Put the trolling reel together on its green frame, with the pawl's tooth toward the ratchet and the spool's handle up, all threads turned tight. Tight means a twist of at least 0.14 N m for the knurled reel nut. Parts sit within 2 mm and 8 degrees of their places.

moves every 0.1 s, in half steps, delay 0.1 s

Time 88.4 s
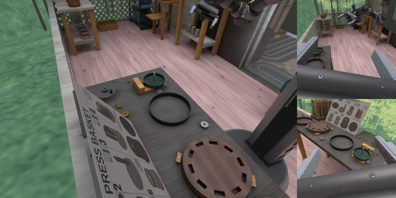C543 R564569461456517412414465536110e651583529 L610547330473507596593527524110e692550244

hold
B505500503
B516500511
B531501521
B545501530
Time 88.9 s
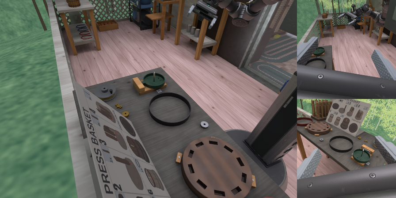C543 R558569455458517411413464534110e641583526 L607546326470507595592527527110e691550242

R488504492 B553502534
L492504494 B555502535
B552502534
B543501527
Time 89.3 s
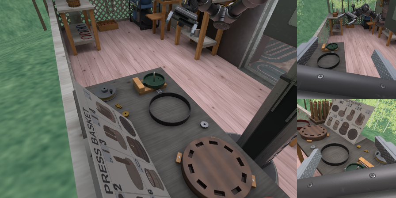C543 R529570431468518407410465524110e607583511 L592547307460507591589526537110e687550234

B530501519
B515500509
hold
L507496507
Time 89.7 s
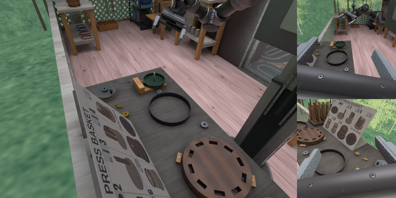C543 R521570422472518406409465521110e595583505 L588547301457507590588526540110e685550231

hold
hold
hold
R493500489
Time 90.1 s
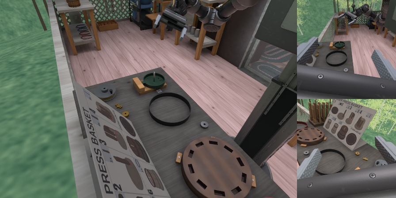C543 R521569423471518406409465521110e596583505 L588547301457507590588527540110e685550231

R488500480500500500490
R473500460504502497500
R455502442509506491482
R437504429514510486500
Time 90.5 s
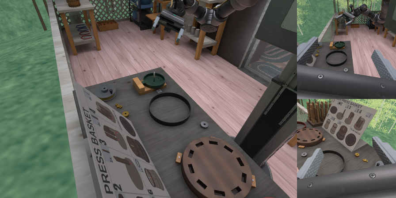C543 R516570415470521407408467522091e586583504 L589547302457507590588527540110e685550231

R427508428518514482490
R418512435523516479500
R413518444523518477491e377448469
R414536452523520477500e393462455
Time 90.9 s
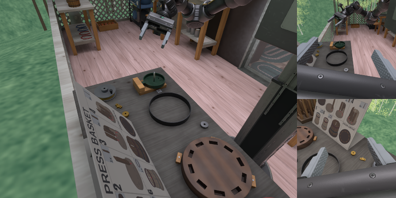C543 R500572402466538414406477527072e561574499 L589547302457507590588527540110e685550231

R421556455521522477490
R431572457521522477500
R439582458521520477500
R445586460521520477500
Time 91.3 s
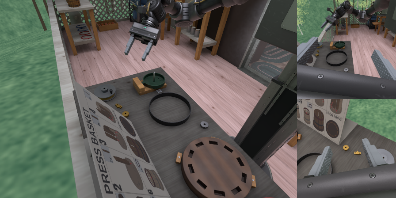C543 R485586393462556426408488538062e546572487 L589547302457507590588527540110e685550231

R450590463521522477500
R454592464521522479500
R456590464519522478497e467520415
R460584466517520480497e472518420
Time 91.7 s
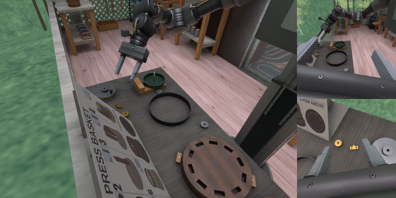C543 R475604385463571441413496550062e537576470 L589547302457507590588527540110e685550231

R465576471514516484500e477514428
R471564476510512489500
R477550479507508495500
R484534486
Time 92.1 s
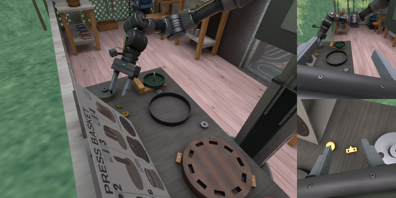C543 R468617380465579449418500557059e533578459 L589547302457507590588527540110e685550231

R489522490
hold
hold
R500500500
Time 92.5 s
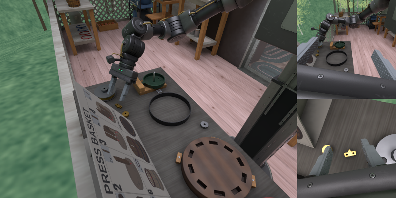C543 R467620379464579450418499557059e533579457 L589547302457507590588527540110e685550231

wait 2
R500510500500500498485
R500520500
R502538500498498500500
R502550500498496500500
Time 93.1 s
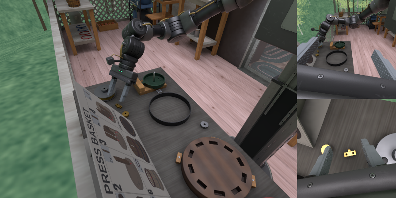C543 R467623379465579450418500557052e534580457 L589547302457507590588527540110e685550231

R502554500
R500544500
R500532500
R500520500
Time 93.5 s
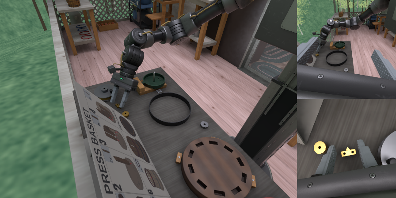C543 R467633379466579449417501556044e536583456 L589547302457507590588527540110e685550231

R500510500
hold
hold
R500498500500500500460
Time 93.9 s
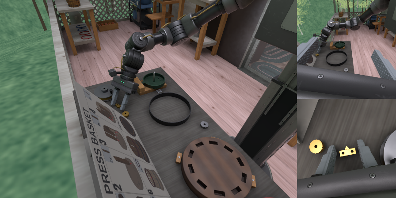C543 R467635379466579449417501556044e537583456 L589547302457507590588527540110e685550231

R500498500500500500460
R500498500500500500460
R500500500500500500460
hold
hold
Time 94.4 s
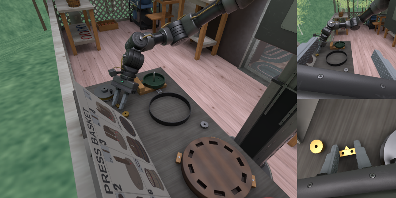C543 R467635379466579449417501556031e537583456 L589547302457507590588527540110e685550231

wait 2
R500486500
R500470502
R499440504500504500500e489486505
R501416504500508500500e485480504
R503398510500514500500
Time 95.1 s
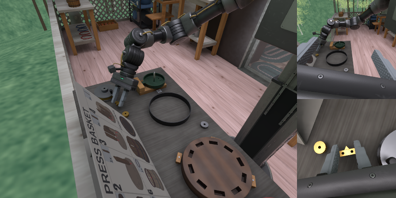C543 R467626379465579449418501557031e535580457 L589547302457507590588527540110e685550231

R506400519500518500500e476460517
R514420532500518498500e479452538
R522444545500518498500e486446559
R540472562500518498500e503450583
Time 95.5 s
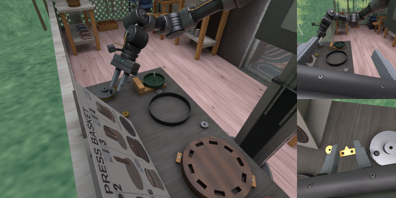C543 R469608384459579454426500567031e531571465 L589547301457507590588527540110e685550231

R559490572500520500500e522464592
R576500579500522500500e534474591
R586502578500524498500e534462591
R591502577500524498500e533454585
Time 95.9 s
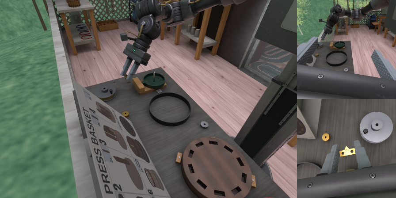C543 R482606399452578461437500578031e537564484 L589547302457507590588527540110e685550231

R591502573500524498500
R590504570500522498500
R582504565500520498500e523446554
R567512555502514498500e520450547
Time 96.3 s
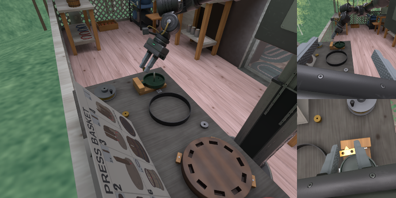C543 R500606413447579469450501587031e543554497 L589547302457507590588527540110e685550231

R551520543502510500500
R535522529
R520516519
R509506509
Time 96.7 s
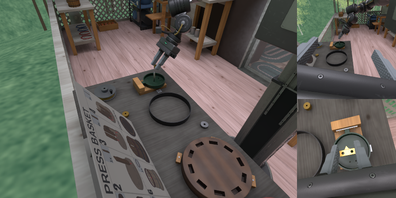C543 R510609421445579473456500590031e548550503 L589547302457507590588527540110e685550231

hold
R500500500
hold
hold
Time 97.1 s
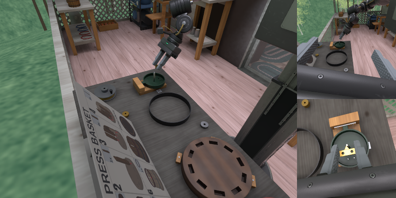C543 R510610422445579473456500590031e549549504 L589547302457507590588527540110e685550231

R504510503
R510522503498500500500
R516540504
R516552504
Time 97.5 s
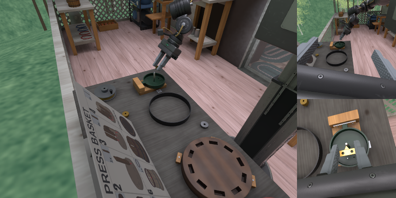C543 R511613422445579473456500590031e552550506 L589547302457507590588527540110e685550231

R510554503
R504548503
R500536500500502500500
R500524500
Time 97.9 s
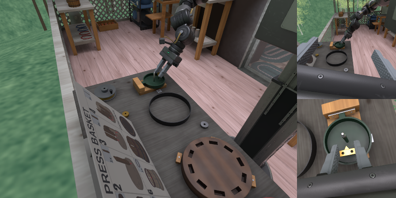C543 R513624423445579473456500590031e558556508 L589547302457507590588527540110e685550231

R500518500
R502516500
R502516500
R502520500
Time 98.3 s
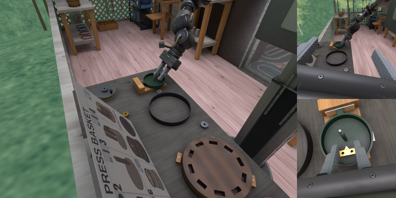C543 R513626423444578473457500590031e560558508 L589547302457507590588527540110e685550231

R502522500
hold
hold
hold
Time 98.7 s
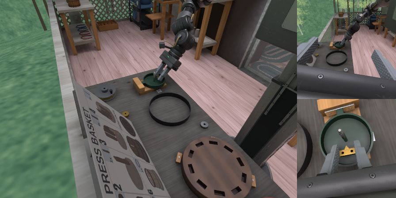C543 R513627423444578473457500590031e560559508 L589547301457507590588527540110e685550231

R504514501498498500500
R504510501497498504500
R504504499495498507500
R504500501495500507500
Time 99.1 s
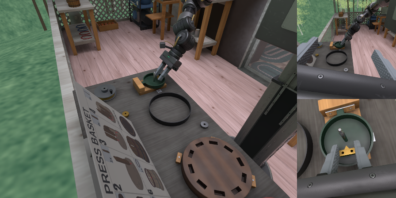C543 R513626423442576471456500590031e564560510 L589547302457507590588527540110e685550231

R502496500495500507500
R500490500495500509500
R500492500
hold
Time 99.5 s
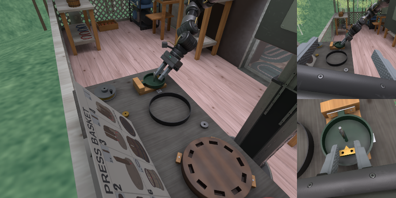C543 R514626423438572469456501590031e569562511 L589547302457507590588527540110e685550231

hold
hold
R500504500
R502508500
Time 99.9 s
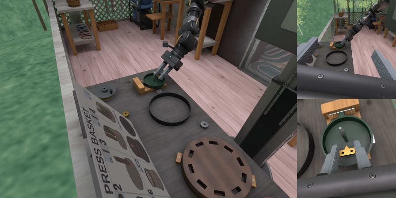C543 R513626423437571469456501590031e569562511 L589547302457507590588527540110e685550231

R502512500
R500512500
R500510500
R500508500
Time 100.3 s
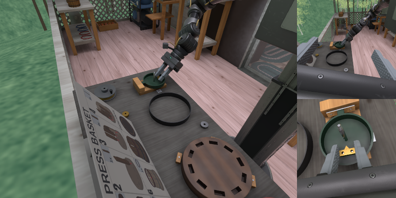C543 R513628423437571469456501590031e571565511 L589547302457507590588527540110e685550231

hold
hold
hold
R500500500500500500510
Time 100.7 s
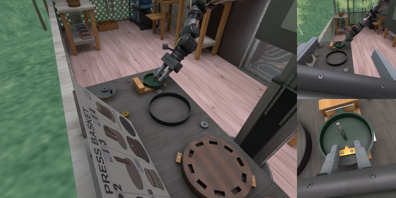C543 R513628423437571469456501590031e571565511 L589547302457507590588527540110e685550231

R500500500500500500506
hold
hold
R500498500
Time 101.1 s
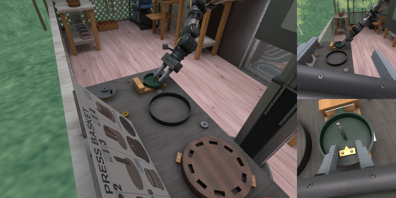C543 R513628423437571469456501590037e571565511 L589547302457507590588527540110e685550231

R500488500
R500472500
R501444496
R502426488500498498505
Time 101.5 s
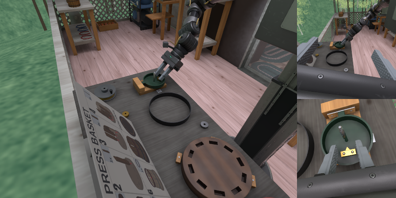C543 R514623423437571469456501590037e567560512 L589547302457507590588527540110e685550231

R504432466500494498500
R507452446501490496509
R512472427503486496500e432542434
R514488413505482495500e424572403
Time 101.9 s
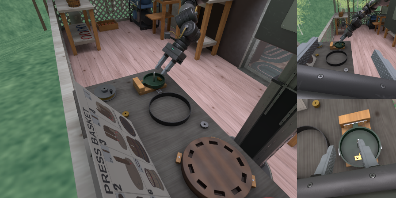C543 R515612413440572465451501587046e554556505 L589547302457507590588527540110e685550231

R522500398505478495504e411568377
R529502391505476495500e400542360
R539502392505476495504e396512353
R545500407505478495500e403480362
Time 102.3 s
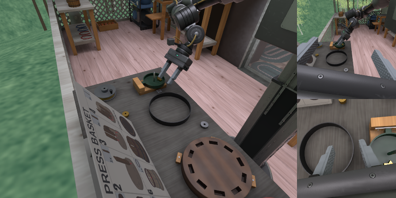C543 R521611391449575458437501578054e535566479 L589547302457507590588527540110e685550231

R549500420505480495500e411446367
R557500435504482497500e413422363
R563500450504484497500e421402350
R566502458504484497500e438390328
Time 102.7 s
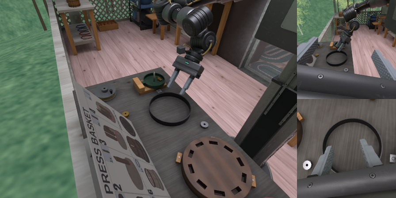C543 R532611377456577453427501569054e518552450 L589547302457507590588527540110e685550231

R570510457505484495503e466398304
R579520452507480495500e500404272
R578530444506480497500e521436297
R565540436506480497500e525496404
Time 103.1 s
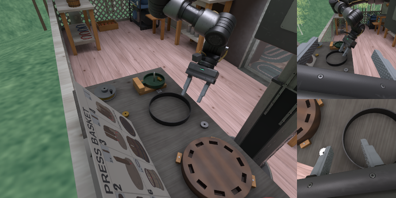C543 R546614367464579450419500558057e515534409 L589547301457507590588527540110e685550231

R557546435504482497500e516540472 L500500502
R543544447503488496500e511552489
R534532456501492496500e516544488
R524522469e511530491
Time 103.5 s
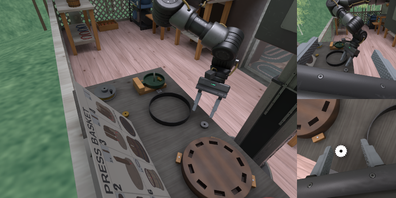C543 R555623356470580449414500551057e518542404 L588547302457507590588527540110e685550231

R517510480e507516493
Re504506497
R502502500
R500502502500500500500
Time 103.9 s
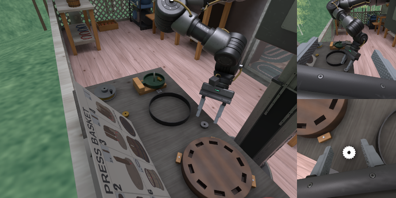C543 R557624353471581449414501550057e519544403 L589547302457507590588527540110e685551231

R500500500
hold
hold
R502510500500500500487
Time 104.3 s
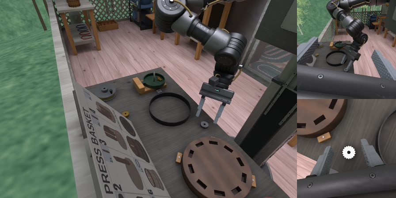C543 R557624353471581449414500550057e519544402 L589547301457507590588527540110e685551231

R502524500
R502540500
R504546501
R502536502500500500500
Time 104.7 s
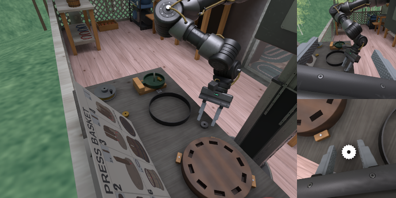C543 R558632353470581449414500551044e519555412 L589547302457507590588527540110e685551231

R502522502
R502510500
hold
hold
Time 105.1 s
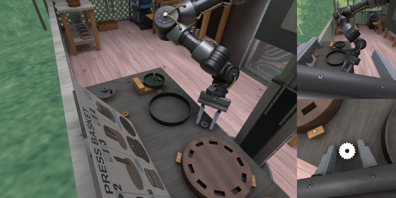C543 R557635353470581449414500551044e520559419 L589547302457507590588527540110e685550231

R502498500500500500460
R500498500500500500460
R500498498500500500460
R500500500500500500469
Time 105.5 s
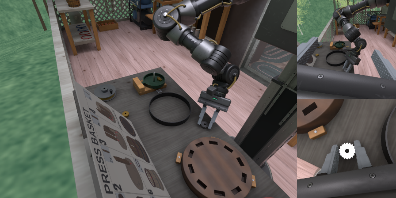C543 R558634353470581449414500551031e520558418 L589547302457507590588527540110e685551231

hold
hold
hold
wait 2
R500488500
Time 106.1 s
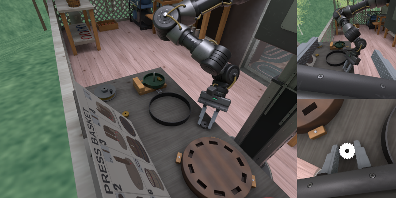C543 R558634353470581449414500551030e520558418 L589547302457507590588527540110e685551231

R500472500
R498452502500502500500
R494438503500504500500e506398376
R481426506502508500500e516350361 L502500498
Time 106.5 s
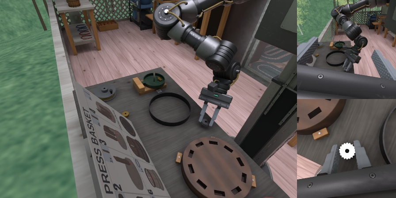C543 R558627353471581449414501551030e519548404 L588547302457507590588527540110e685551231

R464414515504514503500e530314369
R443410533504518503500e519320434 Le500500500
R423426548502520502500e480380546
R409452561500522500500e443454642
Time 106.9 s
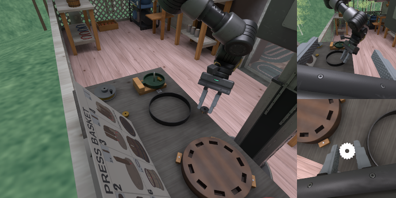C543 R550611357466581452419500559030e520516393 L589547301457507590588527540110e685551231

R401474565500522498500
R402494572500520500500
R407502578498520500500
R416502586498520500500
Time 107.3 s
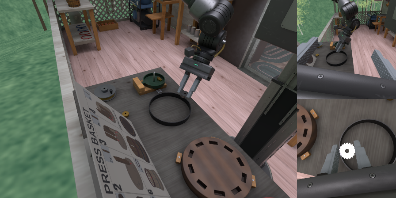C543 R530606371459581458429500570030e511520434 L588547302457507590588527540110e685550231

R427504593500520502500
R436506600500520502500
R445508608500520500500
R455508609500518500500e563514650
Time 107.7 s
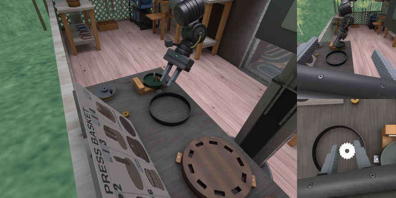C543 R516607391453581465440500580030e518526470 L589547302457507590588527540110e685550231

R465508608500518500500e569510634
R473508597500514502500e574508615
R479508580500510502500
R486506563
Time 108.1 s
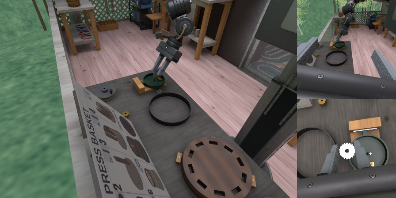C543 R509609412449581470449500586030e533527494 L589547302457507590588527540110e685550231

R493504539
R495500522
R497500508
R498500502500502500500
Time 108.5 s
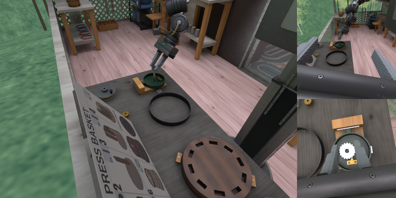C543 R508610420449581471450500587030e539527500 L589547302457507590588527540110e685550231

R500500500
hold
hold
hold
R498508500
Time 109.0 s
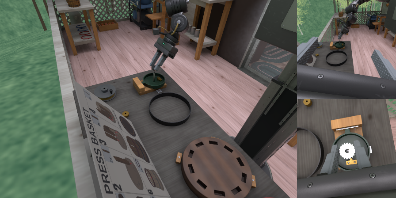C543 R507610420449581471451500587030e539527500 L589547302457507590588527540110e685550231

R498516500
R498522500
R500522500
R500522500
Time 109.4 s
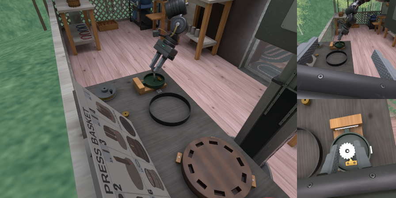C543 R507613420449581471451500587030e538529500 L589547302457507590588527540110e685550231

R500522500
R500528498
R500538500
R500542500
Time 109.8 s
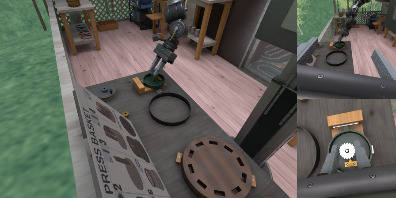C543 R507619420449581471451500587030e538532499 L589547302457507590588527540110e685550231

R502542500
R502532500
R500522500
R500514500
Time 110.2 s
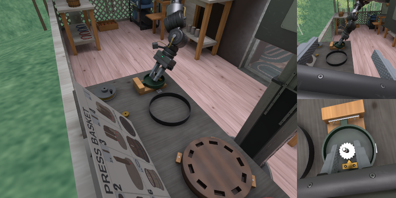C543 R507627420449581471451500587030e537536497 L589547302457507590588527540110e685550231

R500510500
hold
hold
R500502500500500500510
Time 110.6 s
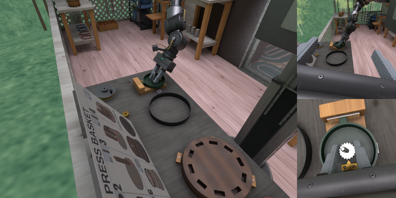C543 R507628420449581471451500587030e537536497 L589547302457507590588527540110e685550231

hold
hold
R500500500
R500496500
R500486500
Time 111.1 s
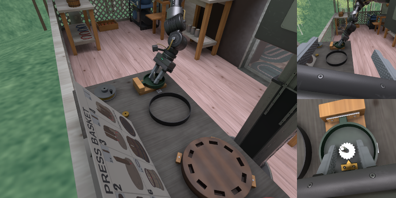C543 R507628420449581471451500587040e537536497 L589547302457507590588527540110e685550231

R500472500500500500503
R498448502500502500500
R498430502500504500500
R491428505500508500500
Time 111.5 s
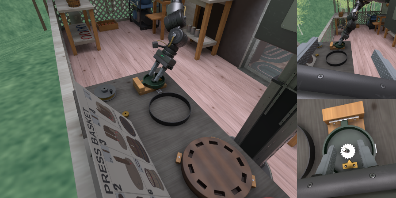C543 R507621420449581471451500587043e538532499 L589547302457507590588527540110e685550231

R485444508500508500504
R465470505500508502500e493480495
R445492501500510502504
R419506489498514502500
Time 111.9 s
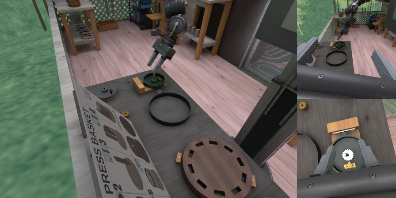C543 R502611421446580474456500590051e537528499 L589547302457507590588527540110e685550231

R400510475498516502504
R394514464500516502500
R393514457499518504500e444504420
R393514455499518504500e447504414
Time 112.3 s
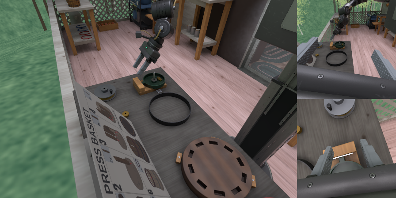C543 R482614416443579479466500594055e527529486 L589547302457507590588527540110e685550231

R395512454499518504500e451506413
R401512455499518504500
R409514458499516504500
R424512464499510504500
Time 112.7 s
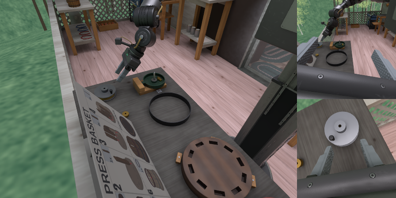C543 R461616407439578486479501598055e518531468 L589547302457507590588527540110e685550231

R439508470500506502500
R460506481
R475504489
hold
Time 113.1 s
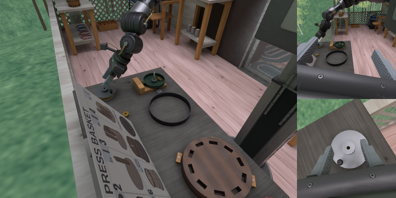C543 R449618402438577489483500598055e515533460 L589547302457507590588527540110e685550231

R496500497500500502500
hold
hold
hold
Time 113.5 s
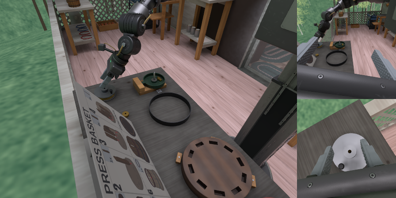C543 R448618401437577489483500598055e515533460 L589547302457507590588527540110e685550231

R500510500500500500488
R498522502
R498538502
R498544502
R500538502
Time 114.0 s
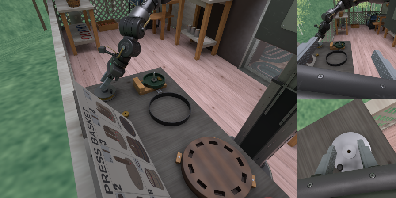C543 R448624401437577489483500598043e515537458 L589547302457507590588527540110e685550231

R500524500
hold
R502502500
hold
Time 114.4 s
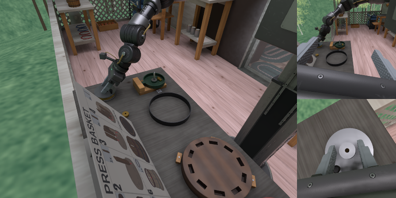C543 R448628401437577489483500598043e516539457 L589547302457507590588527540110e685550231

R500500500502502500460
R500500500502502500460
R500500500500500500460
R500500500500500500468
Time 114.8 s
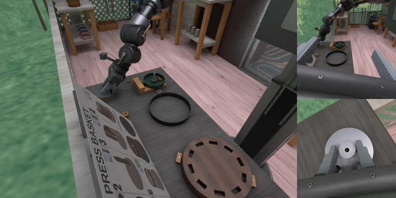C543 R448628401437577490483500599031e515539457 L589547302457507590588527540110e685550231

R500500500500500500500
hold
hold
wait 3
R500488500
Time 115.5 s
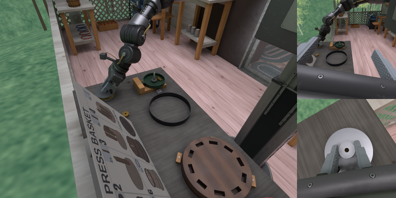C543 R448628401437577490483500599031e515539457 L589547302457507590588527540110e685550231

R500474500e497478506
R502448500500498500500
R508424503500496500500
R519406507500490500500
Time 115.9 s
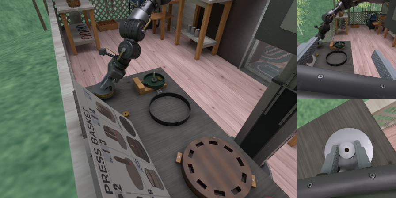C543 R449619402437577489482500598031e515533460 L589547302457507590588527540110e685551231

R532402514500486500500
R551416525500486500500
R568434533498486500500
R586460540500484500500
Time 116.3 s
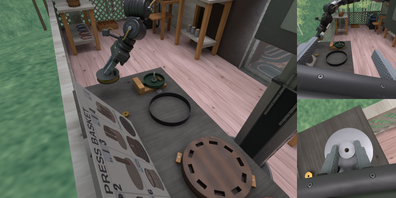C543 R458602406438577482473500596031e520524474 L589547302457507590588527540110e685551231

R595480543500484500500e544486582
R599494543500484500500
R601500544500484500500
R602506540500484498500
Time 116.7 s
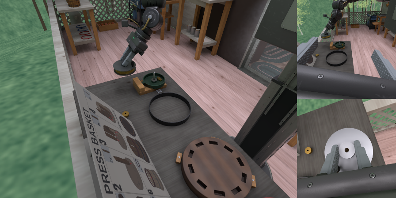C543 R478599415440576476462500592031e530523490 L589547302457507590588527540110e685550231

R602506534500484498500
R597508527500484500500
R590512520500486500500
R575514510
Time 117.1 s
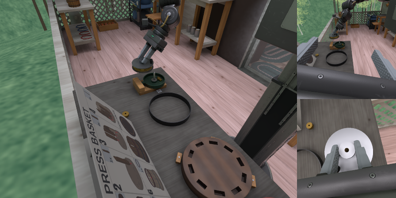C543 R498601420443577470452500588031e540525502 L589547302457507590588527540110e685550231

R560514502500496500500
R541510495
R523508495
R511504495
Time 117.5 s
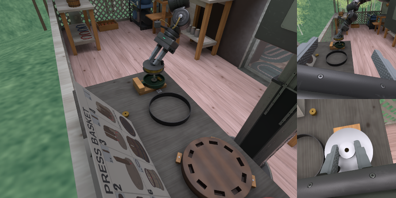C543 R507603420444577469451500587031e542527504 L589547302457507590588527540110e685550231

hold
hold
hold
R500508500
R500516500498500500500
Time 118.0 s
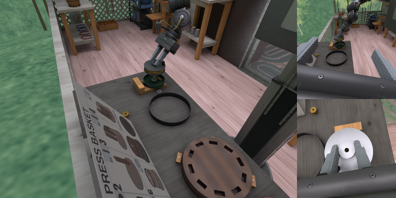C543 R507604420444577469451499587031e542527503 L589547302457507590588527540110e685550231

R500522500
R500522502
R502522502
R502524500
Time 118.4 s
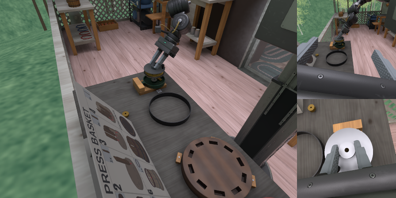C543 R507609420444577468451500587031e542529504 L589547302457507590588527540110e685550231

R502534498
R500540500
R500536500e491510491
R500526500e493506493
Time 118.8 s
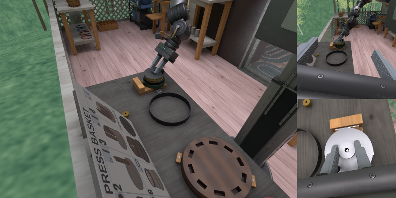C543 R507617420444577468451500587031e541532502 L589547302457507590588527540110e685550231

R500516500
R500510500
hold
hold
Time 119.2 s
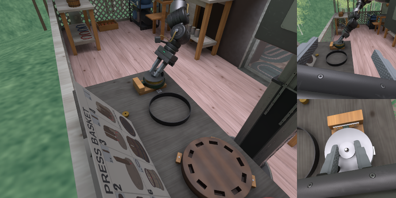C543 R507619420444577468451500587031e540533501 L589547302457507590588527540110e685550231

R500500500500500500510
R500500500500500500509
hold
hold
R500498500
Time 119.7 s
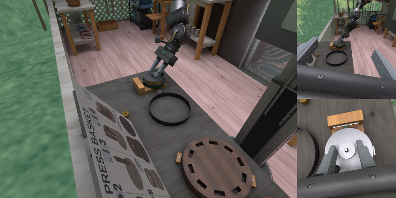C543 R507619420444577468451500587040e540533501 L589547302457507590588527540110e685550231

R500488500
R500474498500502498500
R494466485497508494500
R486466472491516489503
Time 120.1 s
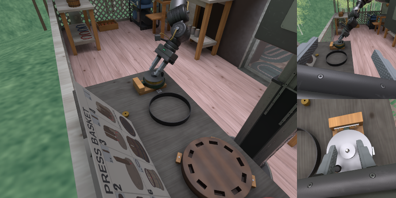C543 R507615419445577468453502588040e540531501 L589547302457507590588527540110e685550231

R480478467488524482500
R478492467487528480500
R482500471487530480500
R485502474487532480500
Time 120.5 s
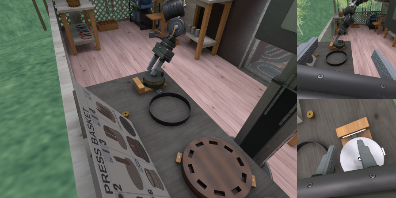C543 R503612412449581470470516594043e532528492 L589547302457507590588527540110e685550231

R485502474489532478500
R486502472489532478500
R486502472488532480503
R486502472488534480500
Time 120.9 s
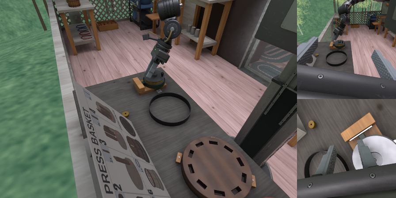C543 R500612407455585474495527596043e525526483 L589547302457507590588527540110e685550231

R485502474488534480500e474484454
R485500474490534481500
R483500474490534483500
R486500472490534483500
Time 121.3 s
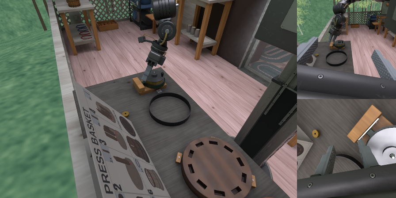C543 R497613401461589477523533592046e520524474 L589547302457507590588527540110e685551231

R486502472492534483500
R485500474492534483503
R485500474492536483500
R486500472492536483504
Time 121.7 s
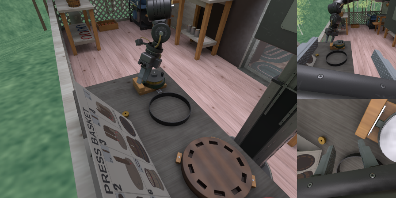C543 R493613396467592481548534581049e517523466 L589547302457507590588527540110e685551231

R486502472494536483500
R485500474494536485500
R485500474496536485500
R485500474496536485500
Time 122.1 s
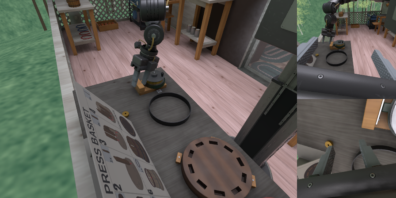C543 R490613390473595485571530563050e514523457 L589547302457507590588527540110e685551231

R486500472496536485500
R485500474496536485500
R486500472498536488500e492496455
R485502474498536488500
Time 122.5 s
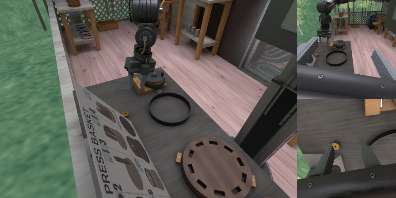C543 R487613385479597488588524542050e512524448 L589547302457507590588527540110e685551231

R486500472498536488500
R485500474500536488500
R485502474500538488500
R485504474500538488500
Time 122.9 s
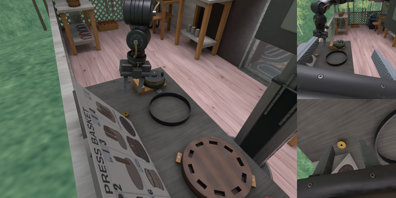C543 R484613379486599492597516517050e511524439 L589547302457507590588527540110e685551231

R485504474500538488500
R485506474502538488500
R487510474504538488500
R489516474503538490500e504504440
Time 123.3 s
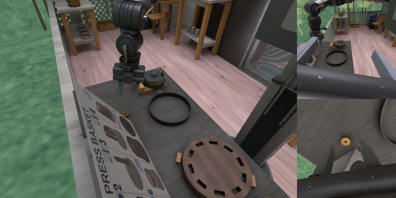C543 R481615374493600495599507490050e511527428 L589547302457507590588527540110e685551231

R489522476503538490500e506502438
R487526480503536490500e510512441
R490534483503532492500e511528447
R492540485503526494500e513532451
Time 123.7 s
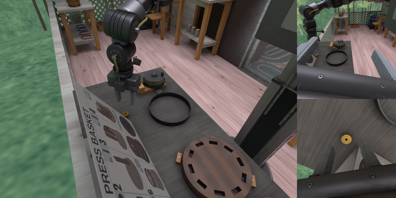C543 R479620369499600499594501465050e513529416 L589547302457507590588527540110e685550231

R493536489503516496500e513526461
R495524493
R497512496500502500500
hold
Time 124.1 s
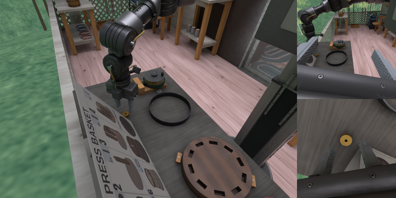C543 R478626368501600500591499458050e515534410 L589547302457507590588527540110e685551231

R500500500
hold
hold
hold
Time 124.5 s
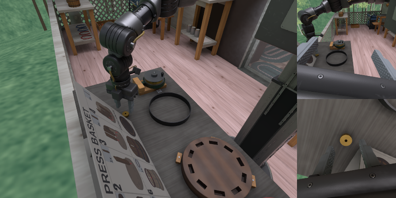C543 R478626368501600500591499458050e515534410 L589547302457507590588527540110e685551231

R500510500500500502490
R500524502
R500540502
R500544500
R500538500
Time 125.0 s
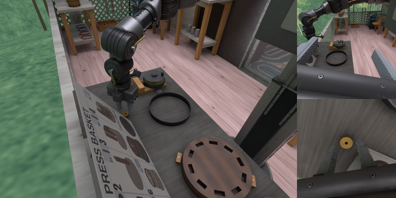C543 R478631368500600500591500458040e516538409 L589547302457507590588527540110e685551231

R500524500
hold
R500504500
hold
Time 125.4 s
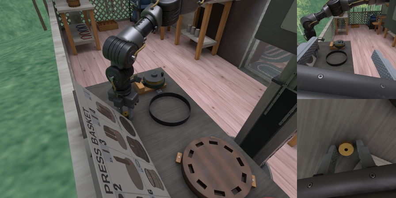C543 R478636368500600500591500458040e516540408 L589547302457507590588527540110e685551231

R500500500500500500460
hold
hold
hold
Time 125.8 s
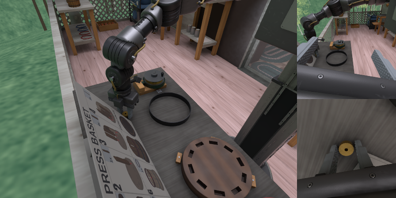C543 R478636368500600500591500458027e516540408 L589547302457507590588527540110e685551231

hold
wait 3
R500488500
R500474502
R500456514500502500500
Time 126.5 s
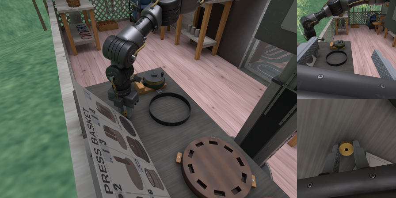C543 R478634368500600500591500457027e516539409 L589547302457507590588527540110e685551231

R502450531500506500500
R504450559500514500500
R511458582500522498500e481464600
R522460596500526498500e485456613
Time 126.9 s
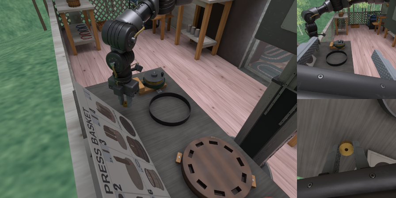C543 R479624378499600500586501449027e512532424 L589547301457507590588527540110e685551231

R536462596500528498500e495456616
R550462595500528498500e499456615
R561462591500528498500e507462612
R565462587500528498500e516464607
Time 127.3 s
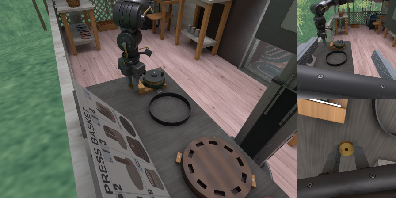C543 R488616397499600500575500434027e512523448 L589547302457507590588527540110e685550231

R568466582500528498500e521466598 Le498500500
R566470577500528498500e525472586
R563470569500524498500
R553476559500518498500
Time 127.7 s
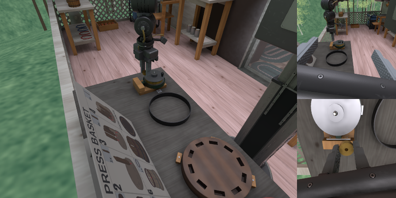C543 R501609413499600500561500421027e517518467 L589547302457507590588527540110e685550231

R542480546500510498500e522486549
R528488530e514482530
R518492518502502498500e508484517
R507496509e503492508
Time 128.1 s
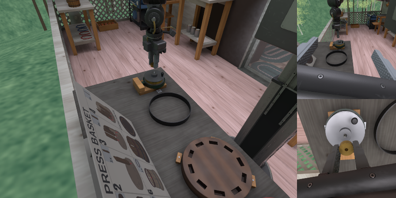C543 R508606420500600500557500418027e521515475 L589547302457507590588527540110e685550231

hold
R500500500500500500500
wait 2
R502510500
R502522500
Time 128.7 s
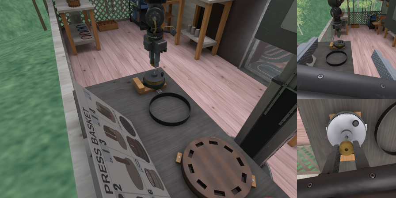C543 R508606421500600500557500418027e521515475 L589547302457507590588527540110e685550231

R502534500
R500536500
R500528502500500502500
R500518500
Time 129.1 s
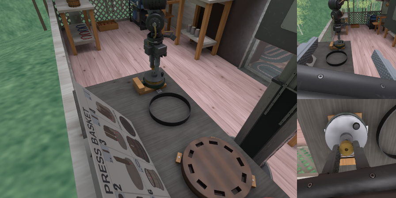C543 R509613421500600500557500418027e520519474 L589547302457507590588527540110e685550231

R502510500
R502508500
R500508500
R498508500
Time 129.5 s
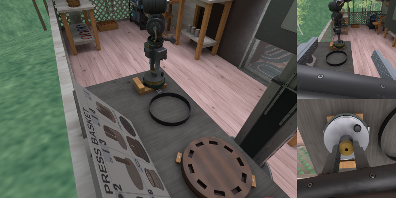C543 R509616421499600500557500418027e520520474 L589547302457507590588527540110e685550231

hold
hold
hold
hold
R500502500500518500500
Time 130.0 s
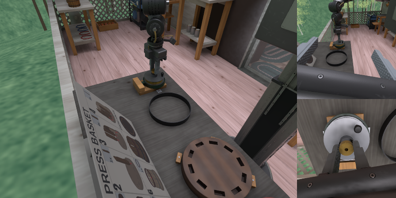C543 R509616421500600500557500418027e520520474 L589547302457507590588527540110e685550231

R500502500500534500500
R500502500498534500500
R500502500500524500500
R498502500500514500500
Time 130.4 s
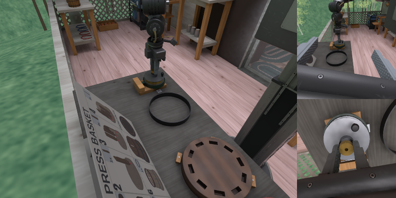C543 R509616421499600500540500409027e520521474 L589547302457507590588527540110e685550231

hold
hold
R500502500500500500510
R500500500500496500508e500494500
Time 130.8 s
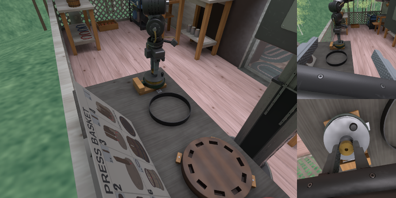C543 R509616421500600500537500407027e520521474 L589547302457507590588527540110e685550231

R500500500500474500500e499492496
R500498500500444500500
R502498500500416500500
R502502500500396500500
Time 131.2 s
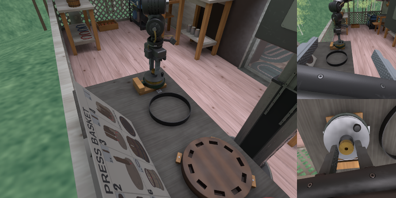C543 R509616421500600500566500425035e520519474 L589547302457507590588527540110e685550231

R500500500500386500500e499488496
R498500500500386500500
R500500500500386500500
R502500500500386500500
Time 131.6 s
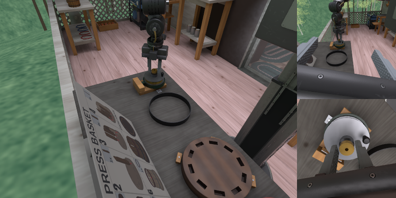C543 R509616421500600500600500497035e520518473 L589547302457507590588527540110e685550231

R500500500500386500500e499494494
R500500500500386500500
R500498500500386500500
R500498500500384502500
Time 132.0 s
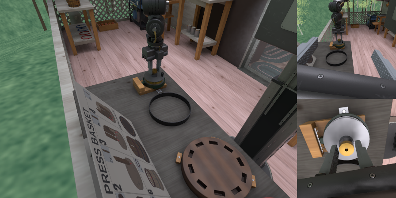C543 R509616421500600500572500570035e520517473 L589547302457507590588527540110e685551231

R500500500500384502500
R500500500500386500500
R500500500500386500500
R500500500500386500500
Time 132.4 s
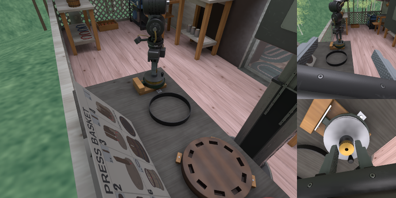C543 R509616421500600500497500600035e520517473 L589547302457507590588527540110e685550231

R500500500500388502500
R500500500500386502500
R500500500500384500500e500504500
R500500500500386500500
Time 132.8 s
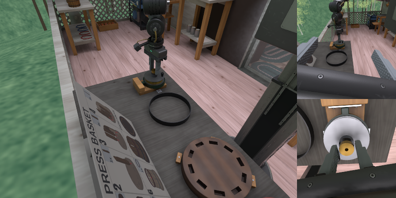C543 R509616421500600500426500567035e520517473 L589547302457507590588527540110e685550231

R500500500500384500500
R500500500500386500500
R500500500500388500500
R500500500500384500500
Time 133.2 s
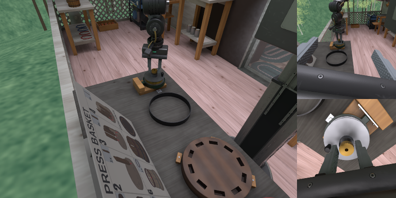C543 R509616421500600500400500493035e520517473 L589547302457507590588527540110e685550231

R500500500500384500500
R500500500500388502500e501506504
R500500500500402502500
R500500500500422500500
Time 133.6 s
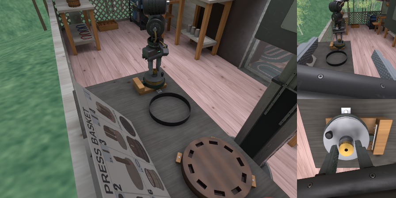C543 R509616421499600500434499425035e520517473 L589547302457507590588527540110e685551231

R500500500500454500500
R500500500500482500500
hold
R500500502502500500466
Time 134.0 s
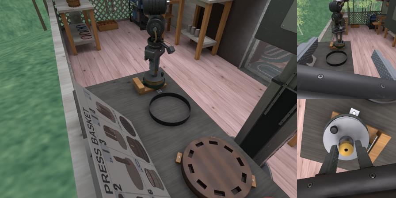C543 R509616421499600499451499413035e520517473 L589547302457507590588527540110e685551231

hold
R500500500
hold
R500500498500506500500
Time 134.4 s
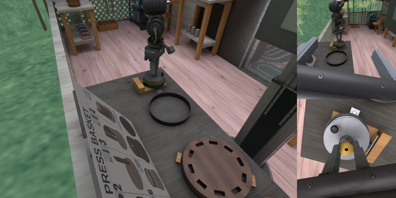C543 R509616421499600500451500413026e520517473 L589547302457507590588527540110e685551231

R500500500498528500500
R500500500498554500500
R500500500500582500500
R500500500500602500500e500504500
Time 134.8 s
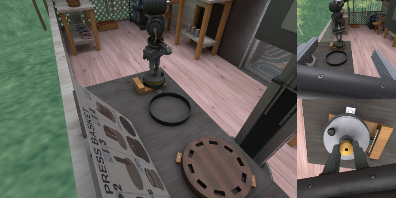C543 R509616421499600500424500435025e520518473 L589547302457507590588527540110e685551231

R500500498498610500500
R500500498498610500500
R500500498498610500500e502504502
R500500498498610500500
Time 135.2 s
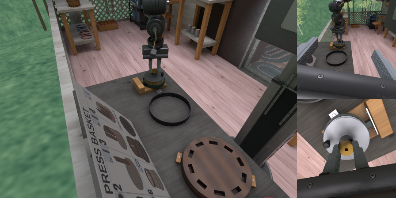C543 R509616421500600500400499508025e520519474 L589547302457507590588527540110e685550231

R500500498500612500500
R500500498500612500500
R500500500498612500500
R500500500498610500500e501502504 Le498500500
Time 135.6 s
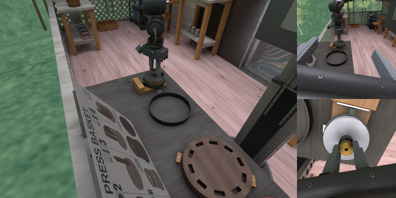C543 R509616421500600500436500577025e520521474 L589547302457507590588527540110e685550231

R500500500500610500500
R500500500500612500500
R500500500500612500500
R500500500500612500500
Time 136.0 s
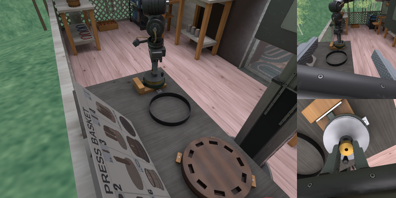C543 R509616421500600500509500600025e520522474 L589547302457507590588527540110e685550231

R500500500500612500500e500504502
R500500500500612500500
R500500500500612500500
R500500500498612500500e501502504
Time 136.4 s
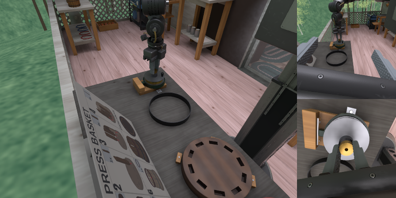C543 R509616421500600500577500564025e520523475 L589547302457507590588527540110e685551231

R500500502500612500500
R500500500500612500500
R500500500500612500500
R500500500500612500500
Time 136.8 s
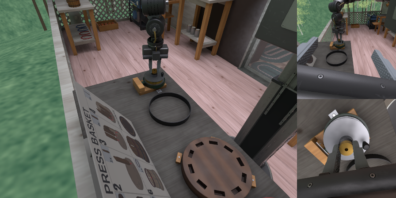C543 R509616421500600500599500490025e521524475 L589547302457507590588527540110e685550231

R500500500500612500500e501500504
R500500500500610500500
R500500500500598500500
R500500500500576500500
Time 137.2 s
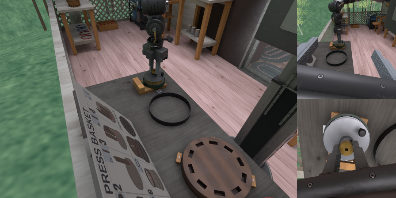C543 R509616421500600500565500424025e521525476 L589547302457507590588527540110e685551231

R500500500500546500500
hold
hold
hold
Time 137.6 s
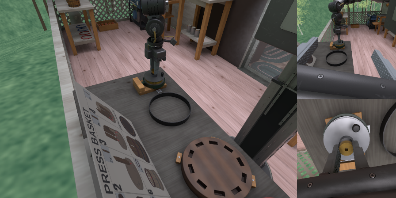C543 R509616421500600500549500413025e521526476 L589547302457507590588527540110e685551231

R500500500500500500510
hold
hold
hold
R500500500500486500500
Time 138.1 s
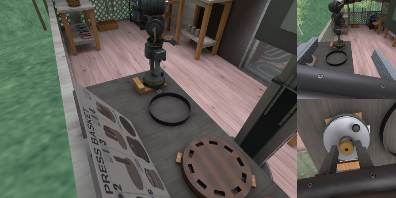C543 R509616421500600500549500413035e521526476 L589547302457507590588527540110e685551231

R500500500500460500500
R500500500500430500500e502492502
R500500500500406500500
R500498500500394500500
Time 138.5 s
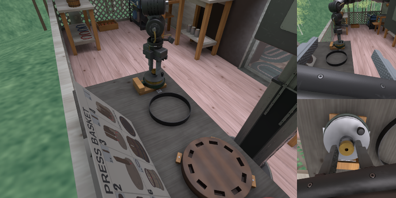C543 R509616421500600500581500442035e521525475 L589547302457507590588527540110e685551231

R502500500500390500500
R500500500500390502500e497490496
R500500500500388502500
R500500500500390500500
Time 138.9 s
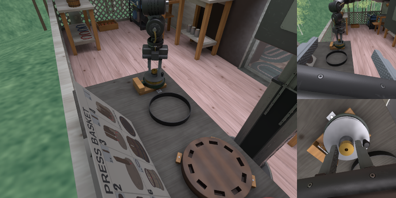C543 R509616421499600500599501516035e521523475 L589547302457507590588527540110e685550231

R502500500500390500500
R500500500500388500500
R500500500500388500500e496490497
R500500500500388500500
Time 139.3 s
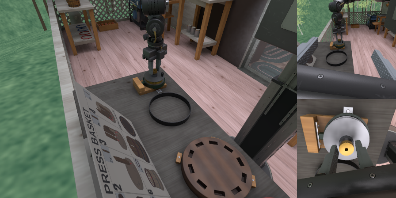C543 R509616421500600500558500582035e520523475 L589547302457507590588527540110e685550231

R500498500500390502500
R500500500500388502500
R500500500500388500500e499492496
R500500500500390500500
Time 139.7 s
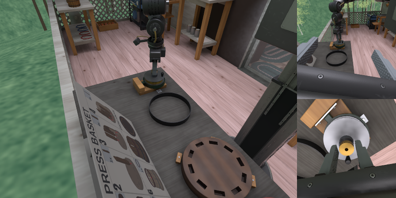C543 R509616421500600500483500599035e520522475 L589547302457507590588527540110e685550231

R500500500500390500500
R500500500500388500500
R500500500500390500500e499490496
R500500500500390500500
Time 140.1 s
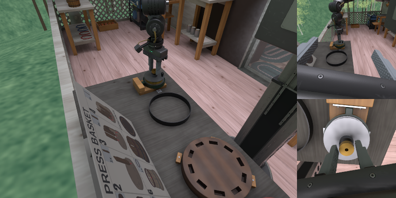C543 R509616421500600500418500557035e520520474 L589547302457507590588527540110e685550231

R500500500500390502500
R500498500500390502500
R500500500500390500500e499492496
R500500500500388500500
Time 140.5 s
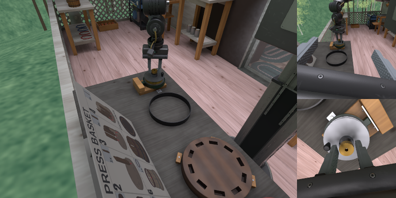C543 R509616421499600500402499482035e520519474 L589547302457507590588527540110e685551231

R500500500500388500500
R500500500500398500500
R500500500500412500500e499488496
R500500500500438500500
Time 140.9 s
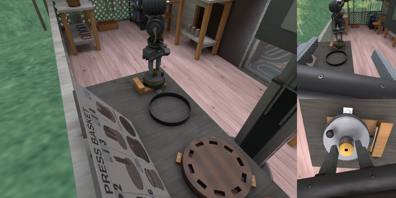C543 R509616421500600499438499421035e520517473 L589547302457507590588527540110e685550231

R500498500502470500500
hold
R500500500500500500500
R500500500500500500465
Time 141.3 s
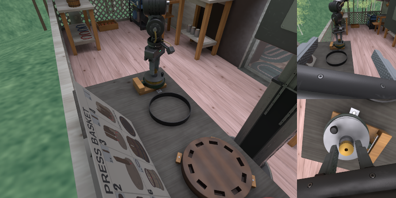C543 R509616421500600500449500414035e519517472 L589547302457507590588527540110e685551231

hold
R500500500
hold
hold
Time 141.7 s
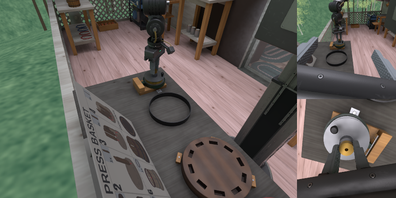C543 R509616421500600500449500414027e519517472 L589547302457507590588527540110e685551231

hold
R500500500498516500500
R500500500498542500500
R500500500500570500500
R500500500500592500500
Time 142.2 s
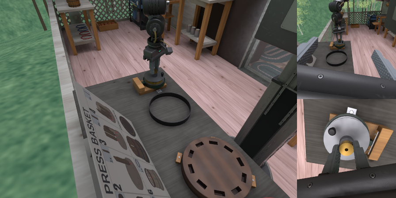C543 R509616421500600500428500431027e520517473 L589547302457507590588527540110e685551231

R500500500500604500500
R500500500500610500500e501506504
R500500500500612500500
R500500500500612500500
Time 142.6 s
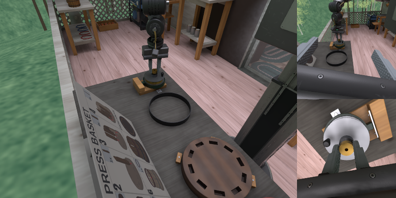C543 R509616421500600500400500500027e520519474 L589547302457507590588527540110e685551231

R500500500500610500500e500502500
R500500500500612500500
R500500500500612500500
R500500500500612500500
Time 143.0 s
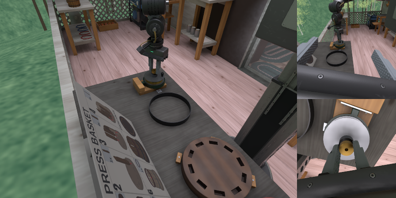C543 R509616421500600500429500571027e520520474 L589547302457507590588527540110e685550231

R500500500500612500500
R500500500500612500500e500502502
R500500500500612500500
R500500500500612500500
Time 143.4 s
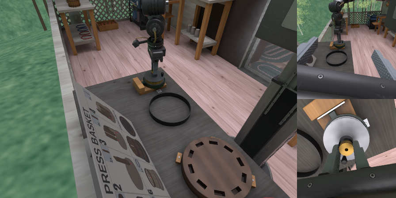C543 R509616421500600500501500600027e520522474 L589547302457507590588527540110e685550231

R500500500500610500500
R500500500500612500500e500504502
R500500500500612500500
R500500500500612500500
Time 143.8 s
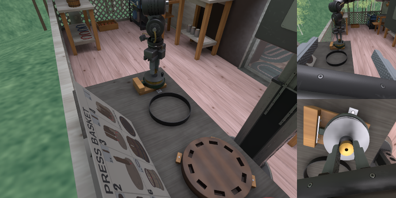C543 R509616421500600500572500570027e520523475 L589547302457507590588526540110e685551231

R500500500500612500500
R500500500500612500500e500502500
R500500500500612500500
R500500500500612500500
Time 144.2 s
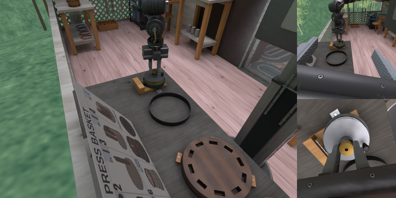C543 R509616421500600500600500498027e521524475 L589547302457507590588527540110e685550231

R500500500500612500500
R500500500500610500500e501502504
R500500500500604500500
R500500500500588500500
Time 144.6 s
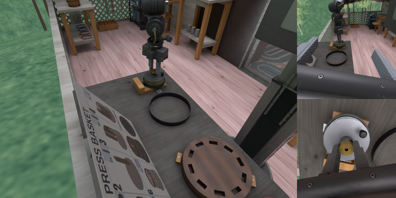C543 R509616421500600500570500428027e521525475 L589547302457507590588526540110e685551231

R500500500500562500500
R500500500500530500500
hold
hold
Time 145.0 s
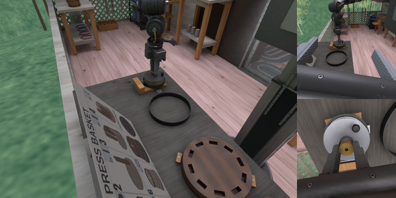C543 R509616421500600500547500412027e521526476 L589547302457507590588527540110e685551231

R500500500500500500510
R500500500500500500508
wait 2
R500500500500496500500
R500500500500474500500
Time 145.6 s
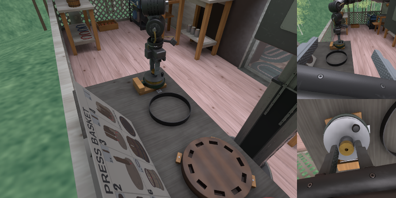C543 R509616421500600500547500412035e521526476 L589547302457507590588527540110e685551231

R500500500500446500500e500490500
R500500500500418500500
R500500500500398502500
R500500500500390500500
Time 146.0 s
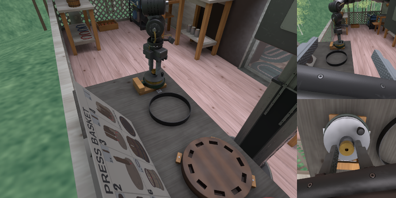C543 R509616421500600500580500440035e521525475 L589547302457507590588527540110e685551231

R500500500500390500500
R500500500500388500500e497490496
R500500500500390500500
R500500500500388500500
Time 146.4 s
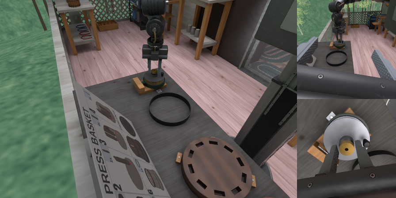C543 R509616421500600500599500515035e521523475 L589547302457507590588527540110e685551231

R500500500500388500500
R500500500500388502500
R500500500500388502500e498488498
R500500500500390500500
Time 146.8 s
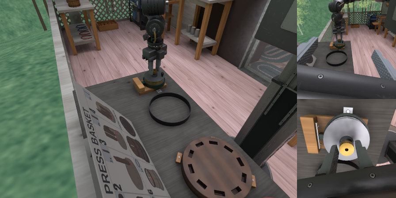C543 R509616421500600500559501581035e520523475 L589547302457507590588527540110e685551231

R500498500500388500500
R500500500500390500500
R500500500500390500500
R500500500500390500500e499492496
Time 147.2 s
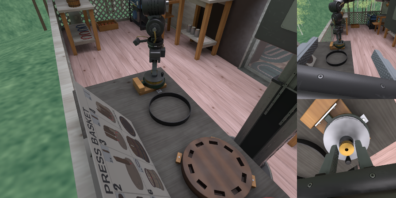C543 R509616421500600500484500599035e520522474 L589547302457507590588527540110e685550231

R500500500500390502500
R502500500500390502500
R502500500500388500500
R500500500500388500500e499488496
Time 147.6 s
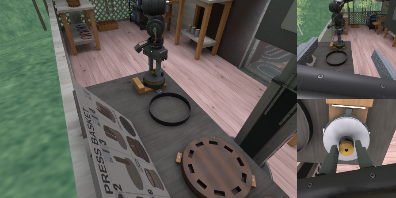C543 R509616421499600500418500557035e520521474 L589547302457507590588527540110e685551231

R500500500500390500500
R500498500500390500500
R500500500500390500500
R500500500500390500500
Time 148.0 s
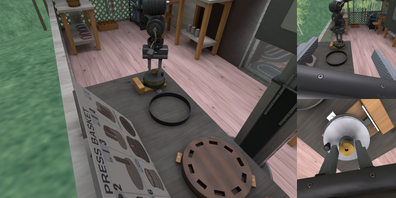C543 R509616421500600500402500482035e520519474 L589547302457507590588527540110e685550231

R500500500500390500500e499492496
R500500500500404500500
R500500500500422500500
R500500500500456500500
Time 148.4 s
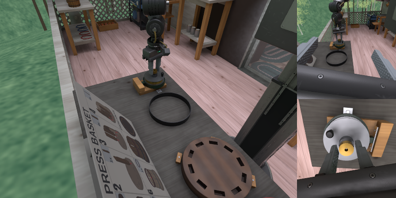C543 R509616421500600500438500422035e520518473 L589547302457507590588527540110e685551231

R500500500500482500500
hold
R500500500500500500465
hold
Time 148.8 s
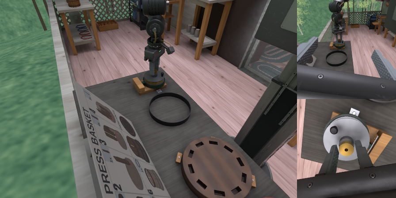C543 R509616421500600500449500414035e520518473 L589547302457507590588527540110e685551231

hold
hold
R500500500500506500500
R500500500500528500500
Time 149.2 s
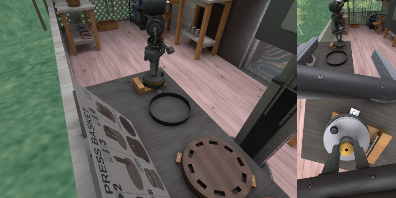C543 R509616421500600500449500414027e520518473 L589547302457507590588527540110e685551231

R500500500500554500500
R500500500500582500500e500498500
R500500500500600500500
R500500500500610500500
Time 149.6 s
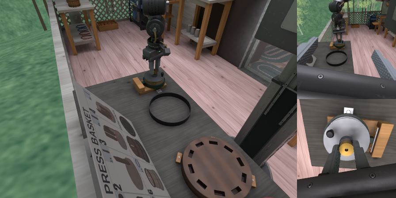C543 R509616421500600500417500444027e520518473 L589547302457507590588527540110e685550231

R500500500500612500500
R500500500500612500500
R500500500500612500500e500502500 Le500500500
R500500500500612500500
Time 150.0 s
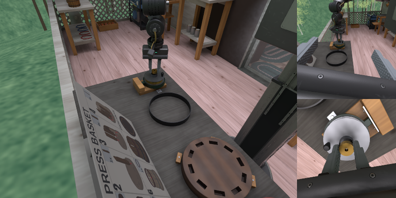C543 R509617421500600500402500520027e520520474 L589547302457507590588527540110e685550231

R500500500500610500500
R500500500500610500500
R500500500500612500500
R500500500500612500500e500502502
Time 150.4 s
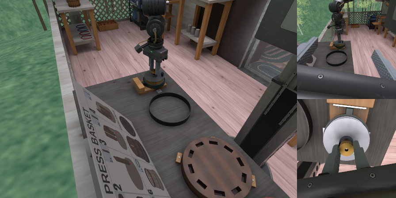C543 R509617421499600500445500583027e520521474 L589547302457507590588527540110e685550231

R500500500500612500500
R500500500500612500500
R500500500498612500500
R500500500498612500500e499502504
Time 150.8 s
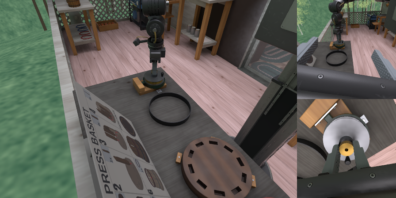C543 R509617421500600500521500598027e520523475 L589547302457507590588527540110e685551231

R500500500498612500500
R500500500498612500500
R500500500498610500500
R500500500498610500500
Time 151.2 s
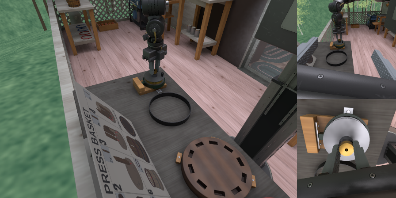C543 R509617421500600500584500554027e521524475 L589547302457507590588527540110e685550231

R500500500500610500500e500502502 Le502500500
R500500500500614500500
R500500500500612500500
R500500500500612500500
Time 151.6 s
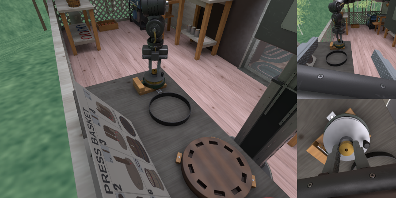C543 R509617421500600500598500478027e521525475 L589547302457507590588527540110e685550231

R500500500500610500500e500502500
R500500500500596500500
R500500500500576500500
R500500500500548500500
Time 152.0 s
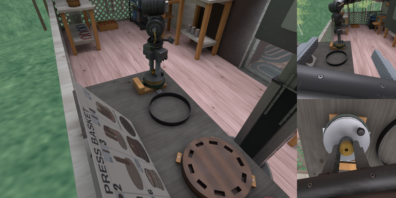C543 R509617421500600500559500419027e521526475 L589547302457507590588527540110e685550231

hold
hold
hold
R500498500500500500510
R500498500500500500508
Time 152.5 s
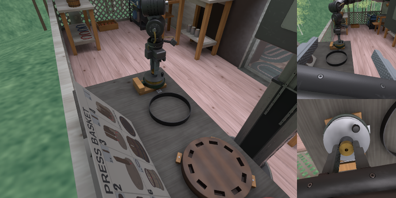C543 R509617421500600500547500412027e521526476 L589547302457507590588527540110e685550231

hold
R500500500
R500500500500484500500
R500500500500458500500
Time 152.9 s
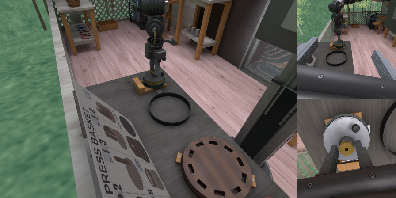C543 R509616421500600500547500412035e521526476 L589547302457507590588527540110e685550231

R500500500500430500500
R500500500500408500500e498492498
R500500500500394500500
R500500498500390502500
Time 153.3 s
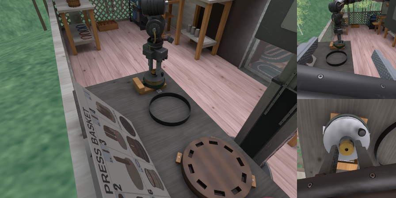C543 R509617421500600500586500448035e521525475 L589547302457507590588527540110e685551231

R500500500500388502500e498492498
R500500500500388500500
R500500500500388500500
R500500500500388500500
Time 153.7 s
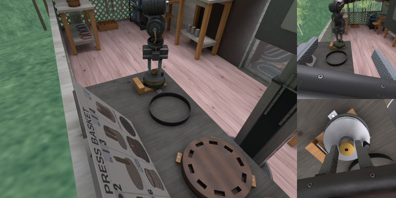C543 R509617421500600500597500525035e521524475 L589547302457507590588527540110e685551231

R500500500500390500500e497492496
R500500500500390500500
R500500500500388502500
R502500502500388502500
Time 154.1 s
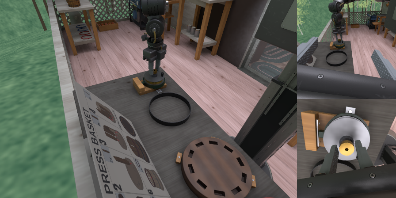C543 R509617421500600500551500586035e520523475 L589547302457507590588527540110e685550231

R500500500500388500500e499490496
R500500500502390500500
R498500500500388500500
R500500500500388500500
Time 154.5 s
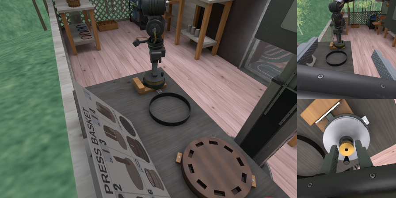C543 R509617421500600500475500597035e520521474 L589547302457507590588527540110e685550231

R500500500500388500500
R500498500500388500500e498490498
R500500500500390500500
R500500500500390500500
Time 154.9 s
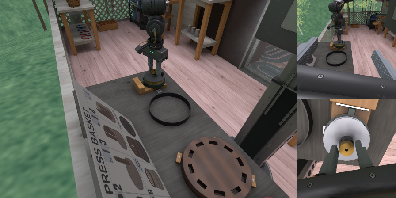C543 R509617421500600500413500549035e520520474 L589547302457507590588527540110e685551231

R502500500500390500500e499490496
R500500500500388500500
R500500500500388500500
R500500500500390500500
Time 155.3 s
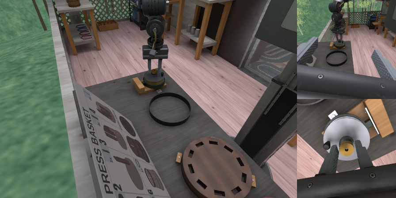C543 R509617421500600500404500473035e520519473 L589547302457507590588527540110e685550231

R500498500500396500500
R500500500500412500500e500492500
R500500500500438500500
R500500500500470500500
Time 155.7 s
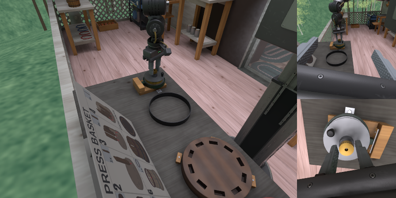C543 R509617421500600500442500418035e520518473 L589547302457507590588527540110e685551231

R500498500500492500500
hold
R500500500500500500465
hold
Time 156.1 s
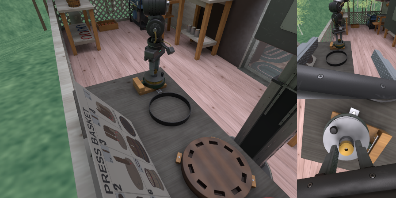C543 R509616421500600500449500414035e520517473 L589547302457507590588527540110e685551231

hold
R500500500
R500500500500516500500
R500500500500542500500
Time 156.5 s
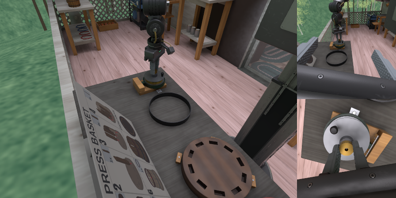C543 R509616421500600500448500414025e520518473 L589547302457507590588527540110e685551231

R500500500500570500500
R500500500500592500500e500500502
R500500500500606500500
R500500500500612500500
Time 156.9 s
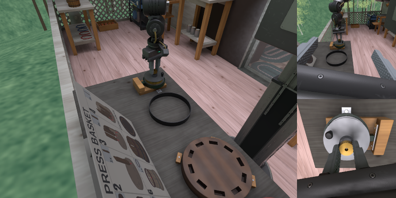C543 R509616421500600500412500453025e520518473 L589547302457507590588527540110e685550231

R500500500498610500500
R500500500498612500500
R500500500500612500500e500504502 Le500502500
R500500500500612500500
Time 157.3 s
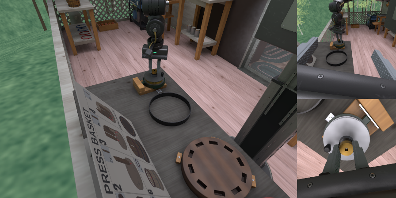C543 R509617421500600500404500530025e520520474 L589547302457507590588527540110e685550231

R500500500500610500500
R500500500500610500500
R500500500500610500500e502502502
R500500500500612500500
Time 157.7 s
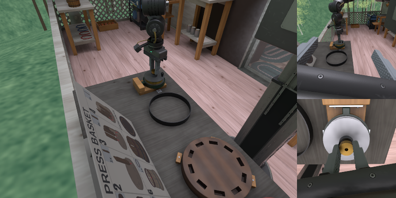C543 R509617421500600500454500589025e520521474 L589547302457507590588527540110e685551231

R500500500500612500500
R500500500500612500500
R500500500500610500500e500504502
R500500500500610500500
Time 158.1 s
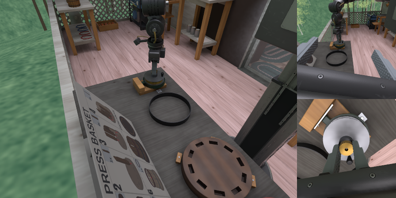C543 R509617421500600500530500595025e520523475 L589547302457507590588527540110e685551231

R500500500500612500500
R500500500500612500500e502504502 Le500498500
R500500500500612500500
R500500500500610500500
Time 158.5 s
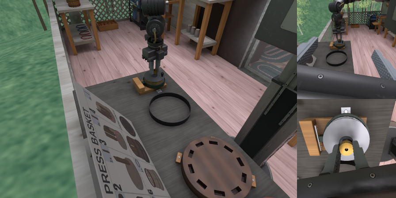C543 R509617421500600500589500545025e520524475 L589547302457507590588527540110e685551231

R500500500500612500500
R500500500500610500500e500504500
R500500500500612500500
R500500500500610500500
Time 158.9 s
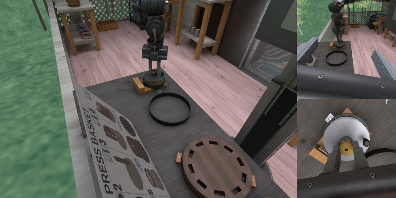C543 R509617421500600500595500468025e521525475 L589547302457507590588527540110e685550231

R500500500500602500500e500504500
R500500500500590500500
R500500500500564500500
R500500500500530500500
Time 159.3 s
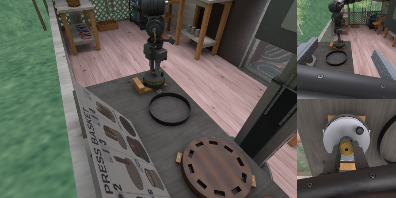C543 R509617421500600500553500415025e521526476 L589547302457507590588527540110e685550231

R500500500500508500500
hold
hold
R500500500500500500510
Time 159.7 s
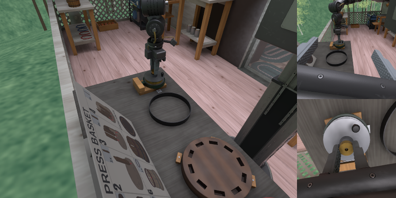C543 R509617421500600500547500412025e521526476 L589547302457507590588527540110e685550231

hold
hold
hold
R500500500500496500500
R500500500500472500500
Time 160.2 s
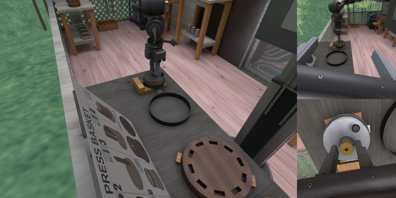C543 R509617421500600500547500412035e521526476 L589547302457507590588527540110e685550231

R500500500500444500500
R500500500500418500500e498490498
R500500500500402500500
R500500500500392500500
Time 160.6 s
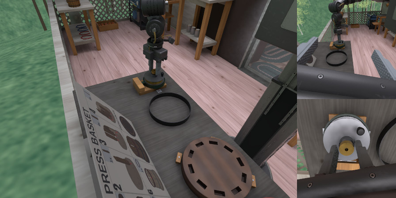C543 R509617421500600500580500440035e521525475 L589547302457507590588527540110e685551231

R500500500500390500500
R500500500500390502500e498492498
R500500500500390502500
R500500500500390500500
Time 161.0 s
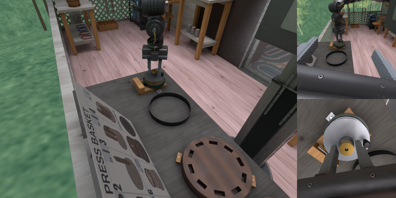C543 R509617421499600500599501513035e521524475 L589547302457507590588527540110e685551231

R500500500500390500500
R500500500500390500500e500494498
R500500500500390500500
R500498500500390500500
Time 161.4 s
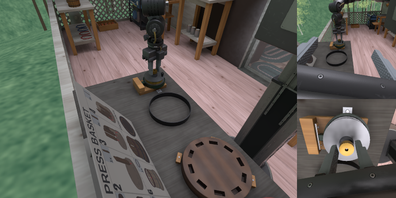C543 R509617421500600500561500579035e520523475 L589547302457507590588527540110e685550231

R502500500500390502500e498490500
R500500500500388502500
R500500500500388500500
R500500500502388500500
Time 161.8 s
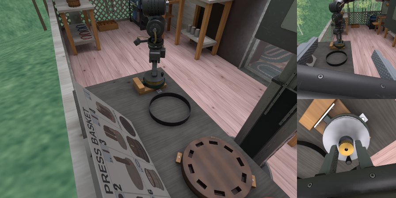C543 R509617421500600500487500599035e520522474 L589547302457507590588527540110e685550231

R500500500500390500500
R500500500500390500500e499488496
R500500500500390500500
R500498500500390500500
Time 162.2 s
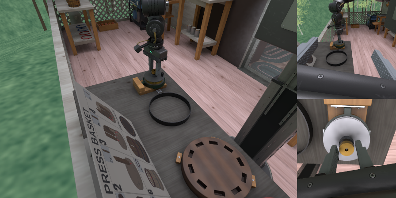C543 R509617421500600500421500561035e520520473 L589547302457507590588527540110e685551231

R502500500500390500500
R500500500500390500500
R500500500500388500500e499490496
R500500500500390500500
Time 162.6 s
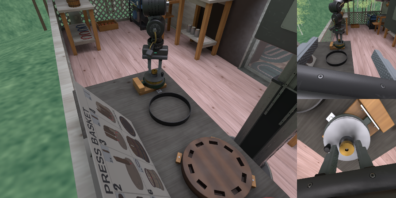C543 R509617421500600500401500487035e520519473 L589547302457507590588527540110e685551231

R500500500500394500500
R500500500500404500500
R500500500500422500500
R500500500500454500500
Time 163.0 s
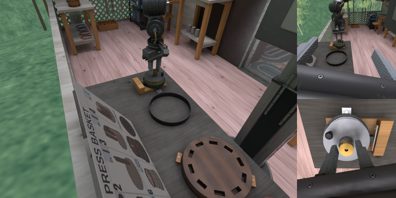C543 R509617421500600500433500425035e520518473 L589547302457507590588527540110e685551231

hold
hold
R500500500500502500465
hold
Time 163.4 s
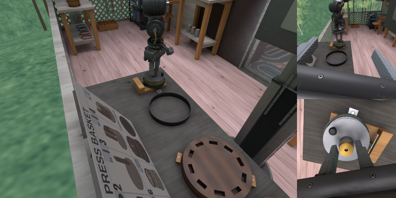C543 R509617421500600500445500417035e520518473 L589547302457507590588527540110e685551231

R500500502500500500500
R500500500
R500500500500504500500
R500500500500528500500e500494502
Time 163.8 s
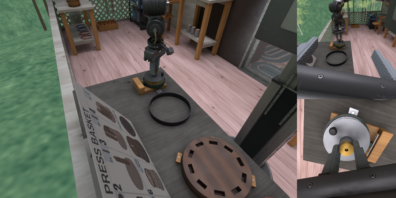C543 R509617421500600500444500417027e520518473 L589547302457507590588527540110e685551231

R500500500500556500500
R500500500500586500500
R500500500500604500500
R500500500500612500500
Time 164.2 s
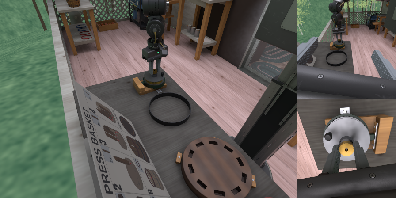C543 R509617421500600500409500459027e520519473 L589547302457507590588527540110e685551231

R500500500500614500500e502504502 Le502500500
R500500500500612500500
R500500500500614500500
R500500500500614500500
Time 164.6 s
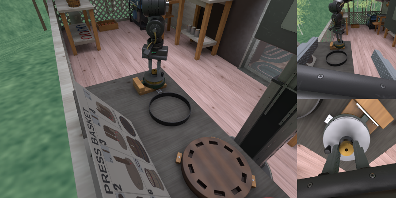C543 R509617421500600500407500537027e520520474 L589547302457507590588527540110e685551231

R500500500500616500500e499502504
R500500500500614500500
R500500500500614500500
R500500500500614500500
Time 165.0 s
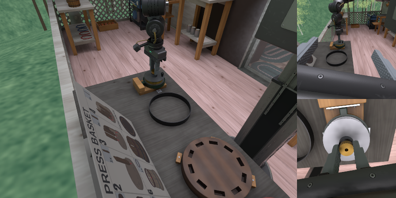C543 R509617421500600500462500593027e520522474 L589547302457507590588527540110e685550231

R502500500500616500500e501504504
R502500500500616500500
R502500500500614500500
R500500500500612500500
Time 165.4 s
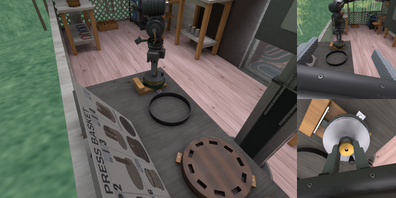C543 R509617421500600500542500591027e520523475 L589547302457507590588527540110e685551231

R500500500500614500500e500502502 Le502500500
R500500500500614500500
R500500498500614500500
R500500498500602500500
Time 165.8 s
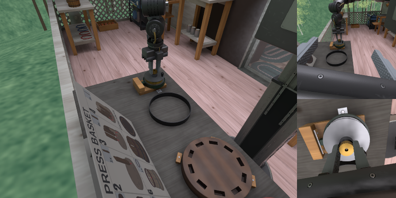C543 R509617421500600500594500533027e521524475 L589547302457507590588527540110e685551231

R500500498500590500500e500502500
R500500500500578500500
R500500500500570500500
R500500500500560500500
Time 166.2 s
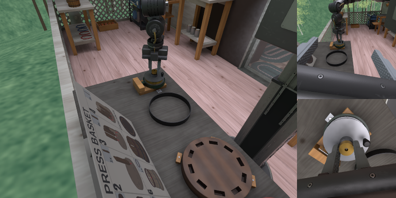C543 R509617421500600500597500476027e521525475 L589547302457507590588527540110e685550231

R500500500500552500500
R500500500500546500500
R500500500500542500500
R500500500500530500500
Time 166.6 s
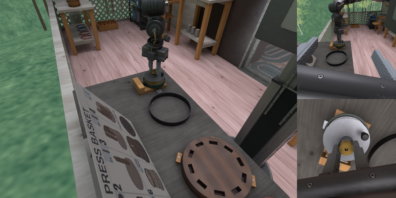C543 R509617421500600500585500448026e521526475 L589547302457507590588527540110e685550231

hold
hold
hold
R502500502e501492504
hold
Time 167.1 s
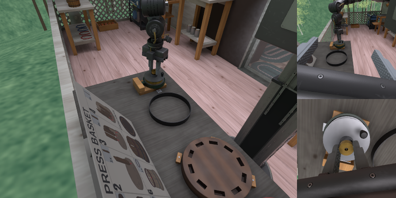C543 R509617421500600500583500444026e521525475 L589547302457507590588527540110e685551231

hold
R502500502500504500510
hold
hold
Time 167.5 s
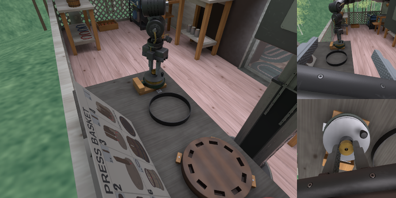C543 R509617421499600500582500443027e521525475 L589547302457507590588527540110e685551231

hold
hold
hold
R498492498
R500482498
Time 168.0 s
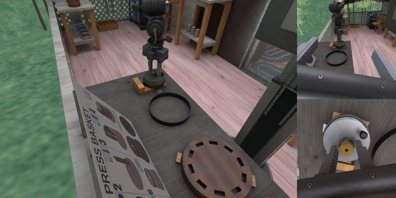C543 R509617421500600500582500442036e521525476 L589547302457507590588527540110e685551231

R502460500500500500509e500466502 Le502500500
R506436501e503444506
R518420502500500500518e507424507
R534418504e513424512
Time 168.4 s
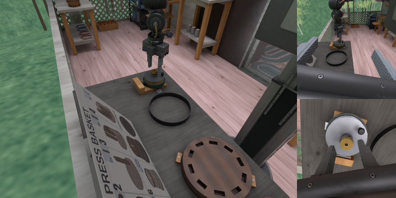C543 R510607421499600500581500442052e522515477 L589547302457507590588527540110e685551231

R542426506500498500509e515440512
R543442508e515458510
R535460507e511468508
R524476503
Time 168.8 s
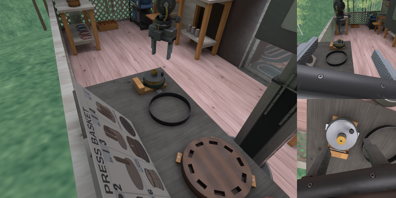C543 R518593422499600500582501443067e525505479 L589547302457507590588527540110e685551231

R512488502
hold
R502500500500500498503
R500500500
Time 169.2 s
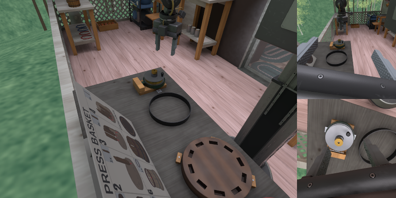C543 R520591422499600499582500443067e525504480 L589547302457507590588527540110e685551231

hold
hold
hold
hold
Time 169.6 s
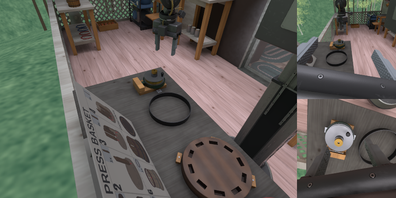C543 R520591422500600500582500443070e525504480 L589547302457507590588527540110e685550231

hold
hold
hold
hold
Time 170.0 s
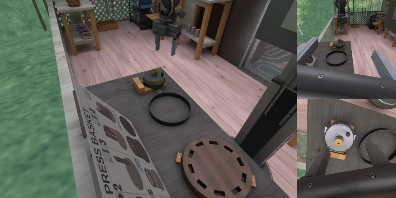C543 R520591422500600500582500443070e525504480 L589547302457507590588527540110e685550231

hold
hold
hold
hold
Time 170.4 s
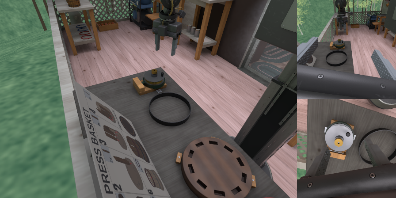C543 R520591422500600500582500443070e525504480 L589547302457507590588527540110e685550231

done
